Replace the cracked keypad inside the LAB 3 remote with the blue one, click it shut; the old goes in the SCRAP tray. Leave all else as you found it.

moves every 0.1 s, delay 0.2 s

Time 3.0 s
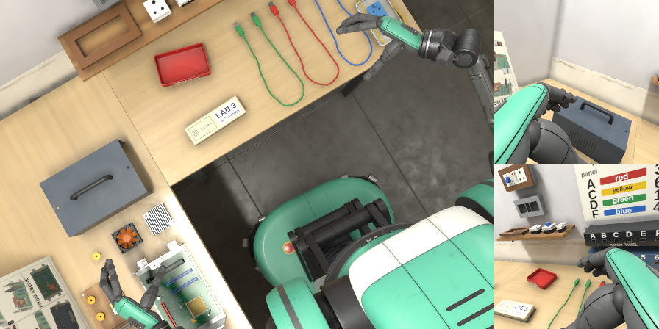C586 R560761331426559467447479582096t515488623i521606624m504606625r487607622l472604602e655781270 L440772213496554584595528486096t515512623i521394624m504394625r487393622l472396602e538762128

hold
B503498502
B512495509
B523490517
B532486524
B537484527
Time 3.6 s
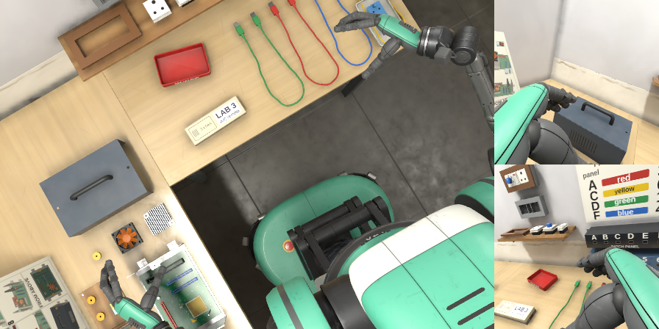C586 R557760334427559466445479581096t515488623i521606624m504606625r487607622l472604602e653781277 L440772213494553584595528489096t515512623i521394624m504394625r487393622l472396602e540762132

B538484528
B534486525
B525489519
B514493511
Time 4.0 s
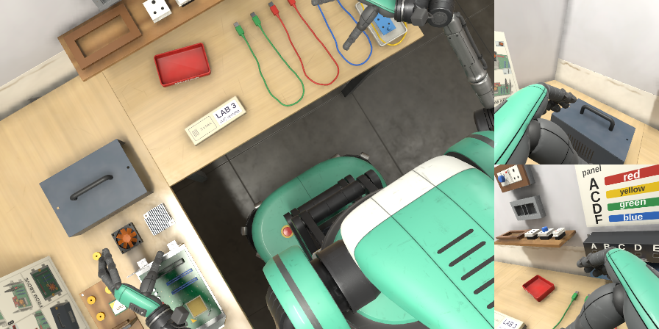C586 R545762351430559460439480576096t515488623i521606624m504606625r487607622l472604602e646781300 L438772221487554583596528496096t515512623i521394624m504394625r487393622l472396602e544762146

hold
hold
hold
hold
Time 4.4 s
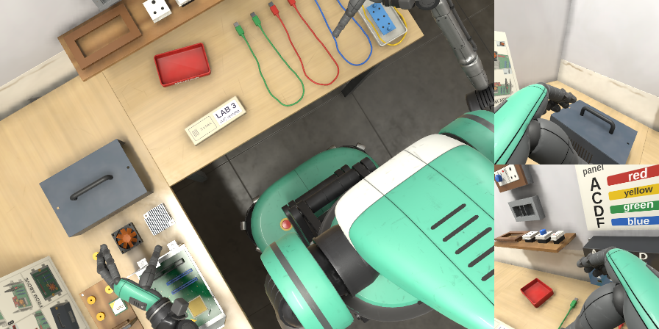C586 R542761354431559458437480575096t515488623i521606624m504606625r487607622l472604602e644781305 L437772222486554583596528498096t515512623i521394624m504394625r487393622l472396602e545762149

hold
hold
hold
hold
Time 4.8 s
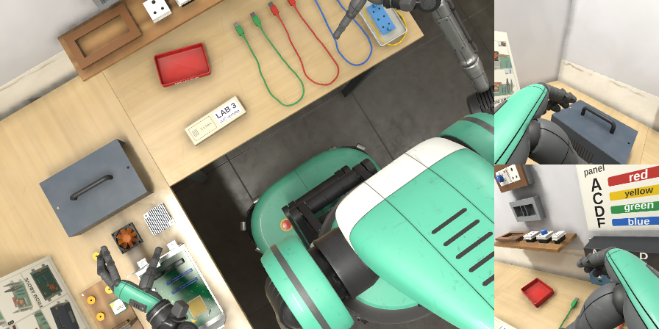C586 R542761354431559459437480575096t515488623i521606624m504606625r487607622l472604602e644781305 L437772222486554583596528498096t515512623i521394624m504394625r487393622l472396602e545762149

hold
hold
Rm500499500
Ri498500500m500488501r500494501l500499500
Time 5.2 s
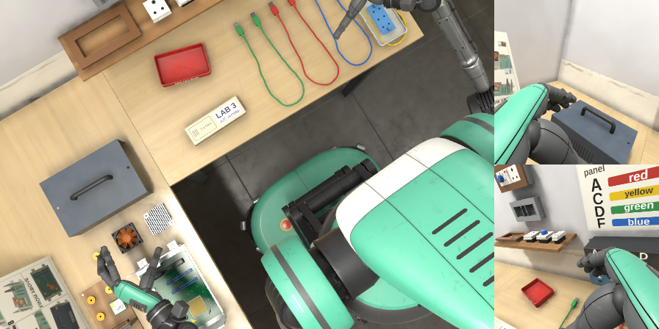C586 R542761353431559459437479575096t515488623i521606624m504606625r487607622l472604602e644781305 L437772221486554583596528498096t515512623i521394624m504394625r487393622l472396602e545762149

Ri496500500m500457488r500467498l502482507
Ri495500500m502442464r502438474l505451500
Rm502455454r502444453l507437475
Ri498500500m502479465r503468451l505455452
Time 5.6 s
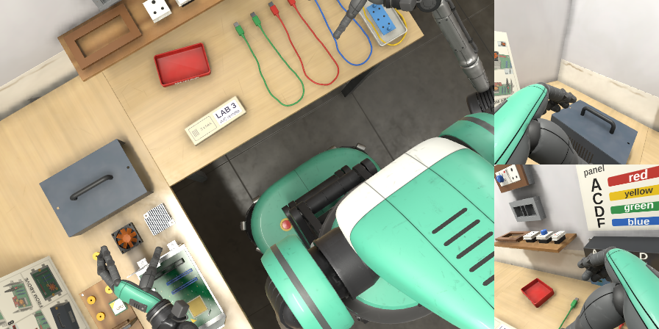C586 R542761353431559459437479575082t515488623i518606624m504564613r487571618l474584609e644781305 L437772222486554583596528498096t515512623i521394624m504394625r487393622l472396602e545762149

Rm501495484r502492471l503482460
Rm500498493r500499490l500500479
Rm500500495l501500497
Rr500501496l501501497
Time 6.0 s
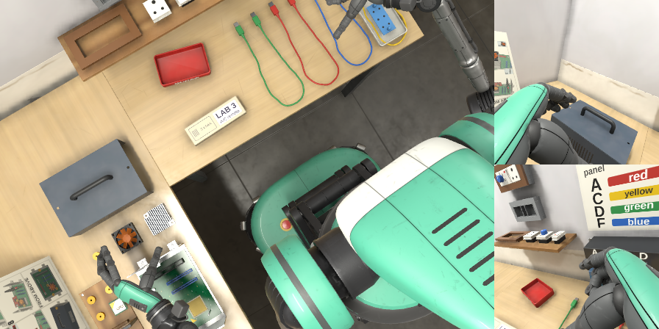C586 R542761353431559459437480575072t515488623i516605624m506544578r490539570l478538563e644781305 L437772222486554583596528498096t515512623i521394624m504394625r487393622l472396602e545762149

Rr500500498 Li501500500r500507501l500501501
Rr500500498l500501498 Li502500500m501500500r500533498l502518507
Rr500500499 Lm502500500r502562474l505549500
Lr502556453l507563474
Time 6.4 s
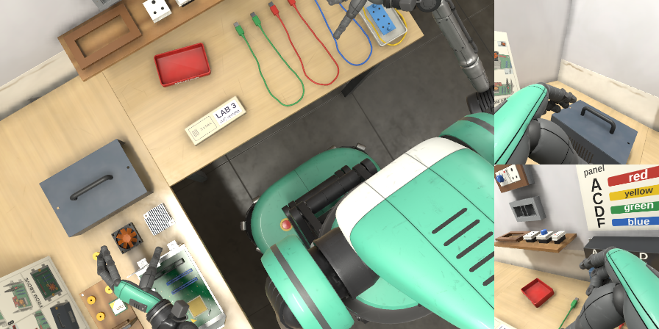C586 R542761353431559459437480575072t515488623i516605624m506544574r490540567l479539560e644781305 L437772222486554583596528498096t515512623i522395624m504394625r487404623l472400604e545762149

Li501500500r503532451l505545454
Ll503517458
Lr500501490l500501479
Ll501500496
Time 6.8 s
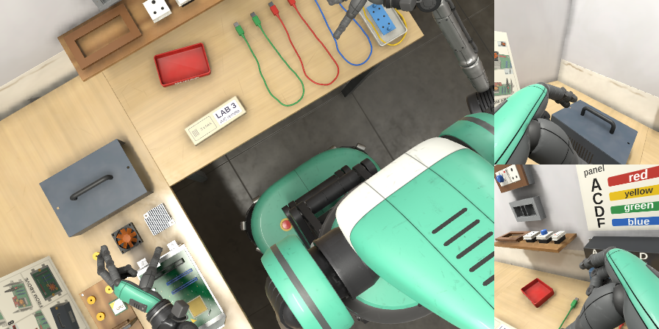C586 R542761353431559459437479575072t515488623i516605624m506544574r490540567l479539560e644781305 L437772222486554583596528498096t515512623i524395624m506394625r490460572l478462567e545762149

R499501499t500505501i499496501 L500500503499501500500t500495501i500508501m500505500r500499496l501499498
R496503496500500499500t500510501i499490501 L500501510497503501500t500490501i500514501m500511500
R491507491500501498500t500511501i500489501 L501503521493505502500t500489501i500514501m500512500l500499498
R485511486499502497500t500513500i500487500 L502506535489509502500t500487500i500510500m500512500e472507497
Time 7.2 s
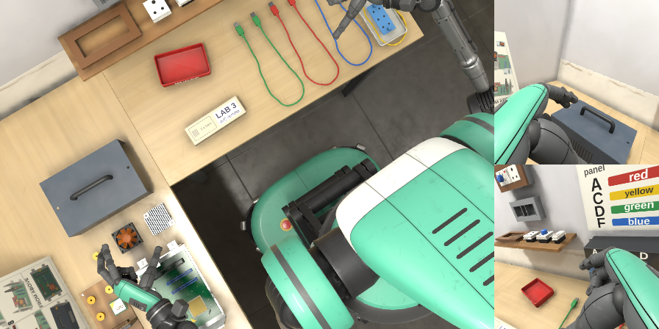C586 R541762353431560459437480575065t515493624i515601625m506544574r490540567l479539560e644781305 L437772223487556582596529496092t515507624i524403626m506399625r490460567l479461560e544761149

R480515481499502496500t500506501i500494501r500500499 L503508546485512503500t500495500i500504500m500505500e461515502
R475520477499502495500t500522500i501478500m500500498r500500497l500500498 L504509554483513504500t500494500i500503500m500505500
R472523473499503494500t500503500i500497500m500499500r500500499l501500500 L508511558483513504500t500495500i500501500m500502500
R470523471499503494500t501518499i501484499m500500499r500500499l500500499 L512513558484512504500t500483500i500507500m500507500r500500498l500500498
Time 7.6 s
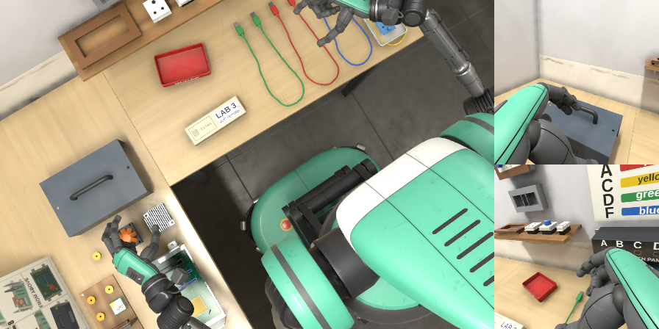C586 R533768345434563460438484577044t515506625i515586626m506544574r490540566l479539559e642783303 L439776241497571571592530475071t515497624i524412626m506409625r490460566l479461560e528765148

R470523471499503494500t500493499i500508499m500500501r500500501l500500501 L516514557484512504500t500498500i500499500m500501500r501500500l501500500
R470523472499503494500 L520514556484512503500t500502500i500499500m501501500
R471524472499503493500i499510500 L524514554485512503500r500500501l500500501
R471524472499503493500 L528514552485512503500
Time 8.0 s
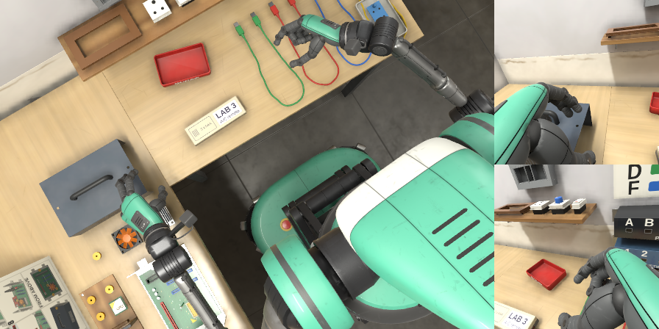C586 R521779333438568461441491580038t515511624i516583625m506544574r490540566l479539559e634787300 L446783265504585552584525452062t515490624i524413626m506413625r491460566l479461559e503770155

R472523473499503494500 L531515548485512503500
R474522475499502495500 L533516543485512504500
R477521478499501496500 L534517536485512503500
R481520482499501498500 L534518529486512503500
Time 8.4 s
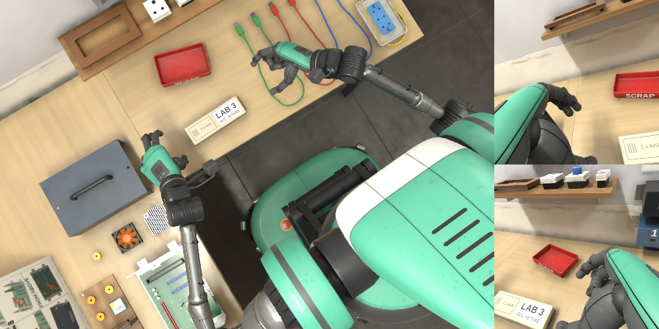C586 R509789321443573463443498582044t515506624i515587625m506544574r490540566l479539559e624791295 L459790285506595530573516433065t515493624i524413626m507413625r490460566l478461560e480768171

R486517486500501499500 L533517524487511502500
R490514489 L530516520488510502500
R493510493 L525513516491508502500
R496508495 L518509510494506501500
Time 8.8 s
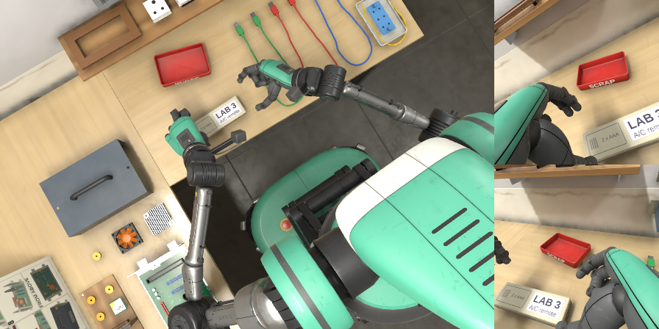C586 R502797315444574463444500583044t515506624i515587625m506544574r490540566l479539559e619793291 L472797295505599509561505421065t515493624i524413626m507413625r490460566l478461560e473772188

R497504497 L510505506496504500500
hold
hold
hold
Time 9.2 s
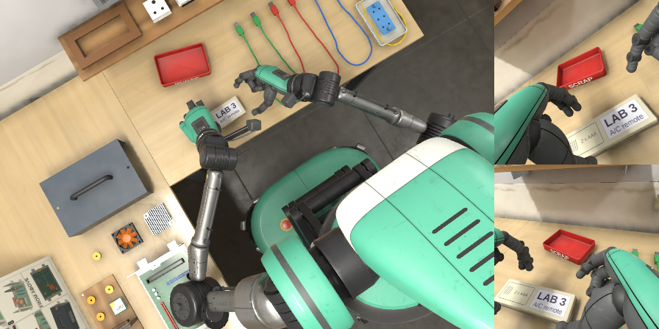C586 R501799314444574463444500583044t515506624i515587625m506544574r490540566l479539559e619794289 L477800298504600502555500417065t515493624i524413626m507413625r490460566l478461560e473774195

R498504499 L502503501
R495509497 L504508503
R491516495 L507515506501500500500
R488521494e496501500 L508519508
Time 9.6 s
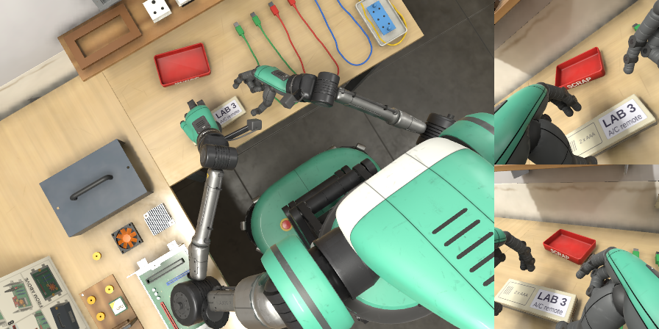C586 R500801313444574463444500583044t515506624i515587625m506544574r490540566l479539559e618794289 L478802298504600502556500417065t515493624i524413626m507413625r490460566l478461560e474775195

R490522494e499499507 L507521507
R493519496e500499505 L505521505
R497516498499500500500 L502519503
R499514499t500505500i500498500 L501517500t500497500i500502500m500503500
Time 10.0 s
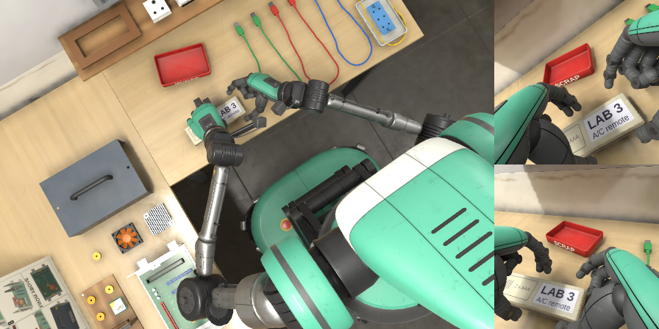C586 R495810311444574463444500583044t515506624i515587625m506544574r490540566l479539559e617794290 L481810301504600503555500417065t515493624i524413626m507413625r490460566l478461560e477778196

R500509500t500507500i500495500 L500512499t500495500i500504500m500505500
R500505500 L500506500t500495500
Rt500504500i500495500 L500502501t500495500i500504500m500505500
Rt500504500i500495500 Lt500496500i500504500m500505500
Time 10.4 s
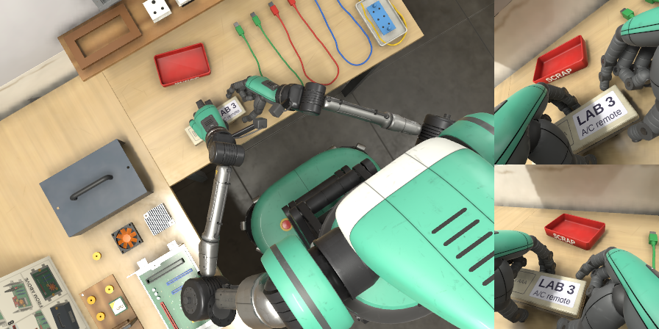C586 R495814311444574462444500583036t515512624i515583625m506544574r490540566l479539559e618794289 L481816301504600503555500417058t515489624i524416626m507417625r490460566l478461560e479779195

Ri500495500 Lt500496500i500505500m500505500
Rt500503500i500495500 Lt500496500i500505500m500505500
Lt500501500i500505500m499500500
Rt501512499i502488499m500500498r500501498l500500498 Lt499500500i500501500m500501500
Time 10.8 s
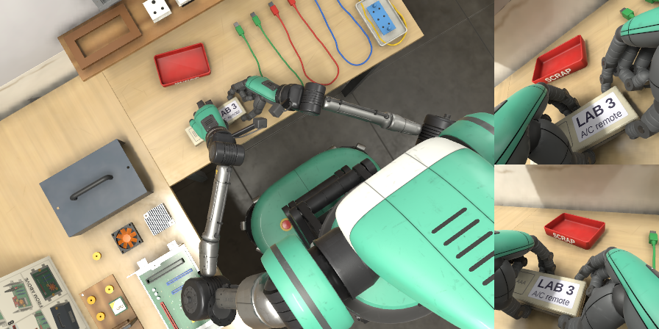C586 R495814311444574462444500583032t515514624i515579626m506544574r490540566l479539559e618794289 L481816302504600503555500417050t515486624i524421626m507421626r490460566l478461560e479779195

Rt501521497i502480496m500500497r500500497l501500497 Lt500491499i500504499m500504499r500500499l501500499
Rt502524496i503478495m500500497 Lt501481497i499507499m500509498r500500497l501500497
Rt502525495i502476495m500500497r500500497l501501497 Lt502475495i499511498m499511497
Rm500500497r500500497 Lr500500497
Rm500500497l500500498 Lt502476495i499513498m499513497r500500497l501500498
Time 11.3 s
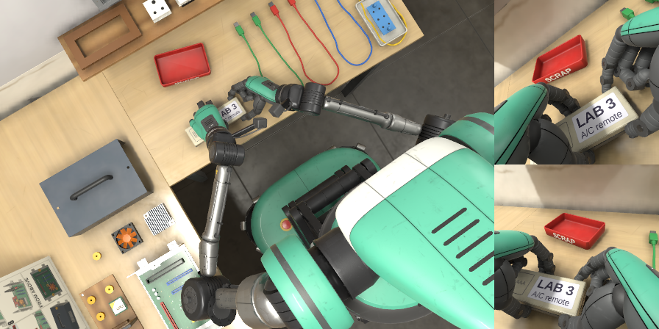C586 R495814311444574462444500583030t515516624i515577625m506544571r490540563l479539557e618794289 L481816302504600503555500417047t515484624i523422625m507422625r490460564l479461558e479779195

R501500500m500500497r500500497l500500498 Lm500513497l501500498
Rt503530492i504471492m500500497l500500498 Lt502471493i499515497m500515496r500500497l500500498
Rt504544484i506457483m500500497r500501497l500501498 Lt504456485i498523495m500522493r500500497l500500498
Rt505549480i507452479m500500497l500501498 L500500500t505451480i498526493m499525491l500500498
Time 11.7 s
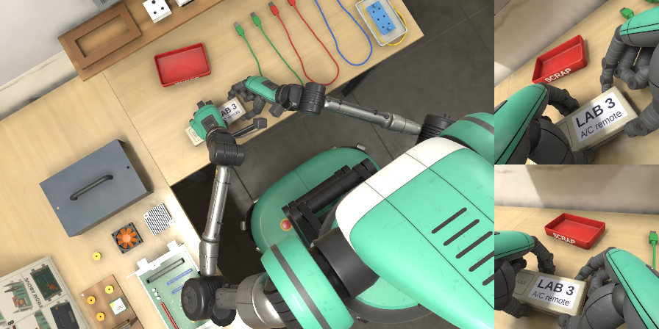C586 R495814311444574462444500583029t515516624i515577626m506544567r490540560l479540554e618794289 L481816302504600503555500417046t515484624i523423625m506423625r490460561l479461555e479779195

Rt505549479i507451477 L501502500t505450480i498527493m499526491r500499498l500499498
R500498500m500501498r500501499l500501499 L501503499t505450479r500499498l500499498
R500496500t505547480i507449477l500501499 L501504499
R499493501 L500505499
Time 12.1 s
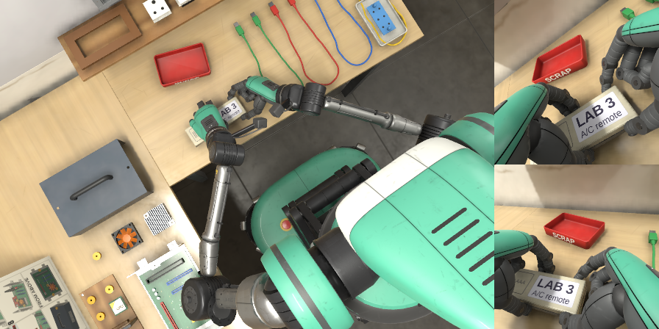C586 R495814311444574462444500583027t515519624i515579625m506544564r490541557l478541552e618794289 L481816302504600504556501417045t515483624i524423625m507423625r490460558l479460553e479780195

R499490501t506545481r499501499 Lr499499499l500499499
R500488501
R501491500 L501505499
R500491500 Lr500498499
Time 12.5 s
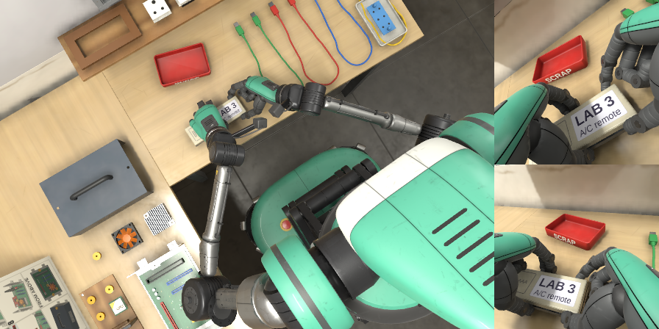C586 R495811311444574462444500583027t514520624i514580625m506545563r490542556l478542551e617794290 L481816302504600504556501417045t515483624i524423625m507423625r490459557l478459551e479779195

R500493500
R500495501
hold
hold
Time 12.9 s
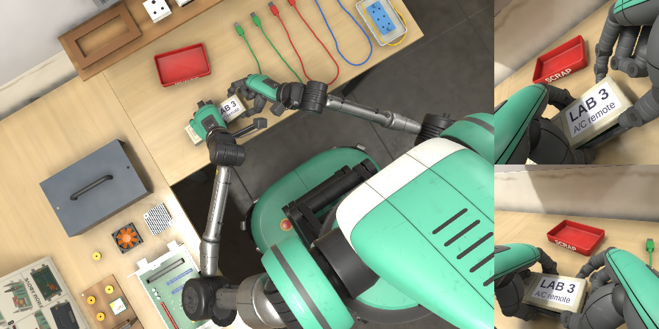C586 R495808310444574462444500583027t515520624i514580625m506545563r490542556l478542551e617794290 L481816302504600504556501417045t515483624i524423625m507423625r490457556l478459551e479780195

hold
Rt505538486i507454484r500501499 Lt502473494i498514498m499514497
Rt504533490i506459488 L501504499t500501500i500501500m500501500
Rt504529491i505463490 L501503499i500499500m500499500
Rt503526493i503466492 L501501499t500501500i500498500m500498500
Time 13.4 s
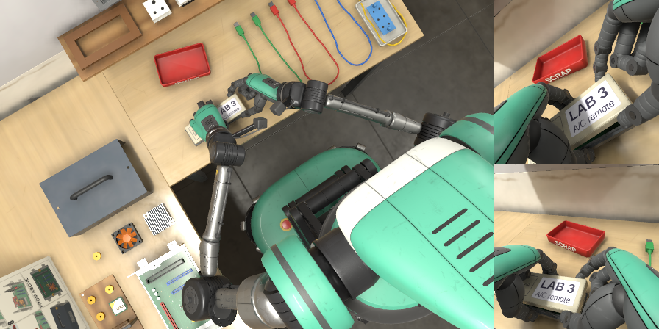C586 R495808311444574462444500583028t515520624i515580625m506545563r490543556l478542551e617794290 L481816302504600504556501417047t515484625i524422626m507423625r490457556l478459551e479780195

Rt503527493i500469492 L500498499t500501500i500498500m500497500
Rt503526494i503471494 L500493500t500501500i500497500m500497500
R500498500t502526494i504473494 L500484500t500508499i500492500m500492500r500502504l500500502
R500497500t502525494i504474494 L501476500t500510500i500489500m500490500r500501503l500501503
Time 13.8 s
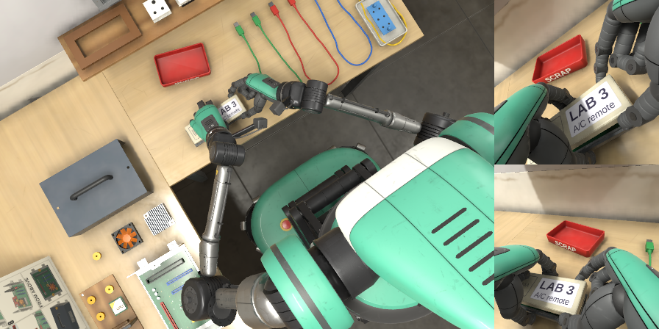C586 R495808311444574462444500583029t515517624i513578625m506545563r490543556l478542551e617794290 L481815301504600503555500417052t515487624i524420626m507420625r490457556l478459551e479779195

R500496500 L500469500t500507500i500493500m499493500r500502507l501502506
R500494499t502524495 L500467500i499499500m499499500
R500493499i504475495 L500472500t500499500r500500504l500500503
R500493500501500500500t501524495 L500481500r500500502l500500502
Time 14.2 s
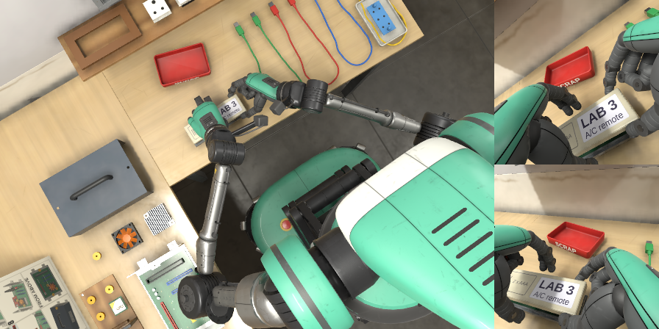C586 R495806311444574462444500583030t516517624i514577625m506545563r490543556l478542551e616794290 L481803301504600504556501417069t515495624i524411626m506411625r490459562l479461556e476778198

R500495500i504476495 L500490500r500500502l500500502
R500497500t501524495
Lr500500502
R500499500 Lr500501501l501500501
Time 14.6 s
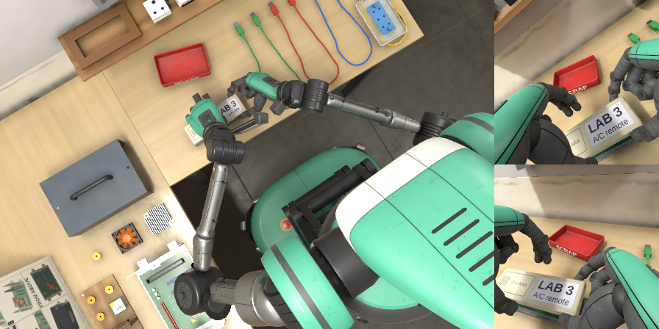C586 R495804311445574463444500583030t515516624i515577626m506545563r490543556l478542551e616794291 L481798301504600503555500417067t515494624i523412626m506413625r490459565l478461559e475777200

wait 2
Li500499500m500501500
Lt500504501i498495501m499511498
Lt500511500i495488500m499534480
Lt500515499i494485498m500540462
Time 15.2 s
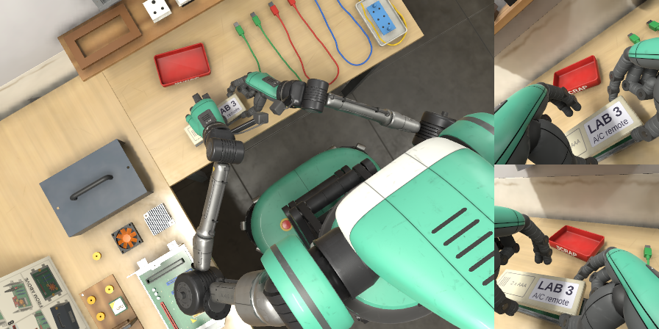C586 R495804311444574463444500583030t515516624i516577626m506545563r490543556l478542551e616793291 L481798301504600503555500417067t515495625i523411626m506415625r490460566l479461560e475777200

Lt500514498i494488497m501530457
Lm501512472
hold
Lm500501494
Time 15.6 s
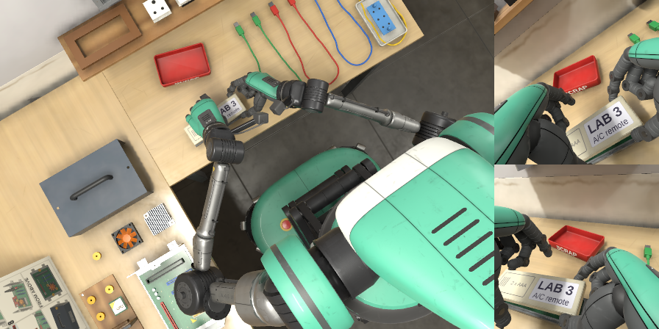C586 R495804311444574463444500583030t515516624i516577626m506545563r490543556l478542551e616793291 L481798301504600503555500417071t515512623i516395624m506456581r490460566l479461560e475777200

Rt503524495 Lm500500495
hold
hold
R500500507 Lt500496501i500511502
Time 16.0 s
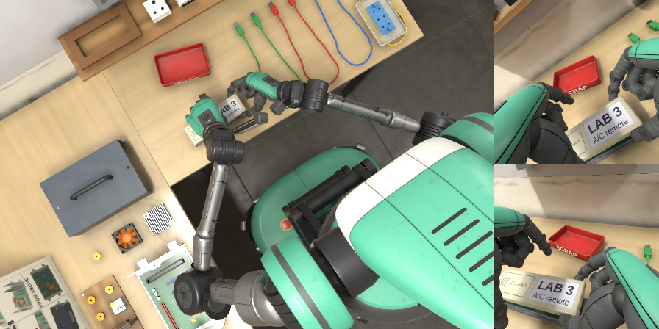C586 R495804311444574463444500583030t515516624i516577626m506545563r490543556l478542551e616793291 L481798301504600503555500417072t515513623i515394623m506457574r490460566l479461560e475777200

R500502516500500499500 Lt500490501i500516500
R499504528 Lt500489501i500517496
R499505537501500498500 Lt500488500i500513489
R500507541 Lt500489495i500512484
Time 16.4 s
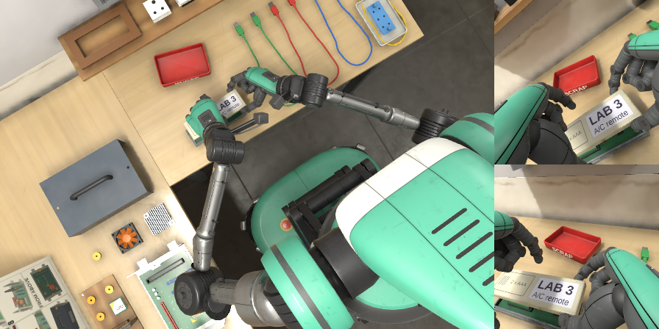C586 R495805315445575463444500583030t516516624i516577626m506545563r490543556l478542551e615793292 L481798301504600503555500417059t515506624i516408625m506457574r490460566l479461560e475777200

R499509537501500499500 Lt500488489i501511488
R500515525 L500501499501501499500t500488483i501510493
R500520513 L499501498502501497500t500490486i501510498
R500520505 L496502497504500494500t501489492i501505500
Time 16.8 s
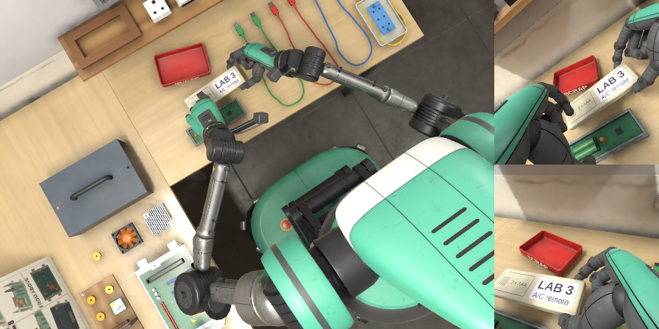C586 R495809332447576464444500583030t516516624i516577626m506545563r490543556l478542551e613789301 L481798301505600504555500417032t516488614i516425608m506457574r490460566l479461560e475777199

R500517501 L495504496506500491500t501489497i500505500
R500511499 L494505496507500490500t501494500i500501500
R500506499t502518497i501482497 L494506496507500490500t500500499i501504499m500500499r500500499l500500499
Rt500506499i500494499 L494506496506500490500t500503500i500501500m500500501r500499500l500501500
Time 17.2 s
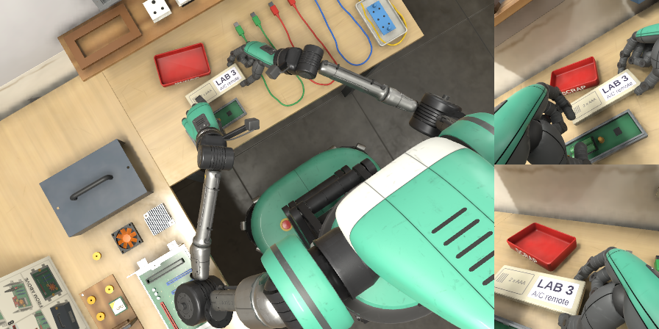C586 R495817333447576464444500583030t516516624i516577626m506545563r490543556l478542551e613790300 L479800300516598511555500416017t517476606i517432608m506457574r490460566l479461560e476776192

Rt499500500i500501500 L494506496506500490500t500498500i500501500m500500501
R501497500500500499500t499499500i500501500 L495505496507500490500m500500501r500500501l500500501
R501491500t499498500i500502500 L494506496507500490500t501496500
R500479500t500498500i500502500 L494506496507500490500i500503499m500500499e502494485
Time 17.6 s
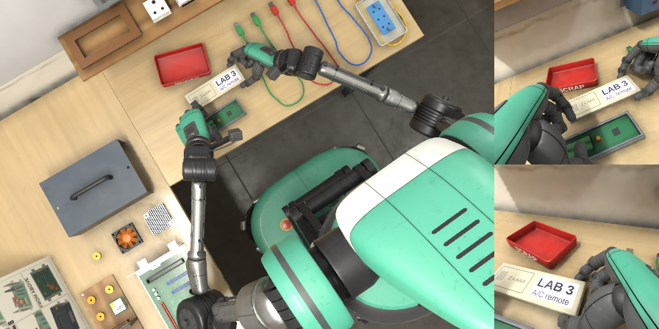C586 R495817333447577464444500583033t516515624i515579626m506545563r490543556l478542551e614790300 L477802299531593520555500416016t517476606i517433608m506457574r490459566l479461560e478775185

R500471500t500494500i500505500m500500502r500499501l500499501 L494506496507500490500t501494498i501507497m500500497r500500497l500500498e502494487
R500473500t500490500i500509500m500499505r500499502 L495505496506501491500t500499500i500501500m500499500r500500499l500500499e503497490
R500482500t500492500i500507500m500500506r500498506l501498505 L496504497505500492500i500498501m500500501e504499493
R500491500m500500506r500499504l501499503 L497502499503500495500i499496502r500500501l500500501
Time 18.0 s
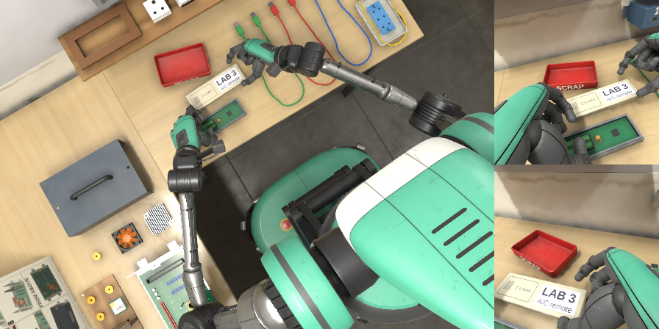C586 R495807333447577464444500583041t515509625i515584626m506545565r490542557l478541551e613789302 L476805298544585529554500416009t518471605i518438606m506457572r490460565l478461559e479773179

Rt500499500m500500506l501499506 L499501499m500500501r500500501
Rm500499505r500498503
Rr500498503l500499504
Rr500499503l500500502
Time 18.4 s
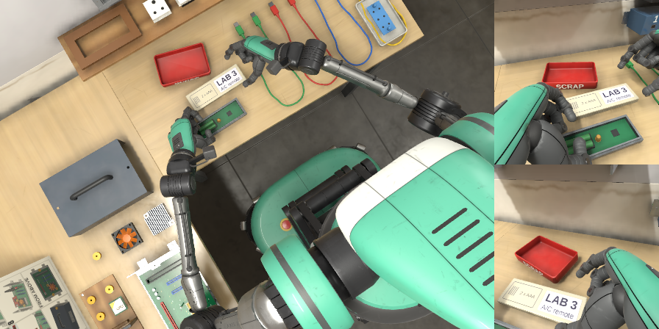C586 R495805333447577464444500583047t515504624i515588626m506544573r490540561l479540557e612789303 L475805297548582531554500416013t517473606i517434608m506457574r490460566l478461560e479773178

Rr500500502l500500501
hold
Rr500501502
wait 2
Ri500501500
Rt500496500i500506500
Rt500490500i500511500
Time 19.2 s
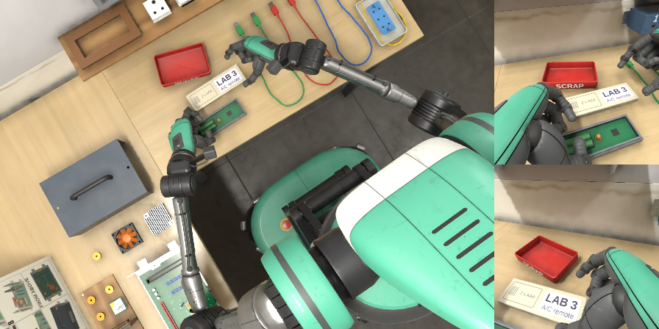C586 R495805333447577464444500583047t515504624i515588626m506543574r490540566l478539559e612789303 L475805297548582531554500416013t517473606i517434608m506457574r490460566l478461560e479773178

Rt500486499i500514498
Rt500487498i500511498
hold
hold
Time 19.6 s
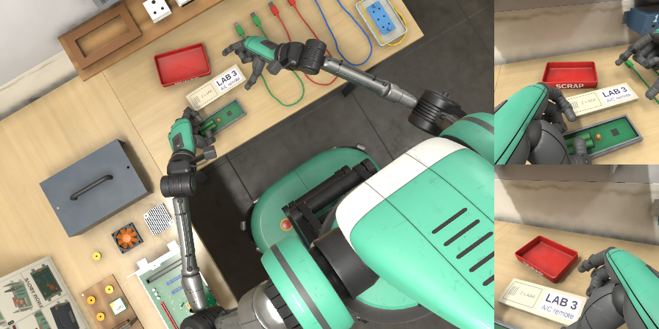C586 R495805333447577464444500583067t515491624i515603624m506543574r490540566l478539559e612789303 L475805297548582531554500416013t517473606i517434608m506457574r490460566l478461560e479773178

hold
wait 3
R501499499503497499500t500512502i500495502 L502504501
R503498498508493499500t500516501i500489501 L505510503501500499500
R505497496513487498500t500517497i500489501 L507516504
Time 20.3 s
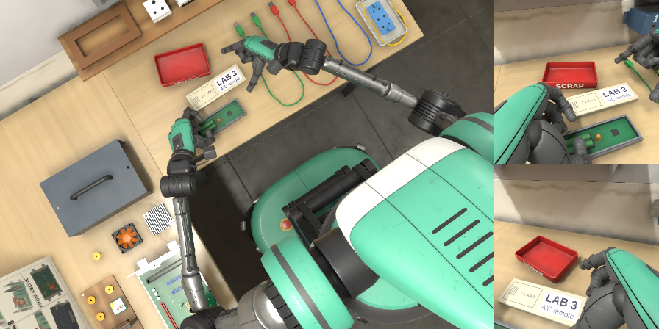C586 R495805333447577464444500583072t515488623i515605624m506543574r490540566l478539559e613788303 L475805297548582531554500416013t517473606i517434608m506457574r490460566l478461560e480773178

R507496495517482497500t500513491i500489498 L509520504
R509496494519480496500t501513484i500488489 L506519503
R509496494520479496500t501509486i501486483e513486522 L503516501
R509496493520479496500t501511491i501489485e511485521 L501512500
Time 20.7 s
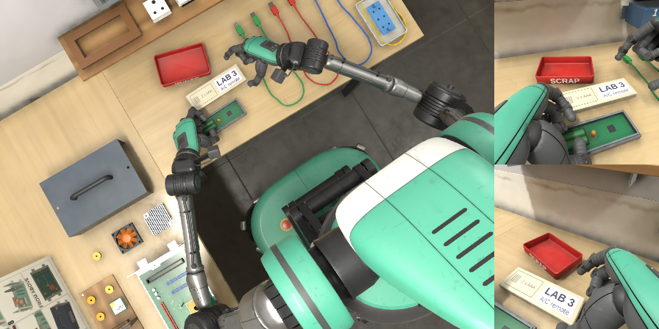C586 R498804332457586471428487568043t515509619i515590624m506543574r490540566l478539559e617785309 L478813299549582531554500416013t517473606i517434608m506457574r490460566l478461560e483776179

R509496493520479496500t500511496i501490492 L501509500t500497500i500503500
R509496493520479496500t501510499i501490498 L500504500t501495500i501505500
R509497493520479496500t501509500i501489500 Li501505500
R509498493520479496500t501506500i501495500 L500503500t500497500i500501500
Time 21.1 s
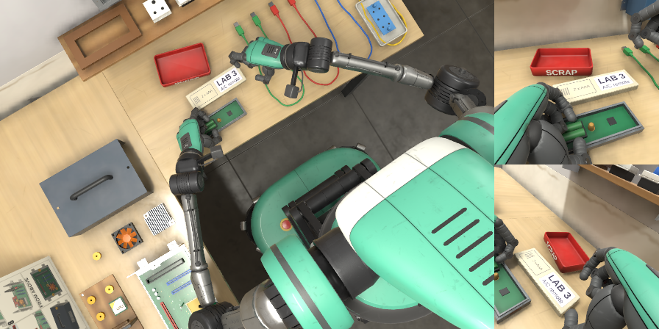C586 R502803330469594487410476536022t517522607i516574608m506543574r490540566l478539559e621779317 L478817299548582532554501416011t517472606i517435608m506457574r490460566l478461560e484777179

R509498493520479496500i500495500 Lt500498500
R509497493520479496500t500498500i501496500 Lt499500499i500504498m500500499
R509497494520479496500t500498500 Lt500498498i501507497m500500497r500499498l501500498
R509498494520479496500t500501500i500498500 L501504500t501495497i502509496r500500497
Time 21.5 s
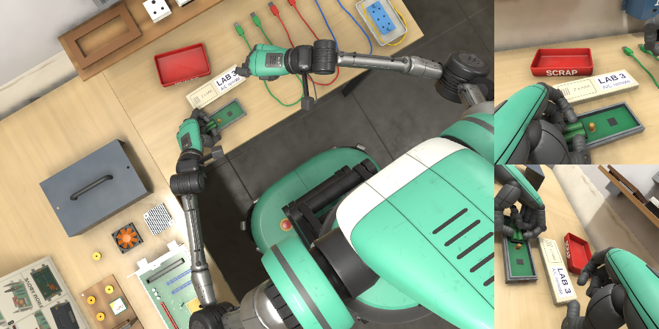C586 R506802328476597508403476499010t518530607i517566608m506543574r490540566l478539559e625773323 L478817299548582532554501416007t518469607i518436608m506457574r490460566l478461560e484777179

R510498493520479496500t500500499i500498499 Lt501494497m500500497r500500497l501499497
R510498493520480496500t500504498i500496498m500500498r500500498l501500499 Lt501492497i502509496m500500497r500500497
R510498494519481496500t500500499i500499499m500500501r501500500l501500500 Lm500500497r500500497l500500498
R508499496514485497500t500503499i500497499m500500499r500500499l500500499 Li501509496m500500497r500500497l500500498
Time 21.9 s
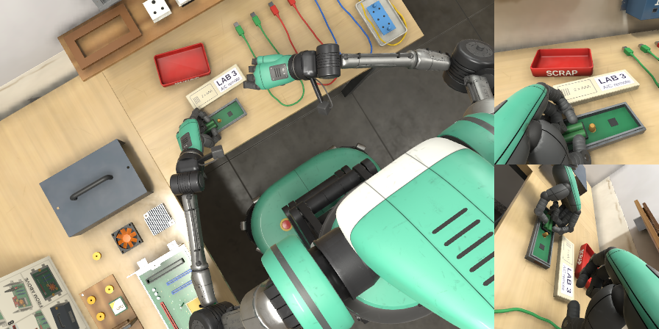C586 R510800326476592529408487464009t518529606i518563608m506543574r490540566l478539559e627768327 L478817299547582532554502416008t518470606i518438608m506456571r490460563l479460557e484777180

R505499497509490498500t500500501i500502501m500500501r500500501l500500501 L501503499t500492496m500500497r500500497l500500498
R502500499505495499500
Lm500500497r500499497l500499498
hold
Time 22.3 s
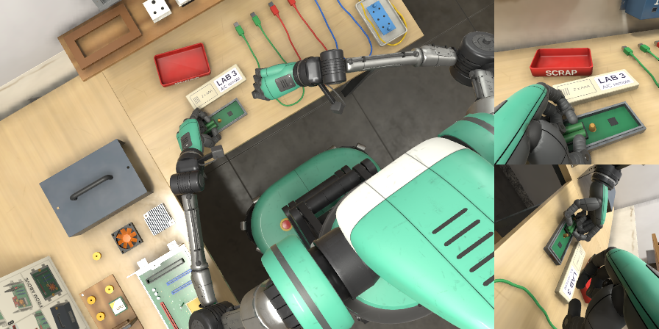C586 R513800324472586542416499445007t518531606i518562607m506543573r490540566l479539559e628765329 L478817299548582532554501416008t518470607i518438608m506456567r490460560l479460554e484777180

Lm500500497l500499498
hold
L500501499499499499500m500499498r500499499
L501497498
L501489498499500499500
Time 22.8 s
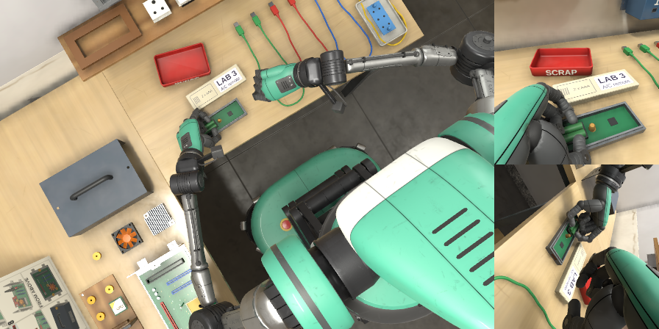C586 R513800324472586542417500445008t518531606i518563608m506543574r490540566l479539560e628765329 L478817299548582532554501416007t518470607i518438608m506456563r490459557l479459552e484777180

L499479499t500494497i501508497m500499500r499499499l500499499
L493474498t500496498i501505498
L485474496t500497498m500500501
L473480493r500499501l500501501
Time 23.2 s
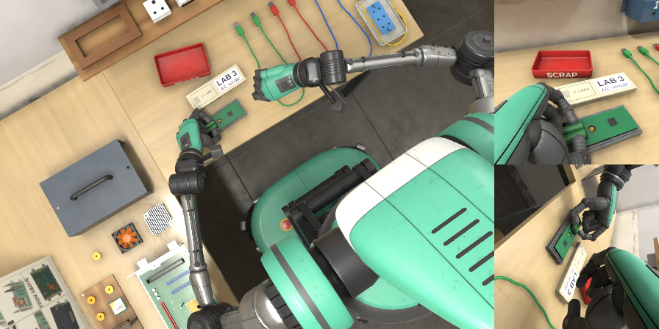C586 R513800324472586542417500445008t518531606i518563608m506543574r490540566l479539560e628765329 L478811299549582531554499416008t518470607i518438609m506455563r490458556l478458551e481775179

L464484492m500501502
R499500499 L459487490r500500502
R497500498 L458488490
R490501493 L459488490
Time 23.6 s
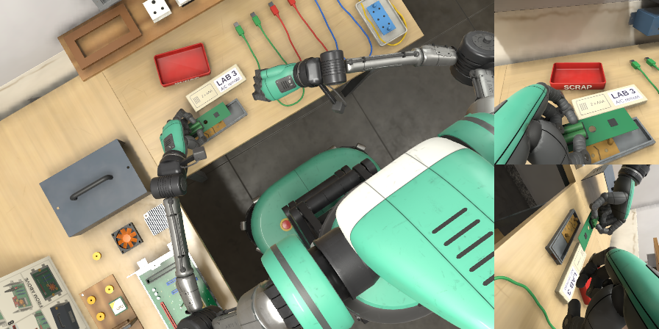C586 R513800324472586542417500445008t518531606i518563608m506543574r490540566l479539560e628765329 L466803296549582531554499416008t518470607i518438609m506456564r490457557l478459552e476769178

R480502486 L461489490
R470504480 L469492492
R463505475500499499500 L479495495
R460505473 L490497497
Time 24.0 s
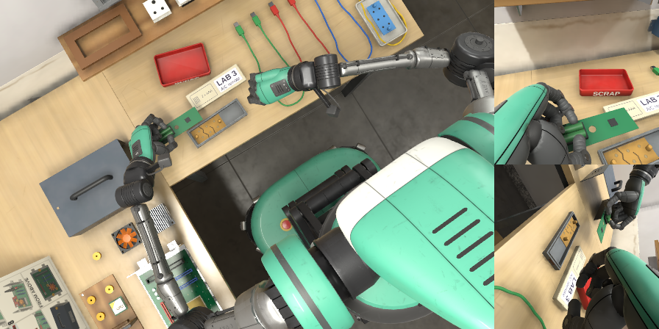C586 R507801320472586542417500445008t518531606i518563608m506543574r490540566l479539560e619768327 L449799291549582531554499416008t518470607i518438609m506456565r490458558l478459552e472766179

R460505472500500500500
R462505473
R464505474
R471504480
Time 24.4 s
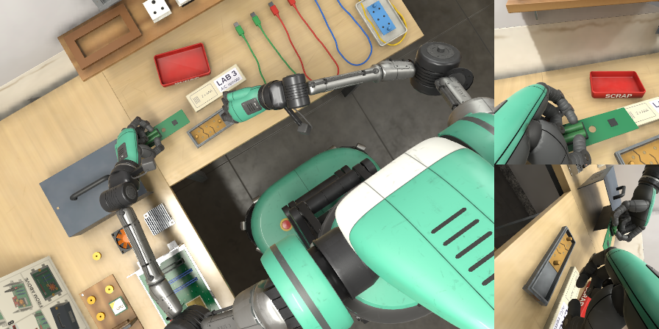C586 R490803309473587541417501444008t518531606i518563608m506543574r490540566l479539560e600772322 L445798290549582531554499416008t518470607i518438609m506456565r490458558l478459552e471765179

R481502487
R491501494
hold
hold
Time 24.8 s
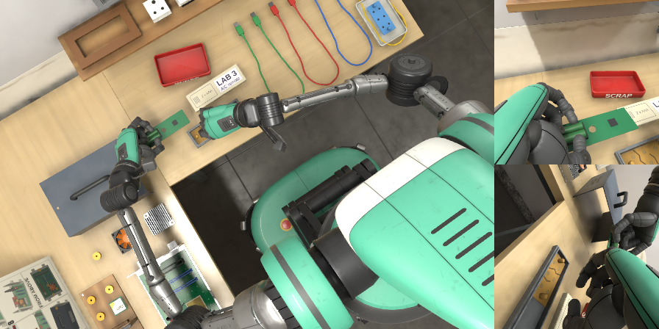C586 R479805301473587542417501444008t518531606i518563608m506543574r490540566l479539560e591773318 L445798290549582531554499416008t518470607i518438609m506456565r490458558l478459552e471765179

hold
R502505501
R504511502499499501500
R507519503
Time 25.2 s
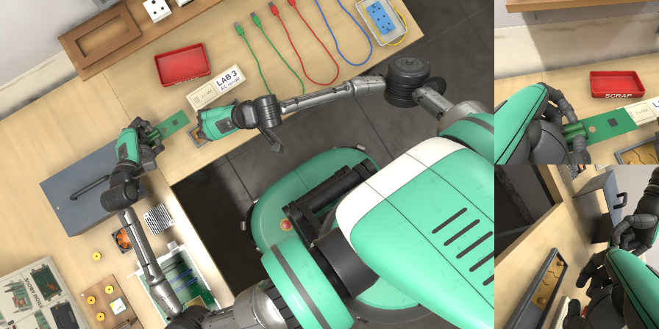C586 R479805301473587542417500444008t518531606i518563608m506543574r490540566l479539560e592773318 L445798290549582531554499416008t518470607i518438609m506456565r490458558l478459552e471765179

R509524504
R507523503500499500500
R503518502t500503500i500497500
R501512501t500505500i500495500
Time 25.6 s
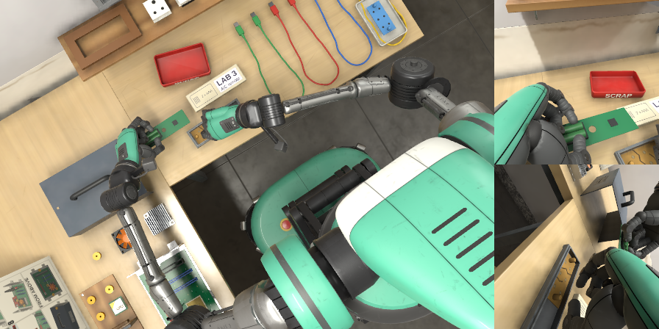C586 R482814302471587540418499443008t518531606i518563608m506543574r490540566l479539560e596776317 L445798290549582531554499416008t518470607i518438609m506456565r490458558l478459552e471765179

R501508500
Ri501495500
Ri501495500
Rt500501500i501495500
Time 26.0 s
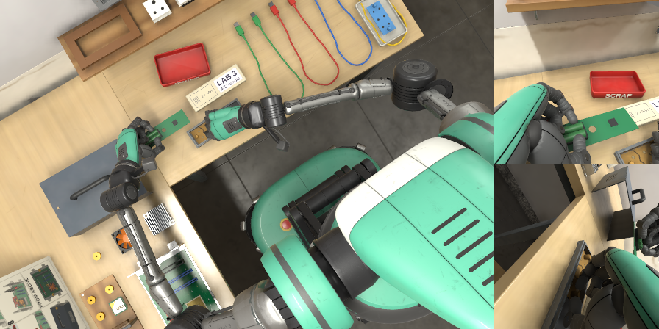C586 R482819303471587540418499443001t518535606i518559608m506543574r490540566l479539560e597776316 L445798290549582531554499416008t518470607i518438609m506456565r490458558l478459552e471765179

Rt500502500i500495500
Rt500499499i500499499
Rt500503497i500497497m500500499r500500498l500500498
Rt501506496i501494496m500500497r500500497
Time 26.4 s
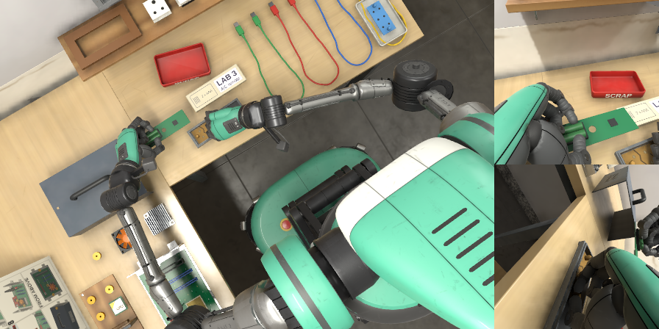C586 R482818303471587540418499443000t518535607i519555608m506543574r490540566l479539560e597776316 L445798290549582531554499416008t518470607i518438609m506456565r490458558l478459552e471765179

Rt501504498i501496498l501500497
Rt500502499i500498499m500500497r500500497
Rm500500497r500500497l501501498
Rm500500497l500500498
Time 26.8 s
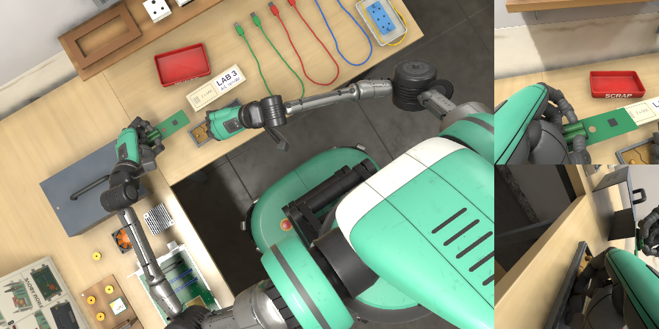C586 R483818303471587540418499443000t518535606i519555608m506543570r490540562l479539557e597776316 L445798290549582531554499416008t518470607i518438609m506456565r490458558l478459552e471765179

R500498500t500504499i501497499m500500497r500500497l500500498
R500495500
R500489500m500501498r500501498l500501498
R500483501
R497477505500501500500
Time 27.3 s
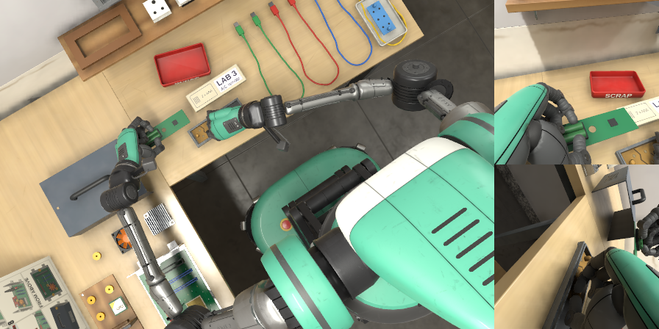C586 R482818303471587540418499443000t518536606i519555608m506543567r490540560l479540554e597776317 L445798290549582531554499416008t518470607i518438609m506456565r490458558l478459552e471765179

R494475511500503500500i500496498m500500499r499501499
R486478523500507500500
R479484536500510500500
R473489546501512500500
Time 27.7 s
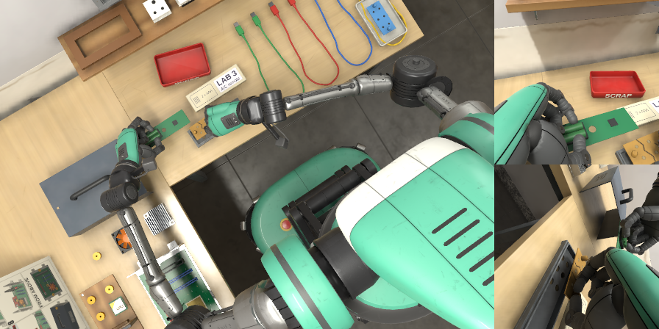C586 R481808306472587541416499445000t518536606i519555608m506544566r490541558l479541553e593773319 L445798290549582531554499416008t518470607i518438609m506456565r490458558l478459552e471765179

R470492551501513500500i501495497r500501499l500500499
R470494550500513500500t500505498i501494497m500501499l500501499
R473495545500512500500i502493496m500501498r500501498
R480495534501510501500t501506497l500501499
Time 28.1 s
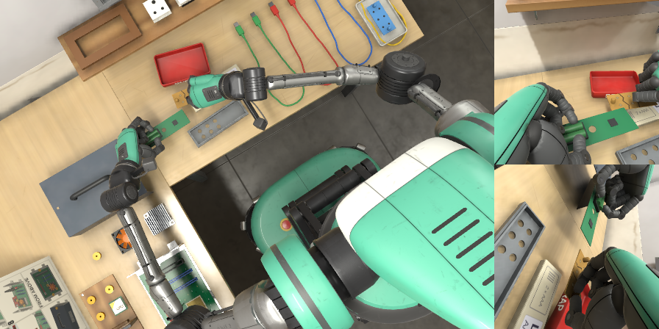C586 R469804326481587546408500461000t517536606i519555608m506544565r490542558l478541553e582766318 L445798290549582531554499416008t518470607i518438609m506456565r490458558l478459552e471765179

R488497522501506501500t501507496i501492495r500501499
R495498511501503501500t501508496m500500499
R498499503t501507497i501493496
R500500500
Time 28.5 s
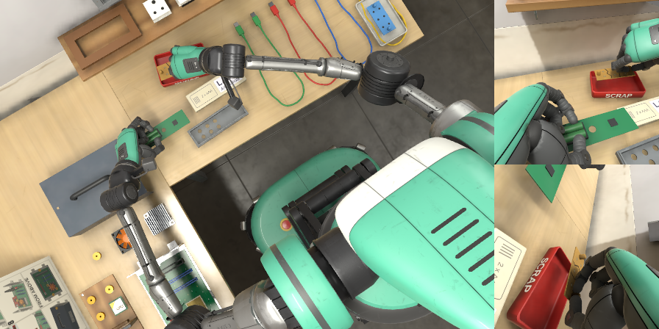C586 R462802339486587548404500473000t518535606i519554608m506545563r490543556l478542551e575761317 L445798290549582531554499416008t518470607i518438609m506456565r490458558l478459552e471765179

hold
R501501500i501493495
R502505501500499500500
R503511502500498500500t500504498i500495497
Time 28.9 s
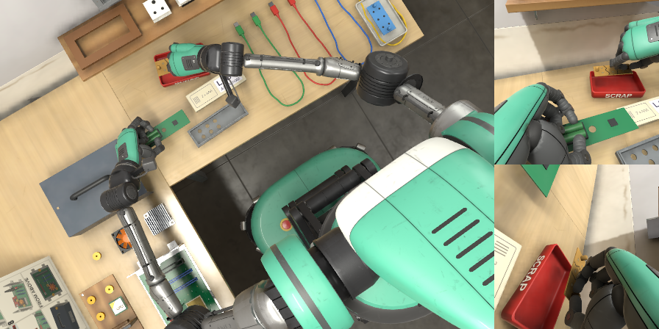C586 R462802340486587548404500473000t518536607i520555609m506545563r490543556l478542551e575762317 L445798290549582531554499416008t518470607i518438609m506456565r490458558l478459552e471765179

R504518504500497500500t500503498i500496497m500500501
R504523505500496500500r500500501l501499501
R503523504m500499502e502502500
R501518502r500499501
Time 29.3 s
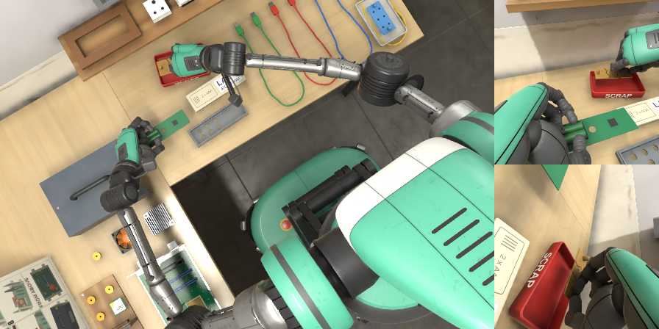C586 R463808341485587548405500470000t518535606i519554608m506545563r490543556l478542551e576763316 L445798290549582531554499416008t518470607i518438609m506456565r490458558l478459552e471765179

R500513500
R500511499t500503499i500497498
Rt500501500i500499500
Rt500499500i500501500r500501500
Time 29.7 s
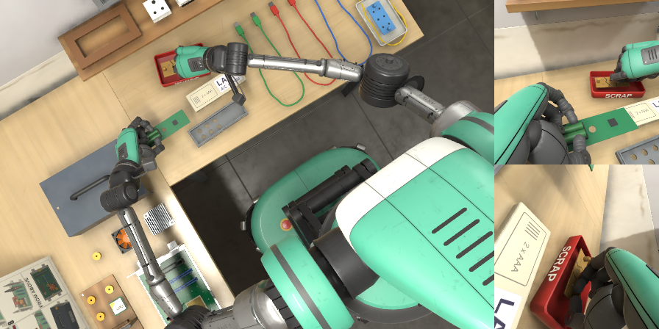C586 R464815342484587547405500469000t518535606i519555608m506544565r490542558l478541552e576764316 L445798290549582531554499416008t518470607i518438609m506456565r490458558l478459552e471765179

R501499500t500498500
R501499500t500497500i500502500
Rt500497500i499503500m500500499
Rt500497500i499505500m500500502r500499501l500499501
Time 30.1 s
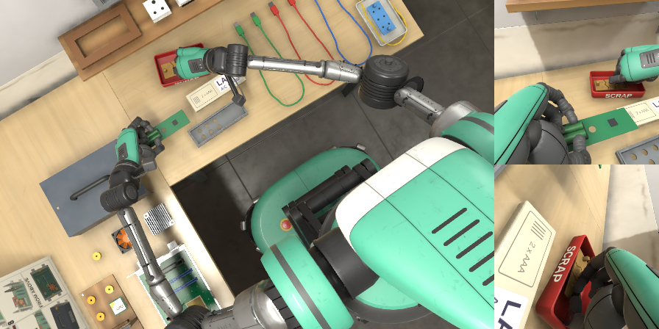C586 R464816342484587548405500469001t517534606i519555608m506544565r490543558l478541552e576764316 L445798290549582531554499416008t518470607i518438609m506456565r490458558l478459552e471765179

hold
R500498500m500500502l500500501
R500494500
R500487500m500500501r500500502l500500502
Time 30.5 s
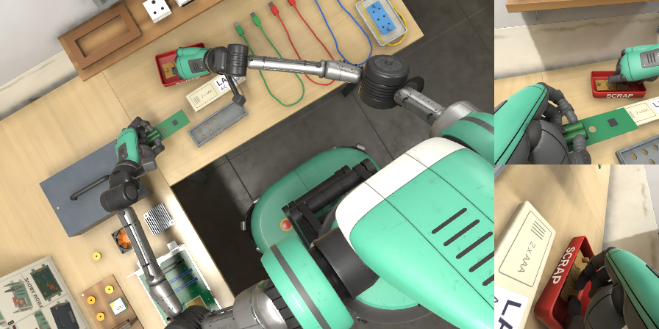C586 R464816341484587547405500469006t517531606i518560608m506544566r490542558l478540553e576764316 L445798290549582531554499416008t518470607i518438609m506456565r490458558l478459552e471765179

R501478500t500502500m500499504r500498503l501498503
R507473501500501500500t500499500i500503499m500500506r500498504
R519476503500505500500m500500505r500498503l501499503
R533484506500510500500t500499500i500502500m500500502r500500502
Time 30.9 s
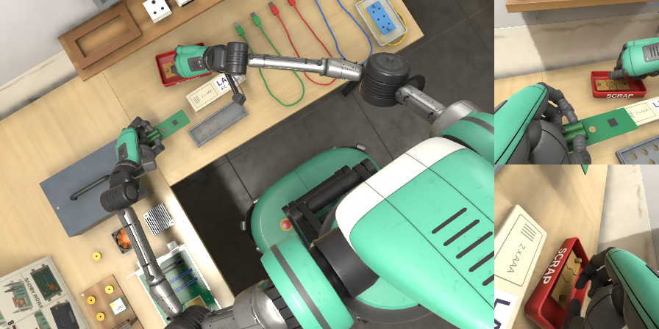C586 R464809341484587548405500469006t517532606i518561608m506543569r490541561l479539556e578763318 L445798290549582531554499416008t518470607i518438609m506456565r490458558l478459552e471765179

R545492509500514500500m500500502r500500502l500500502
R552498511500516499500m500500502r500500502
R555501511500517499500r500500502l500500502
R555501510500517500500
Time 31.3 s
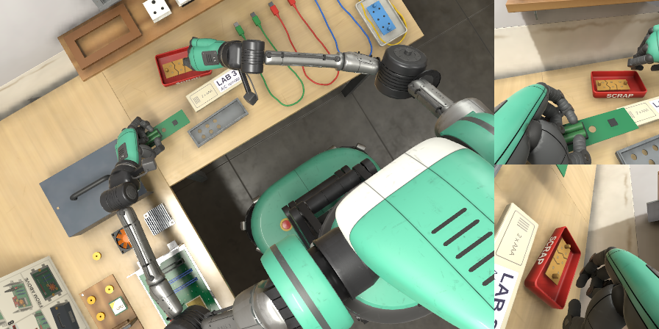C586 R479804344491586550401499484008t517531606i518564608m506543573r490540564l479539558e593768323 L445798290549582531554499416008t518470607i518438609m506456565r490458558l478459552e471765179

R555500510500517500500
R555500511499518499500
R555500511499518499500e539502501
R555501511500517499500
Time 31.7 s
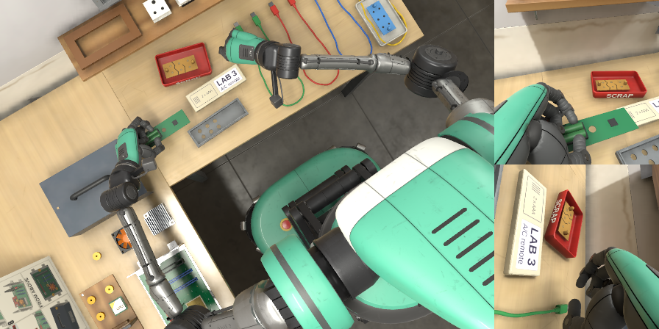C586 R503803349503586550400499508008t517531606i518564608m506544574r490540566l479539560e611773323 L445798290549582531554499416008t518470607i518438609m506456565r490458558l478459552e471765179

R555501511500517499500
R555501512500518499500
R555500512500518499500
R556500511500517499500
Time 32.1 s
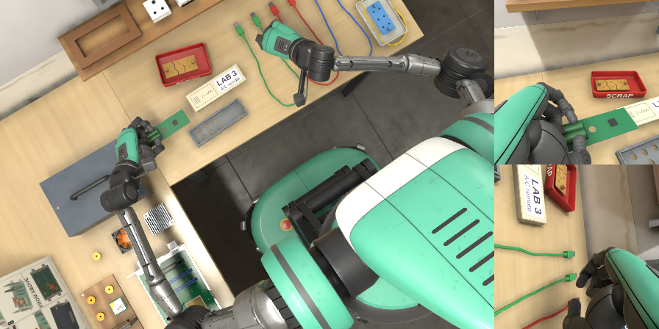C586 R527803353516587547406499533008t517531606i518564608m506544574r490540566l479539560e628773322 L445798290549582531554499416008t518470607i518438609m506456565r490458558l478459552e471765179

R556501511500517499500
R556501512500517499500e537484496
R555500512500517499500e536480496
R555500512499517499500e535478495
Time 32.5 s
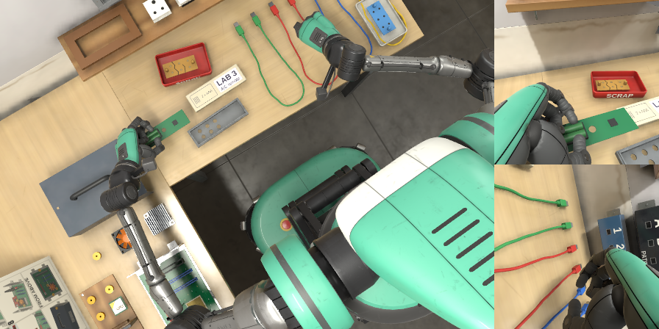C586 R551803358527587542417499555008t517531606i518564608m506544574r490540566l479539560e645768320 L445798290549582531554499416008t518470607i518438609m506456565r490458558l478459552e471765179

R555501512499518499500e534475494
R555501511500517499500
R554500511500517500500
R548500510500515500500
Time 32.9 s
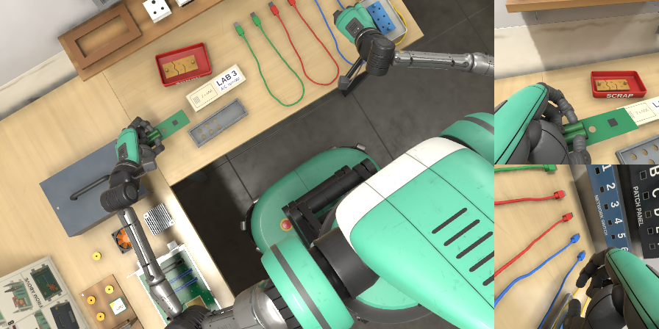C586 R575804362537587533433500575008t517531606i518564608m506544574r490540566l479539560e660757318 L445798290549582531554499416008t518470607i518438609m506456565r490458558l478459552e471765179

R535499508500511499500
R521499505500507499500
R509500502
R503500500
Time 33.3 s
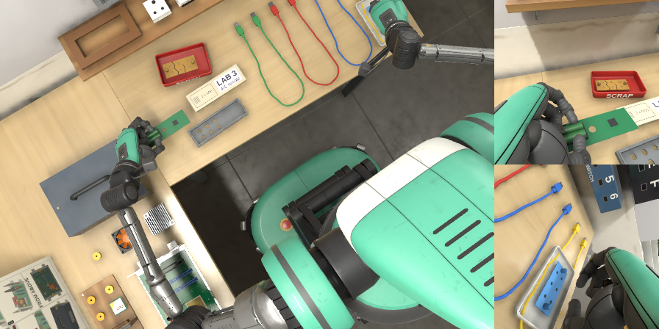C586 R593803366543587526448500586008t517531606i518564608m506544574r490540566l479539560e668745316 L445798290549582531554499416008t518470607i518438609m506456565r490458558l478459552e471765179

hold
hold
R501506500
R502513499500499500500
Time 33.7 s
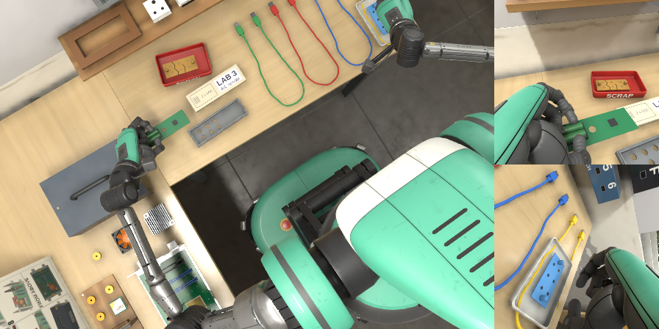C586 R594803366543586525450500587008t517531606i518564608m506544574r490540566l479539560e668744316 L445798290549582531554499416008t518470607i518438609m506456565r490458558l478459552e471765179

R504521498499498500500
R505525498500498500500
R504524498
R502519498500499500500
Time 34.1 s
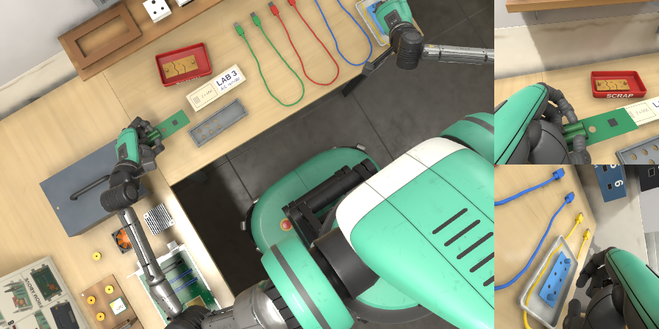C586 R595808366543587525449500586008t517531606i518564608m506544574r490540566l479539560e669745315 L445798290549582531554499416008t518470607i518438609m506456565r490458558l478459552e471765179

R501513499
R500508500t500502500i500497500
R500505500t500505500i500495500
Ri500495500
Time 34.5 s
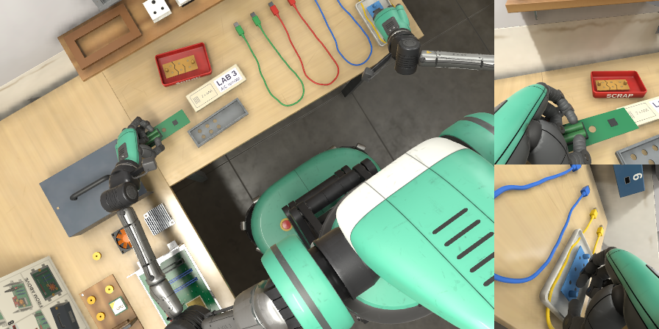C586 R596817365543586526447500585008t517531606i518563608m506544574r490540566l479539560e668749314 L445798290549582531554499416008t518470607i518438609m506456565r490458558l478459552e471765179

Rt500499500i500495500
Ri501496501
R501502500i501496501
Ri500497502
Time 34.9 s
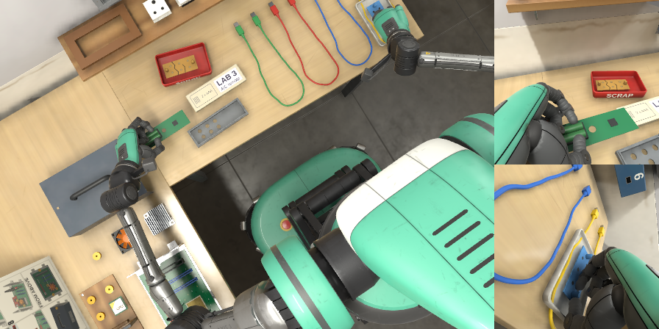C586 R596818365543586527447500585004t517532607i518558607m506544574r490540566l479539560e668749314 L445798290549582531554499416008t518470607i518438609m506456565r490458558l478459552e471765179

Ri500496501
Ri499501501
Rt501504498i500499499m500500499l500500499
Rt501507497i501497498m500500497r500500497l501500497
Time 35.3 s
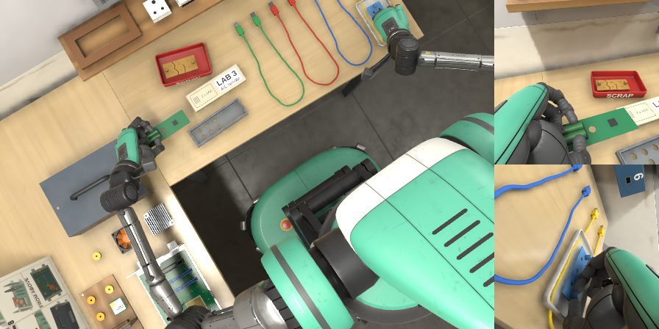C586 R596817365543587527447500585003t517530607i519553607m506544574r490540566l479539560e668749314 L445798290549582531554499416008t518470607i518438609m506456565r490458558l478459552e471765179

Rt501508497i501495497 Lt499497498l501500501
R501500500m500500497r500500497
R501497500t500506498i501494498m500500497r500500497l501500497
R500490500i501493497m500500497
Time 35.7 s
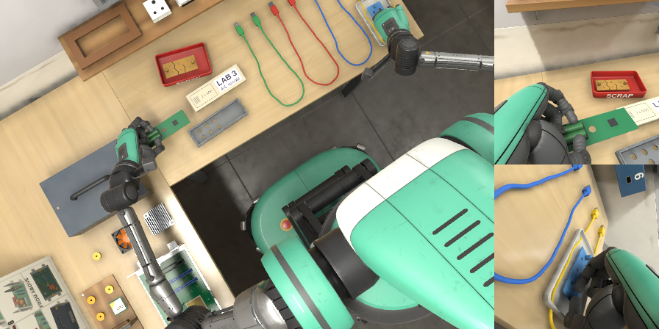C586 R596818365543587526447500585000t518534605i519554606m507544571r490540563l479539557e668749314 L445798290549582531554499416008t518470607i518438609m506456565r490458558l478459552e471765179

R499482499t500503499i501495498m500500497r500500497
R494477496500498500500t500501499i500497498m500500497r500500497l500500498
R486475492499494500500m500500497r499501498l500501498
R473481484498488500500i501496498
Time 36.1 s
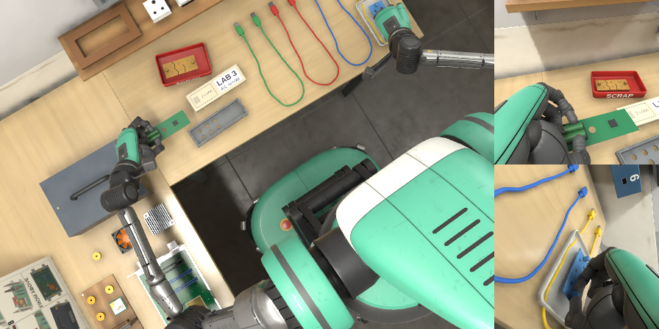C586 R596813365543587526447500585000t517535606i519554607m507544568r491540560l480539555e669745315 L445798291549582531554499416008t517470607i518438609m506456565r490458558l479459553e471765179

R461489477497483501500m500501498r499502499
R452496472496480501500m500501499l500501500
R447499469496478501500
R445500468496476501500r500501500e474530505
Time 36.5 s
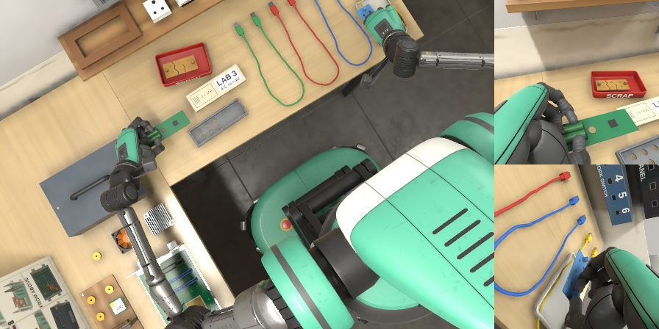C586 R583806358536588531432503573000t517535606i519554608m507544565r490541558l479540553e665752316 L445798290549582531554499416008t517470607i518438609m506456565r490458558l479459553e471765179

R446500469496476501500i501495497
R446501469496477502500t501502499i501494497m500500499r500501499l500501499
R446501469495477502500t501503498i501494496r500501498
R446500469495477501500t501504498i501493496l500501498
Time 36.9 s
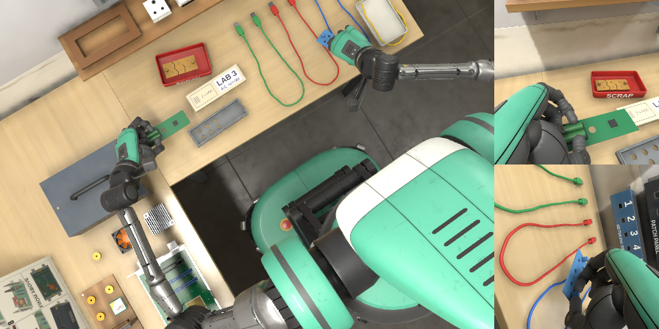C586 R559806344524590536411506545000t517535606i519554608m507545565r490542558l479541553e652765317 L445798290549582531554499416008t517470607i518438609m506456565r490458558l479459553e471765179

R446500469496476501500t500505498m500500499
R446501469496476502500i501492495
R446501470495477502500
R446501470495477502500
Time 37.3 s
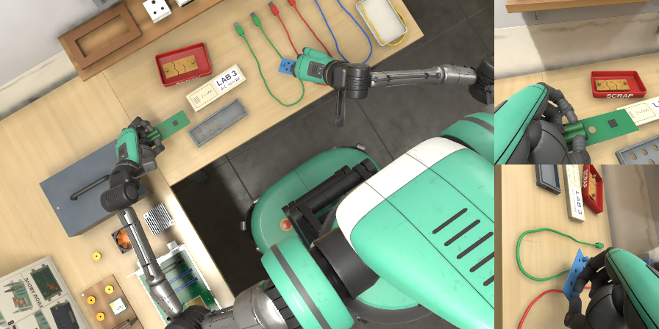C586 R535807331510593537401506512000t517535606i519553607m507545563r490543556l478542551e635773319 L445798290549582531554499416008t517470607i518438609m506456565r490458558l479459553e471765179

R446501470496477502500
R446501470496477502500
R446500471495477501500
R449501472495478501500
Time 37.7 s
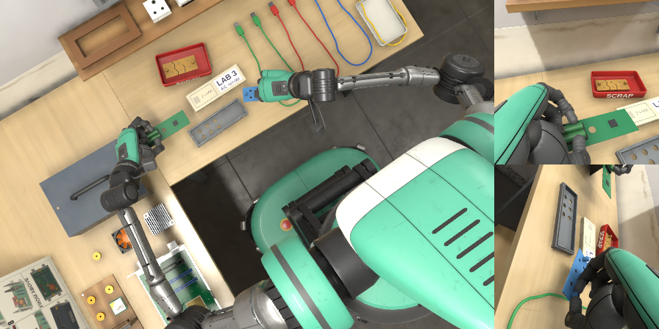C586 R511807318497595532403504477000t517535606i519553607m507545563r490543556l478542551e614776320 L445798290549582531554499416008t517470607i518438609m506456565r490458558l479459553e471765179

R453501474496480502500
R465501481497485502500
R478500488497490501500
R490500495
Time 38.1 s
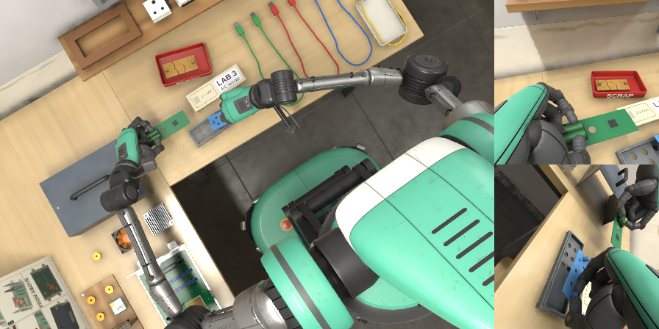C586 R489807306487596524414501448000t517535606i519553607m507545563r490543556l478542551e595773319 L445798290549582531554499416008t517470607i518438609m506456565r490458558l479459553e471765179

Rt501504498i502493496
Rt501501499i501496497
Ri501496498l500500501
R500500501m500500501r500500501
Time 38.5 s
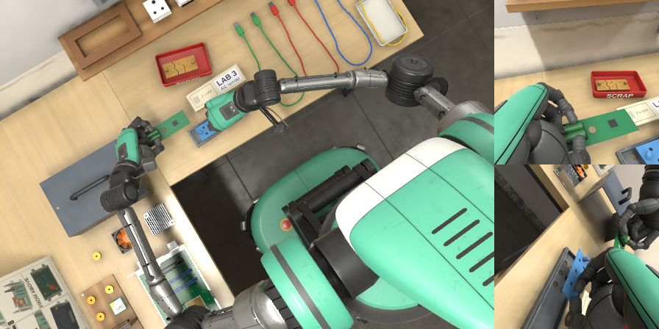C586 R485807303485597521418500443000t517535606i520553607m507545563r490543556l478542551e593773318 L445798290549582531554499416008t517470607i518438609m506456565r490458558l479459553e471765179

Rl501499501
R499503500499499501500t499500500m500500502l501499501
R496509500497498503500
R495515500495497505500
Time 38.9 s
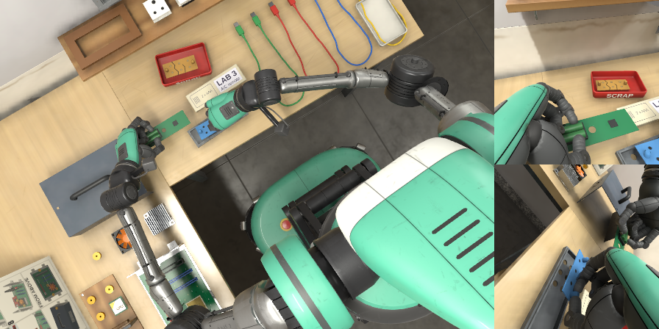C586 R485808304485597521418499443000t518534606i519554608m507545564r490542557l478541552e593773318 L445798290549582531554499416008t517470607i518438609m506456565r490458558l479459553e471765179

R495518500494497505500
R496516501496498504500
R497511500
R498506501501500501500
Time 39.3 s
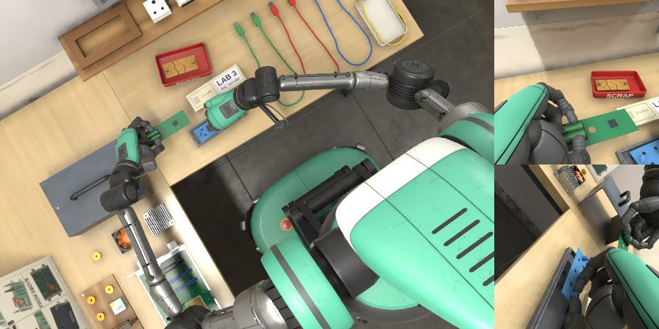C586 R483814304478597513420490440000t517534607i519553608m507545565r490542557l479541552e594776316 L445798290549582531554499416008t517470607i518438609m506456565r490458558l479459553e471765179

R498503501503500501500
R499501501505500503500
R500501500508500506500
R501502499510500508500
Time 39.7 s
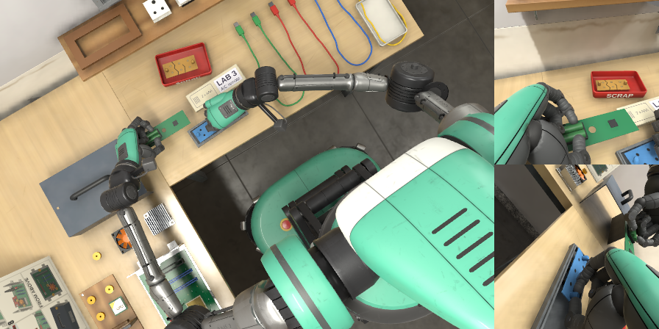C586 R482817304476596516421490440000t517534607i519553608m507545565r490542557l479541552e594776315 L445798290549582531554499416008t517470607i518438609m506456565r490458558l479459553e471765179

R501503498512500509500
R501503497511500507500
R501503498507500505500
R501502499i500498499
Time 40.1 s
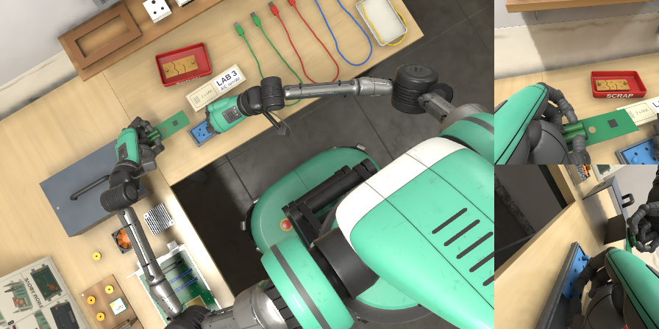C586 R482818304466589530422491438000t517534607i519553608m507545565r490542557l479541552e599779314 L445798290549582531554499416008t517470607i518438609m506456565r490458558l479459553e471765179

R501501500501500501500t500501500i500499500
Rt500499500i500501500
Rt500498500i500502500
Rt500497500i500502499
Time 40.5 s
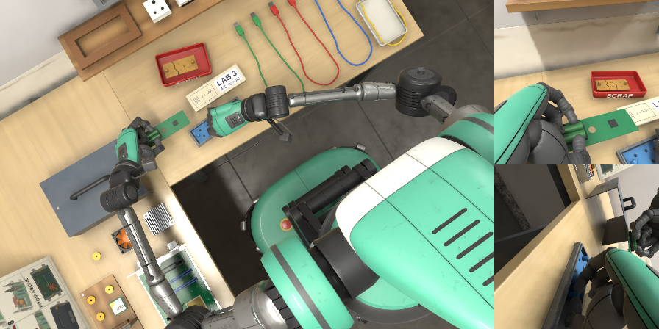C586 R482818304463586534422491438001t517534607i519554608m507545565r490542557l479541552e600780313 L445798290549582531554499416008t517470607i518438609m506456565r490458558l479459553e471765179

Rt500496500i500503499
Rt500496500i499507500m500499503r500498502l500499502
Rt501498499m500499505r500498504l501498503
R500499499t501501499m500500506r500497504l500499505
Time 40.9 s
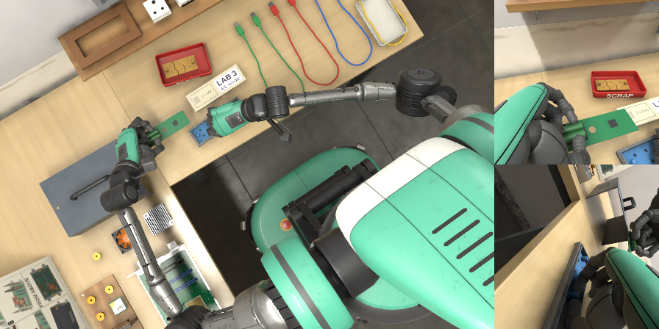C586 R482818304463586534422491438006t517530607i519557607m507545565r490542557l478541552e600780313 L445798290549582531554499416008t517470607i518438609m506456565r490458558l479459553e471765179

R500495499t500503500m500500506r500500506
R501490500r500500504l500500503
R505482504t500501500r500501503
R509475507r500500502l500500502
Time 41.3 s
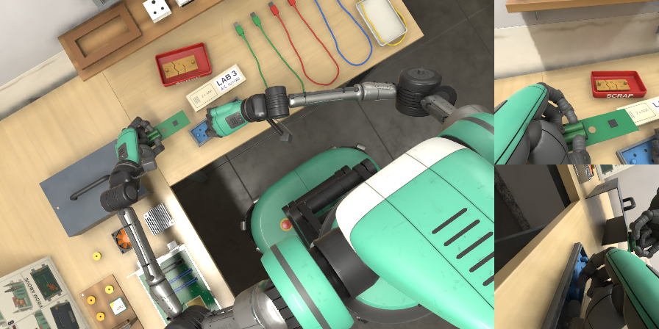C586 R482818304463586534422491438009t518530606i518562608m507544571r490540562l478539557e600780314 L445798290549582531554499416008t517470607i518438609m506456565r490458558l479459553e471765179

R514471511498502500500
R518472515495505500500t500498500i499503500
R516481518489511501500t499492500i498508500l501500500
R511490518483518501500t499488501i498513500
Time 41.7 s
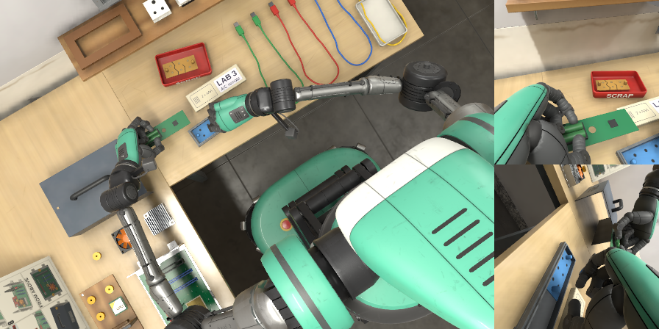C586 R486806307463587533421489440008t518531606i518563608m507544574r490540566l478539559e605777318 L445798290549582531554499416008t517470607i518438609m506456565r490458558l479459553e471765179

R508496519479522501500t498487504i498516504
R506499519477524502500t497485511i498513509
R506500519476525502500i499509508
R507500519476525502500t499493506i500505506 L501500500
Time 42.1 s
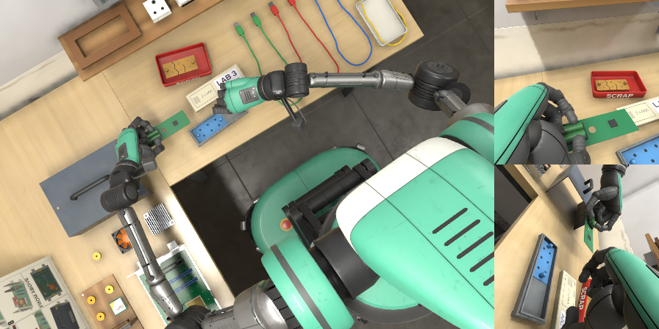C586 R491802315469593518409476467028t516518609i516578611m507544574r490540566l479539559e610780315 L445798290549582531554499416008t517470607i518438609m506456565r490458558l479459553e471765179

R507500519476525502500t499497502 L504501501
R507500519476525502500t500499500i500501501 L509503501500499500500
R507500519476525502500t501500500 L514505501501499500500
R508500519477525502500t501500500 L519507502
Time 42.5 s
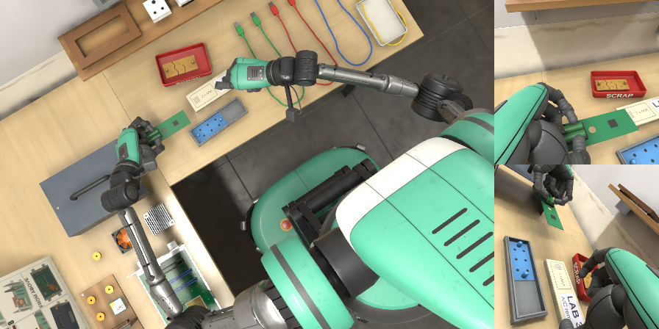C586 R494803322468595495406469513041t514508617i515585618m507544574r490540566l479539559e613785308 L446798291549582531555499416008t517470607i518438609m506456565r490458558l479459553e472765178

R508501518477524502500 L521508503501499500500
R508501518476524502500 L521508503501499500500
R508501518476525502500 L521508503501499500500
R507501517478524502500e497507485 L522508502501499500500
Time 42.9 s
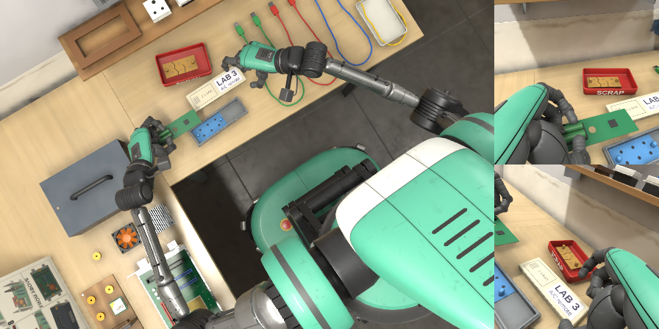C586 R497803328461590478417477551041t515508617i515585618m507544574r490540566l479539559e613788303 L453801292548581533556500417008t517470607i518438609m506456565r490458558l479459553e474767177

R506501513483519502500e500503495 L521508502
R504501509488513501500e503499503 L520508502501499500500
R502500505494507500500e503498505 L516505503
R501499502498502500500e501499503 L511504502501500500500
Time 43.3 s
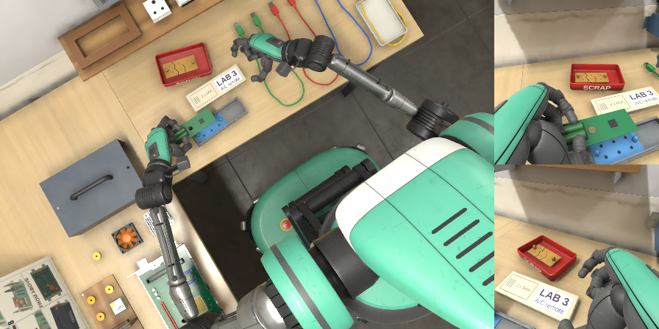C586 R499803335448578465441497581041t515508617i515585618m507544574r490540566l479539559e613791298 L463805293548581535557502418008t517470607i518438609m506456565r490458558l479459553e479770174

L505502501
hold
hold
Lt501496498i501504498
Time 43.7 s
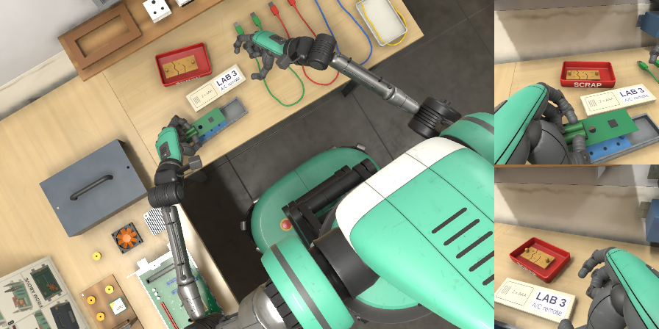C586 R500803336447577464444500583041t515508617i515585618m507544574r490540566l479539559e613791298 L467807294548580536557503418008t517470607i518438609m506456565r490458558l479459553e480771174

R500500500t501498501i500503502
Rt502492504i500509505
Rt502486506i500513506
Rt499484504i501515503
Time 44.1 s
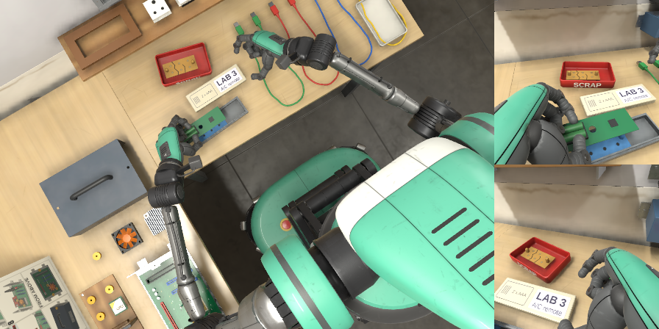C586 R500803336447577464444500583046t516506619i515589621m507544574r490540566l479539559e613791298 L467806294548580536557503418008t518469607i518438609m506456565r490458558l479459553e480771174

Rt500487502i500509502
Rt499493500i500506500
hold
hold
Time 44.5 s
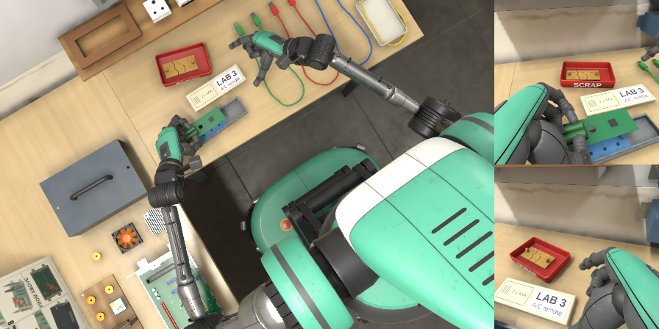C586 R500803336447577464444500583071t516488623i515605624m507544574r490540566l479539559e613791298 L467806294548580536557503418008t518469607i518438609m506456565r490458558l479459553e480771174

Rt499500500
R500501499t499504501i500490502 L502501500499500500500t500495497i500506497r500500499
R498503498t500510501i500485501 L507502503497499499500m500499499l500499499
R496507497t500511501i500484501 L513504507494499496500i501506497r500499498
R495510496t500512500i500490500 L518507510491499494500
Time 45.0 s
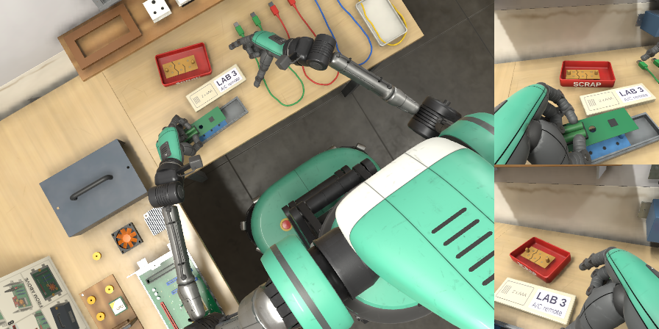C586 R499804336447577464444500583063t515492624i515596625m507544574r490540566l479539559e613791298 L468807294548581534558501418008t518469607i518438609m506456565r490458558l478459553e480771175

R494513495t500511500 L521509511490499493500
R494513495t500504500i500494500 L521509511491499494500t500494497i501507497m500500499l500500499
R495512496t500502500i500499500e501499501 L517509509492499495500t500495497i501506497r500500499
R497511497t500503500i500497500e502499502 L510509505
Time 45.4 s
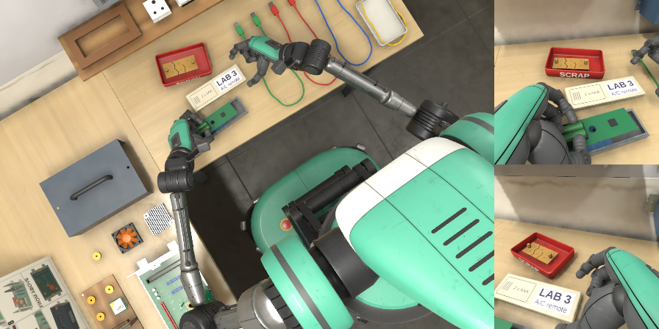C586 R497809334447577464444500583044t515505624i515586625m507544574r490540566l479539559e612792296 L477811298555580524558485420008t518469607i518438609m506455564r490457557l478458552e479775182

R498511499t500503500i500502500e501500500 L504508503
R499511499e501501498 L501507501
R500509500 L500505501500500500500
R500508500 L499503501
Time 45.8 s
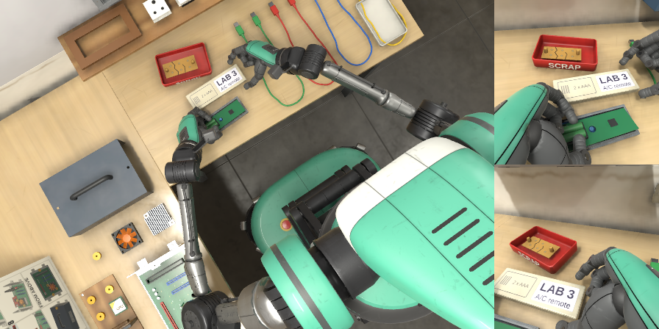C586 R496814333447577464444500583042t515507624i515585625m507544574r490540566l479539559e612791296 L479814300556580522558480421008t518469606i518438609m506455563r490457556l478458551e480777185

R500507500t500504500i500495500 L499502501501500500500
R500504500 L500501500504500502500
Rt500504500i500495500 L501502499507500505500
Rt500504500i500495500 L501502498510500507500
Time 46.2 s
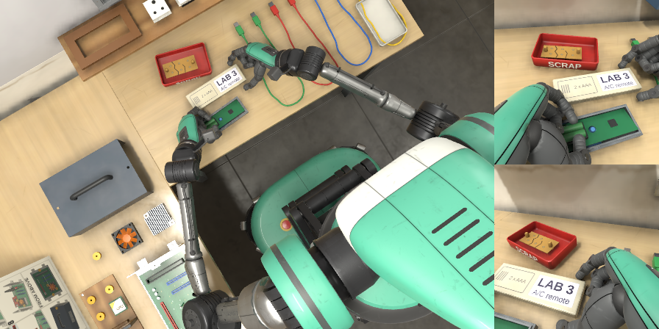C586 R496817333447577464444500583038t515510624i515582625m507544574r490540566l479539559e613792296 L479815300556580523558482421008t518469606i518438609m506455563r490457556l478458551e480777185

Ri500495500 L501502497510500508500
Rt500503500i500495500 L502502498509500506500
Rt500499500i500499500 L501502499506500504500
Rt500507499i501493499r500500499 L500501500503499502500
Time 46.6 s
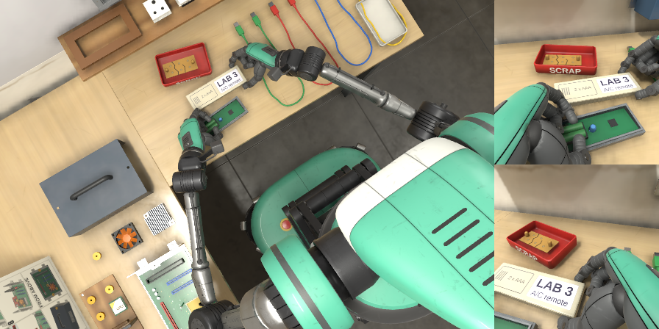C586 R496817333447577464444500583033t515513624i515578625m507544574r490540566l479539559e613792296 L479816300548581533559498419008t518469606i518438609m506455563r490457556l478458551e483778180

Rt501516498i502486498m500500497r500500497l500500497
Rt501523496i502479496
Rm500500497r500500497 Lt500494497i501508496
Rt501523496i502478495m500500497r500500497l501500498 Lt500495498i501507497
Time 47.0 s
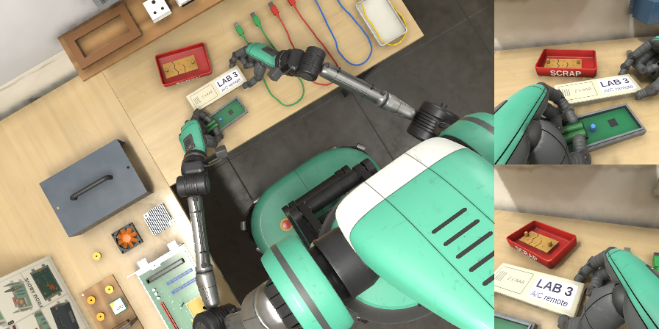C586 R496817333447577464444500583030t515515624i516576625m507544571r490540564l479540557e613792296 L479817300546581537560503420008t518469606i518438609m506455563r490457556l478458551e486778178

Rm500500497r500500497l501501498
Rm500500497r500500497l501501498 Lt500497498i501504498
Rm500500497r500500497l500500498 L500499500t500499500i500501500
Lt500501500i500499500
Rt502522496m500500497r500501497l500500498 L500498500t500502500i500498500
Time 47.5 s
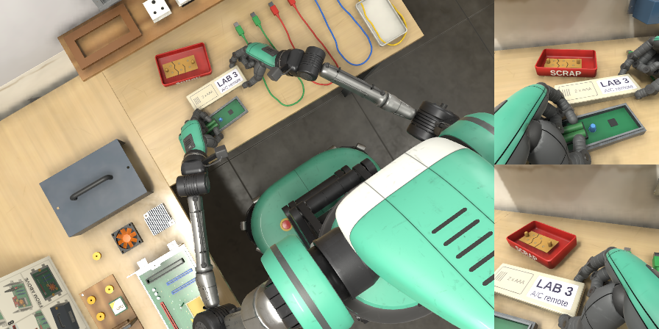C586 R496817333447577464444500583030t515515624i515576625m507544567r491540560l479540554e613792296 L479817300546581537560502420008t518469607i518438609m506455563r490457556l478458551e486778178

R500498500 L501496500t500503500i500497500
R500495500 L501490499t500504500i500495499m500501504r500501502l500501501
R500489500500500501500m500501498r499501499l500501499 L500483499t499502500m500502507r500502506l501502505
R501480500499500503500 L498474498i499498499m500502508r500501505l501501504
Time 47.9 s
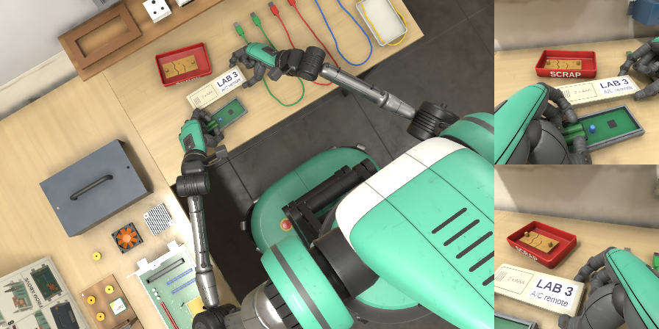C586 R496816333447577464444500583030t515515624i515576625m507544564r491541557l479540552e613792296 L479815300546581537560502420013t518472607i518435609m506455564r490457556l478458551e485778178

R502475497498500504500 L493470494500501500500m500500506r500501503l501502504
R505476491498500504500r500502499l500501499 L483474486499501500500m500500504r500502504l501501504
R508481482499500504500 L473481478498502500500m500499503l500501504
R512490471500499502500 L467488472m500500502r500501503
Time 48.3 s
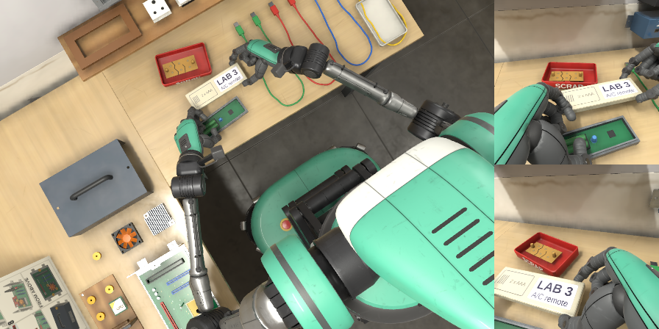C586 R497807331443573463444499583031t515515624i515576625m507545563r490542556l478541551e614792296 L476804297546581536559502420014t517473607i517432608m506457572r490459562l479461556e481773175

R513498467 L467492472499502500500r500500502
R511501472500499500500 L475495478i500501500
R507501482 L484497487499501500500r500499501
L493499495
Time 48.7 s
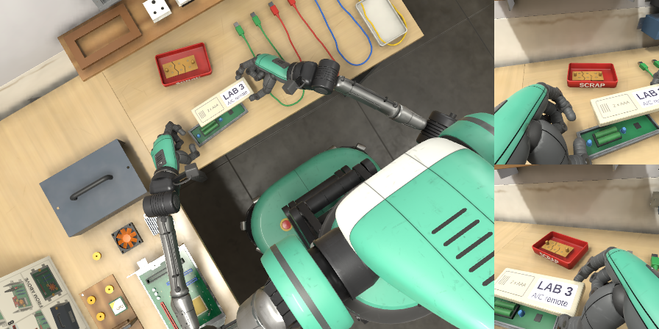C586 R501804319442572463444498583031t515515624i515576625m507545563r490543556l478542551e620794289 L463800286547582534557501418014t517473607i517432608m506457574r490461565l478461559e477763168

hold
R500500500 L500500500
hold
R498501498500499500500 Lt501496500i501505500
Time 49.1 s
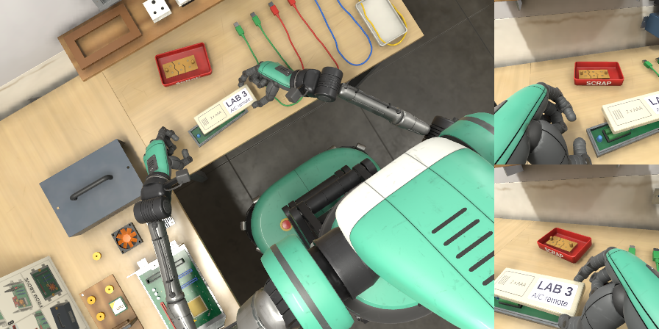C586 R502805317442572462444498583031t515515624i515576625m507545563r490543556l478542551e621794287 L461800284547582533557500418013t517473607i517433608m506457574r490460566l478461559e477762167

R494505495499498500500 Lt501495500
R490509491497496501500 Li501505500
R487513488497496502500 Li500505500
R488514489498496502500 Lt500498500i500505500
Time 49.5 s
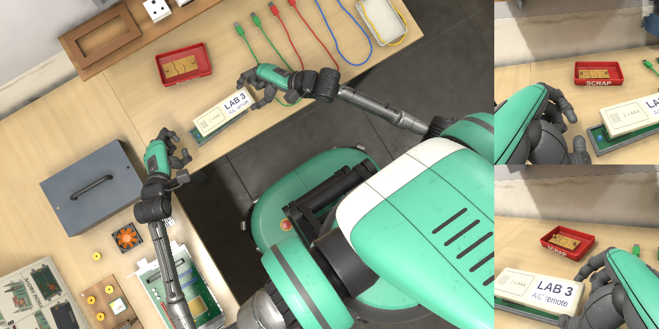C586 R500807315443571459441499581031t515515624i515576625m507545563r490543556l478542551e620794288 L461800284547582533557500418007t518469607i518438608m506457574r490460566l478461559e477762167

R492513493 Li501505500
R497510498499499501500 Lt500497500i501506500
R500507499 Lt500497500i501506500
R500504500 Lt500496499i500505499
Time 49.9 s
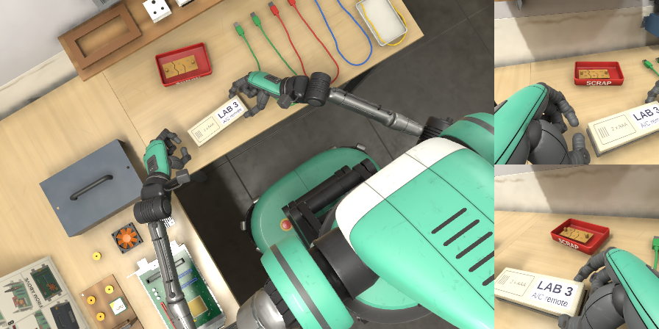C586 R496812312443569455438500578031t515515624i515576625m507545563r490543556l478542551e618794287 L461800284547582533557500418002t518467607i519444608m506457574r490460566l478461559e477762167

R500502500
Lt500497500
Lt500497500i500501500
hold
L503500502499500501500t500496500
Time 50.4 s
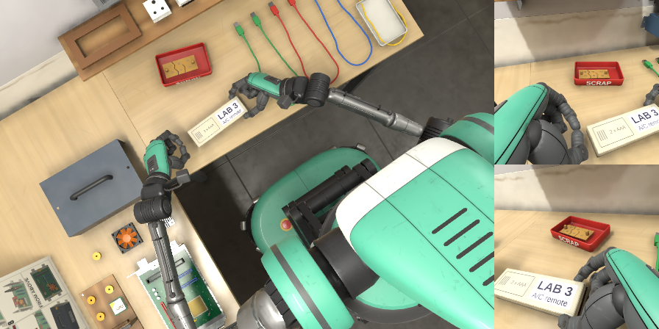C586 R496813312443569455438500578031t515515624i515576625m507545563r490543556l478542551e618794287 L461800284547582533557500418000t518463606i519448608m506457574r490460566l478461559e477762167

L510502508497500503500t500496500
R500500501500499500500 L518504514495499506500t500498499i501503499
R500501502 L525506519494499509500t500498498i501504498m500500498r500500498l501500499
R500501502 L528506522493499510500m500500497r500500497l501499498
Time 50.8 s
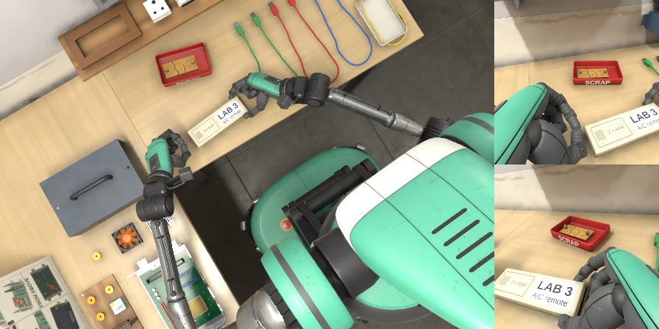C586 R496813312443569455438500578031t516515624i515576625m507545563r490543556l478542551e618794287 L464801286544584530557499418000t518460607i519448608m506457574r490460566l478461559e476762169

L529506523492499511500m500500497r500500497l501500497
R500500501500501500500 L528506523492499511500m500500497r500500497l500500498
R500499500500502500500 L526507522493499510500m500500497r500499498l500500498
R501500499500502500500 L521510517495499508500r500499498
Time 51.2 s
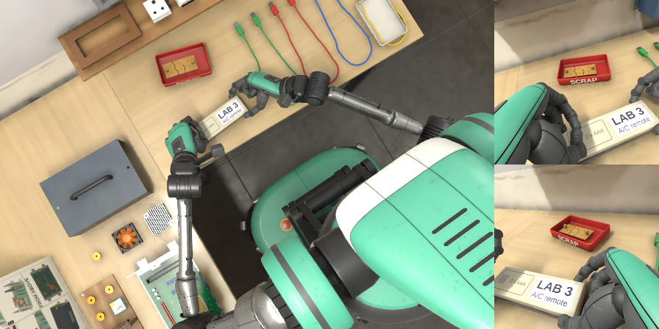C586 R496814312444569455437500578031t516515624i515576625m507545563r490543556l478542551e618794288 L475804295531593521558499419000t517460606i520449608m506457571r490460563l479461557e475771182

L512514509497500505500l500499499
R500500499 L504516503t500498499i500502499
L501515500
R499500500500499500500 L500511499
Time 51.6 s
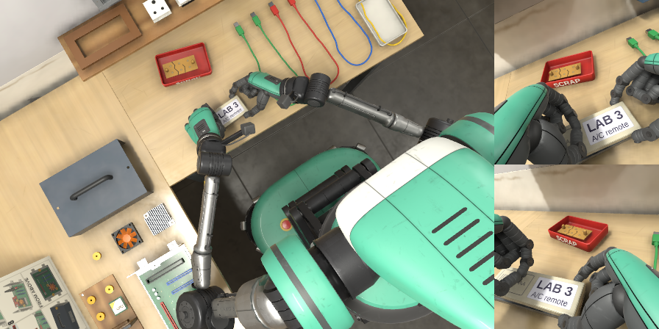C586 R496814312443569456439500579031t515515624i515576625m507545563r490543556l478542551e618794287 L482809301521597515559500419000t517460606i520449608m506457569r490459561l479460555e477777189

L500506500t500499499
hold
hold
hold
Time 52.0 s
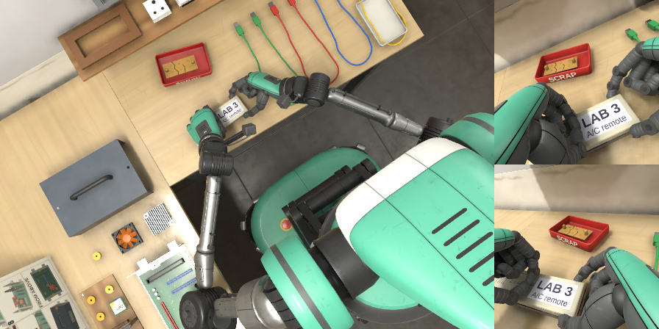C586 R496814312443569456438500579031t516515624i515576625m507545563r490543556l478542551e618794287 L482813301521597515559500419000t517461606i519449608m506457568r490459561l478460555e478777189

L500501500
L500504500
L500507500
L500508500
L500509500
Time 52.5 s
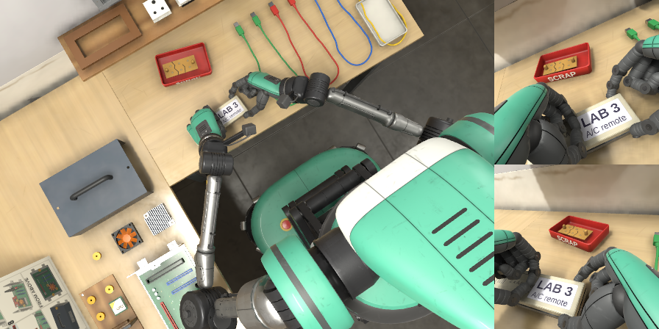C586 R496814312443569456438500579031t516515624i515576625m507545563r490543556l478542551e618794287 L482814301521597515559500419000t517461606i519449608m506457568r490459561l478460555e479777189

L500512499t502489494i502509493
L500514499t503479487i504517486m500499499r500500499l500500499
L500515499t504474483i505522482m500499498r500499498l500499498
Li505521484m500500497r500500497
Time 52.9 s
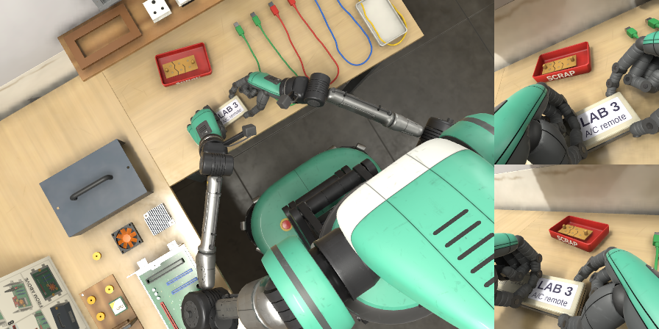C586 R496814312443569456438500579030t516515624i515576625m507545563r490543556l478542551e618794287 L482815301521596516559501419000t518461604i520450606m506457568r490459561l478460555e479778188

Lm500500497r500499497l500499498
L499514500m500500497l500499498
Lr499499498
Ll500500499
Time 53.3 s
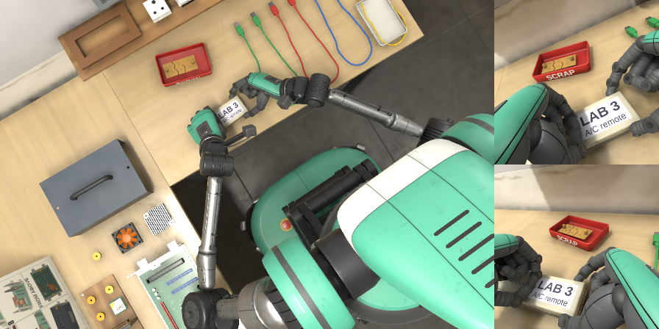C586 R496814312443569456438500579030t515515624i515577625m507545563r490543556l478542551e618794287 L482815301521596516559501419000t518461604i520450606m507456565r490458558l478459553e479778188

L500511500t503480489i504515490m500500502r500500501l501501501
L500506500t501492497i501503498m500502504r500503504l501501503
L500496500t500502502i499494502m500500506r500501505l500502504
L499485499t500503502i499493502m500500505r500501504l500501503
L494474496502500498500i499493502m500500506r500500503l501502504
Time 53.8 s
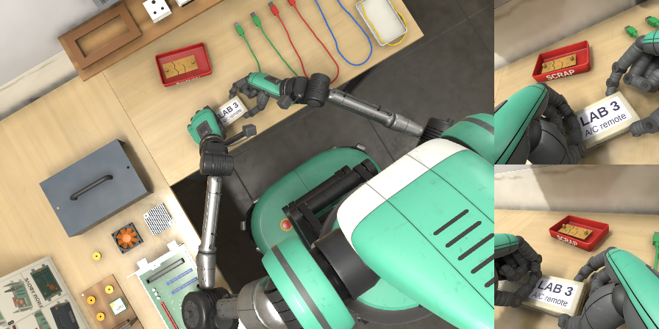C586 R496814312443569456438500579030t515515624i515576625m507545563r490543556l478542551e618794287 L482815301521597515559500419000t518460605i520450606m507457567r490459559l479459553e479778189

L488472489504500495500t500503501i499496501m500500502
R501498500 L477479480507500491500t500508501i499492500m500500502r500500502l501501503
R500496500 L468486473509500488500t499512501i498489500m500500502r500500502
R500495500 L464489470510500487500t499516500i498485499r500500502e496465458
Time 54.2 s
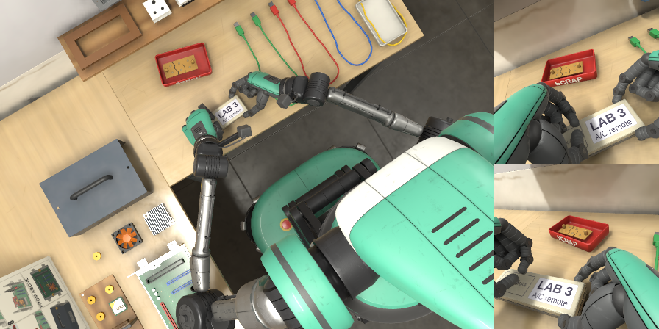C586 R496814312443569456438500579030t515515624i515576625m507545563r490543556l478542551e618794287 L479805298526595519559500419000t518463607i519442608m507457572r490460563l479461558e475771182

R500495499 L465490471509500487500t498512499i498485499r500500502l500500501e501470465
R500497500 L473492478508500490500t499510500e503479476
R500498500 L482494486506500493500e504490486
L491498493t500503500i500499500
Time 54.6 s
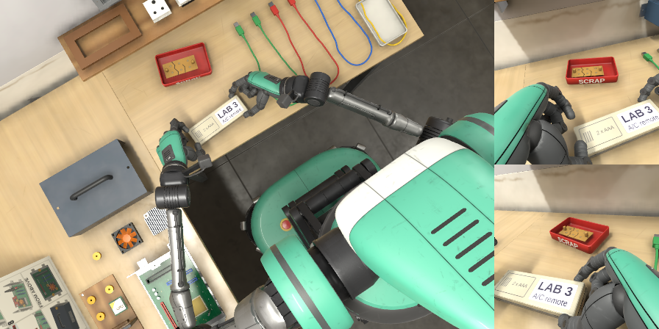C586 R496812312443569456438500579030t515515624i515576625m507545563r490543556l478542551e618794287 L464800286542585531559500419024t516480607i516425607m507457574r490460565l479461559e475759167

hold
hold
hold
Rt503522496
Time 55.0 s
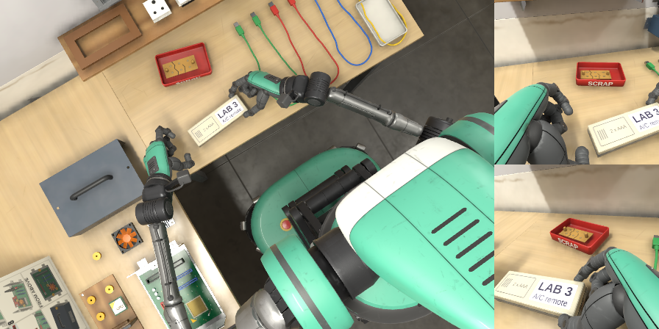C586 R496812312443569456438500579030t515515624i515576625m507545563r490543556l478542551e618794287 L461799284546582534559500419029t516484607i516422607m507457574r490460566l479461559e475758166

hold
hold
L501500499
hold
L501500500
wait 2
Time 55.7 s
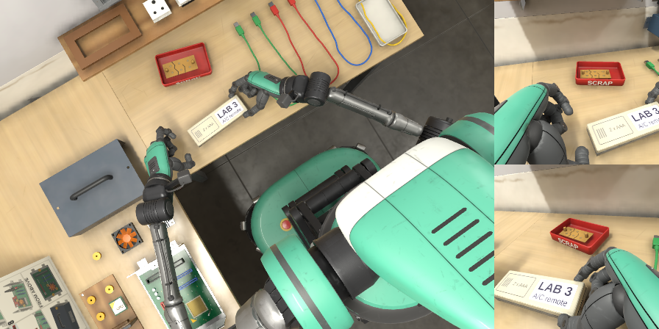C586 R496812312443569456438500579030t516515624i515576625m507545563r490543556l478542551e618794287 L461799284546582534559500419029t516484607i516422607m507457574r490460566l479461559e476758165

R500500500
R500502500
R500503500
R501504500t501517497i501483497
R501504500t500506499i500494499 L502499498
Rt500499500i500501500 L504498495t499503503i499497504
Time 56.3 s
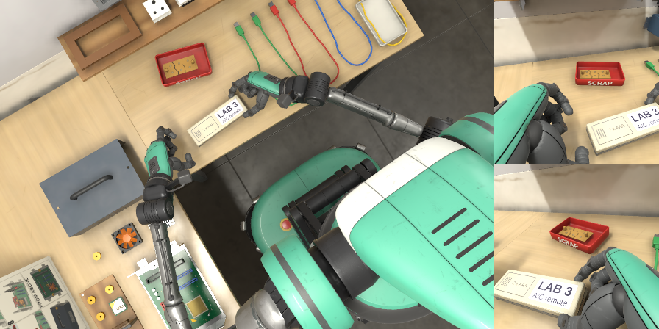C586 R496813312443569456438500579030t516515624i515576625m507545563r490543556l478542551e618794287 L461799284546582534559500419029t516484607i516422607m507457574r490460566l479461559e476758165

R500500499t500499500 L506496491t499508510i499492512
R500498499t501498500i501502500 L508495488t499511515i499491516
R501494499t501498500i501502500 L510494486t501508513
R502488499t500495500i500506500m500500502r500499501l500499501 L511494486t500505508i500496506
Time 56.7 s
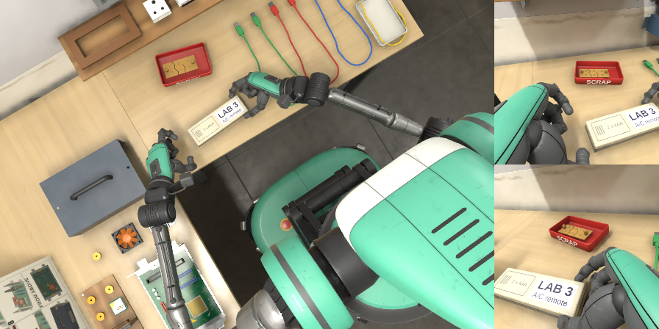C586 R496814312443569456438500579034t516513624i515578625m507545563r490543556l478542551e618794287 L463798281546582534559500419037t515489613i515416616m507457574r490460566l479461559e479758162

R506480499t499491500i500510500m500499506r500499502 L511494486t500502503
R512473497501501499500m500498507r500498506l501498505 L510494486
R523471494502501497500m500499507r500499504l500499504 L510493486
R532470492503501496500m499500506r500497505l501499506 L510494487
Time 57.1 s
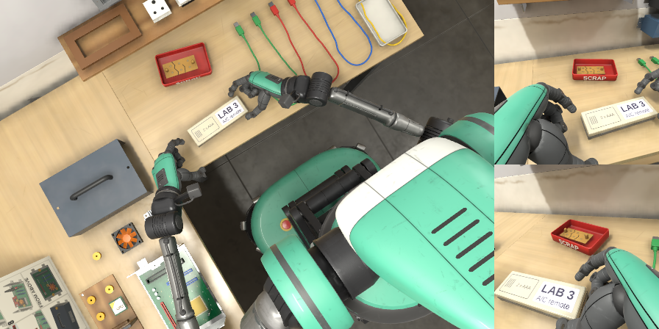C586 R498807312443569456438500579044t516507624i515586625m507544566r490542557l478541552e620794287 L468796275546582534559500419047t515496624i515410625m507457574r490460566l479461559e485758157

R537471491503501496500r500498503 L509495490
R537473491502501496500r500499503l501499503e525495502 L506497493
R529479492502501496500t500501500m500500501r500500502
R519486495l500500501
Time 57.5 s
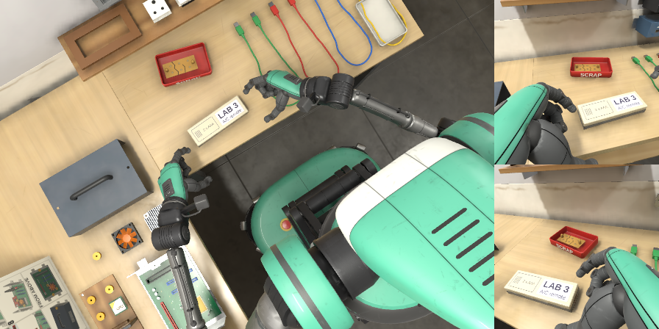C586 R512795309446574460440499580048t515503624i515589625m506544573r490539563l479540558e629793286 L471793270546582534559501419047t515496624i515410625m507457574r490460566l479461559e491759153

R509493498r500501501l500500501 L500500500
R503498499500500499500r500501501
Rr500501501
hold
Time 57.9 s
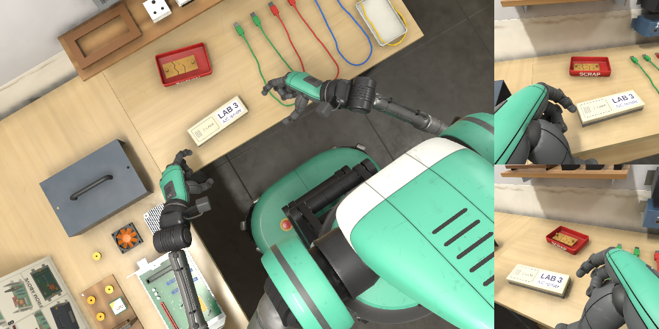C586 R519790307448576462441500581047t515504624i515589625m506543574r490540565l479539559e632792287 L472793270546582534559500419047t515496624i515410625m507457574r490460566l479461559e491759153

hold
hold
L499499500
hold
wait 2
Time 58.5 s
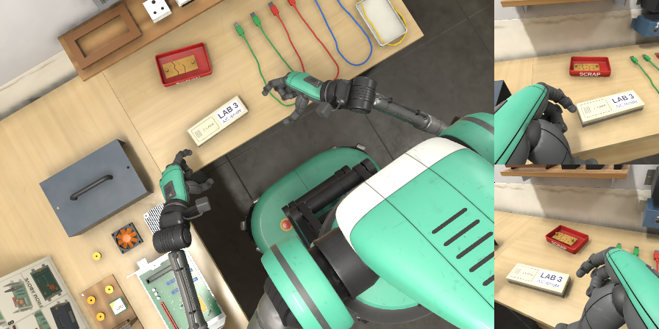C586 R519790307448577462441500581047t515504624i515589625m506543574r490540566l479539560e632792287 L471793270546582534559500419047t515496624i515410625m507457574r490460566l479461559e491759153

hold
hold
hold
hold
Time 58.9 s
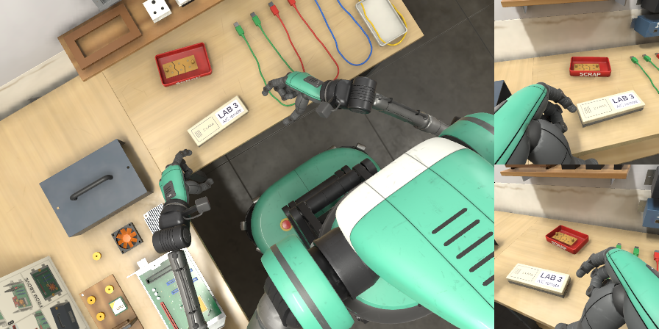C586 R519790307448577462441500581047t515504624i515589625m506543574r490540566l479539560e632792287 L471793270546582534559500419047t515496624i515410625m507457574r490460566l479461559e491759153

hold
hold
hold
hold
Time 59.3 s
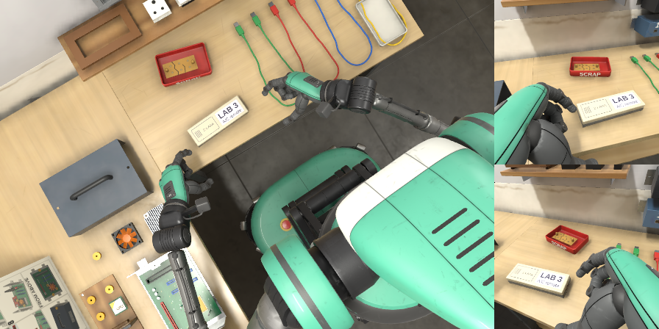C586 R519790307448577462441500581047t515504624i515589625m506543574r490540566l479539560e632792287 L471793270546582534559500419047t515496624i515410625m507457574r490460566l479461559e491759153

done
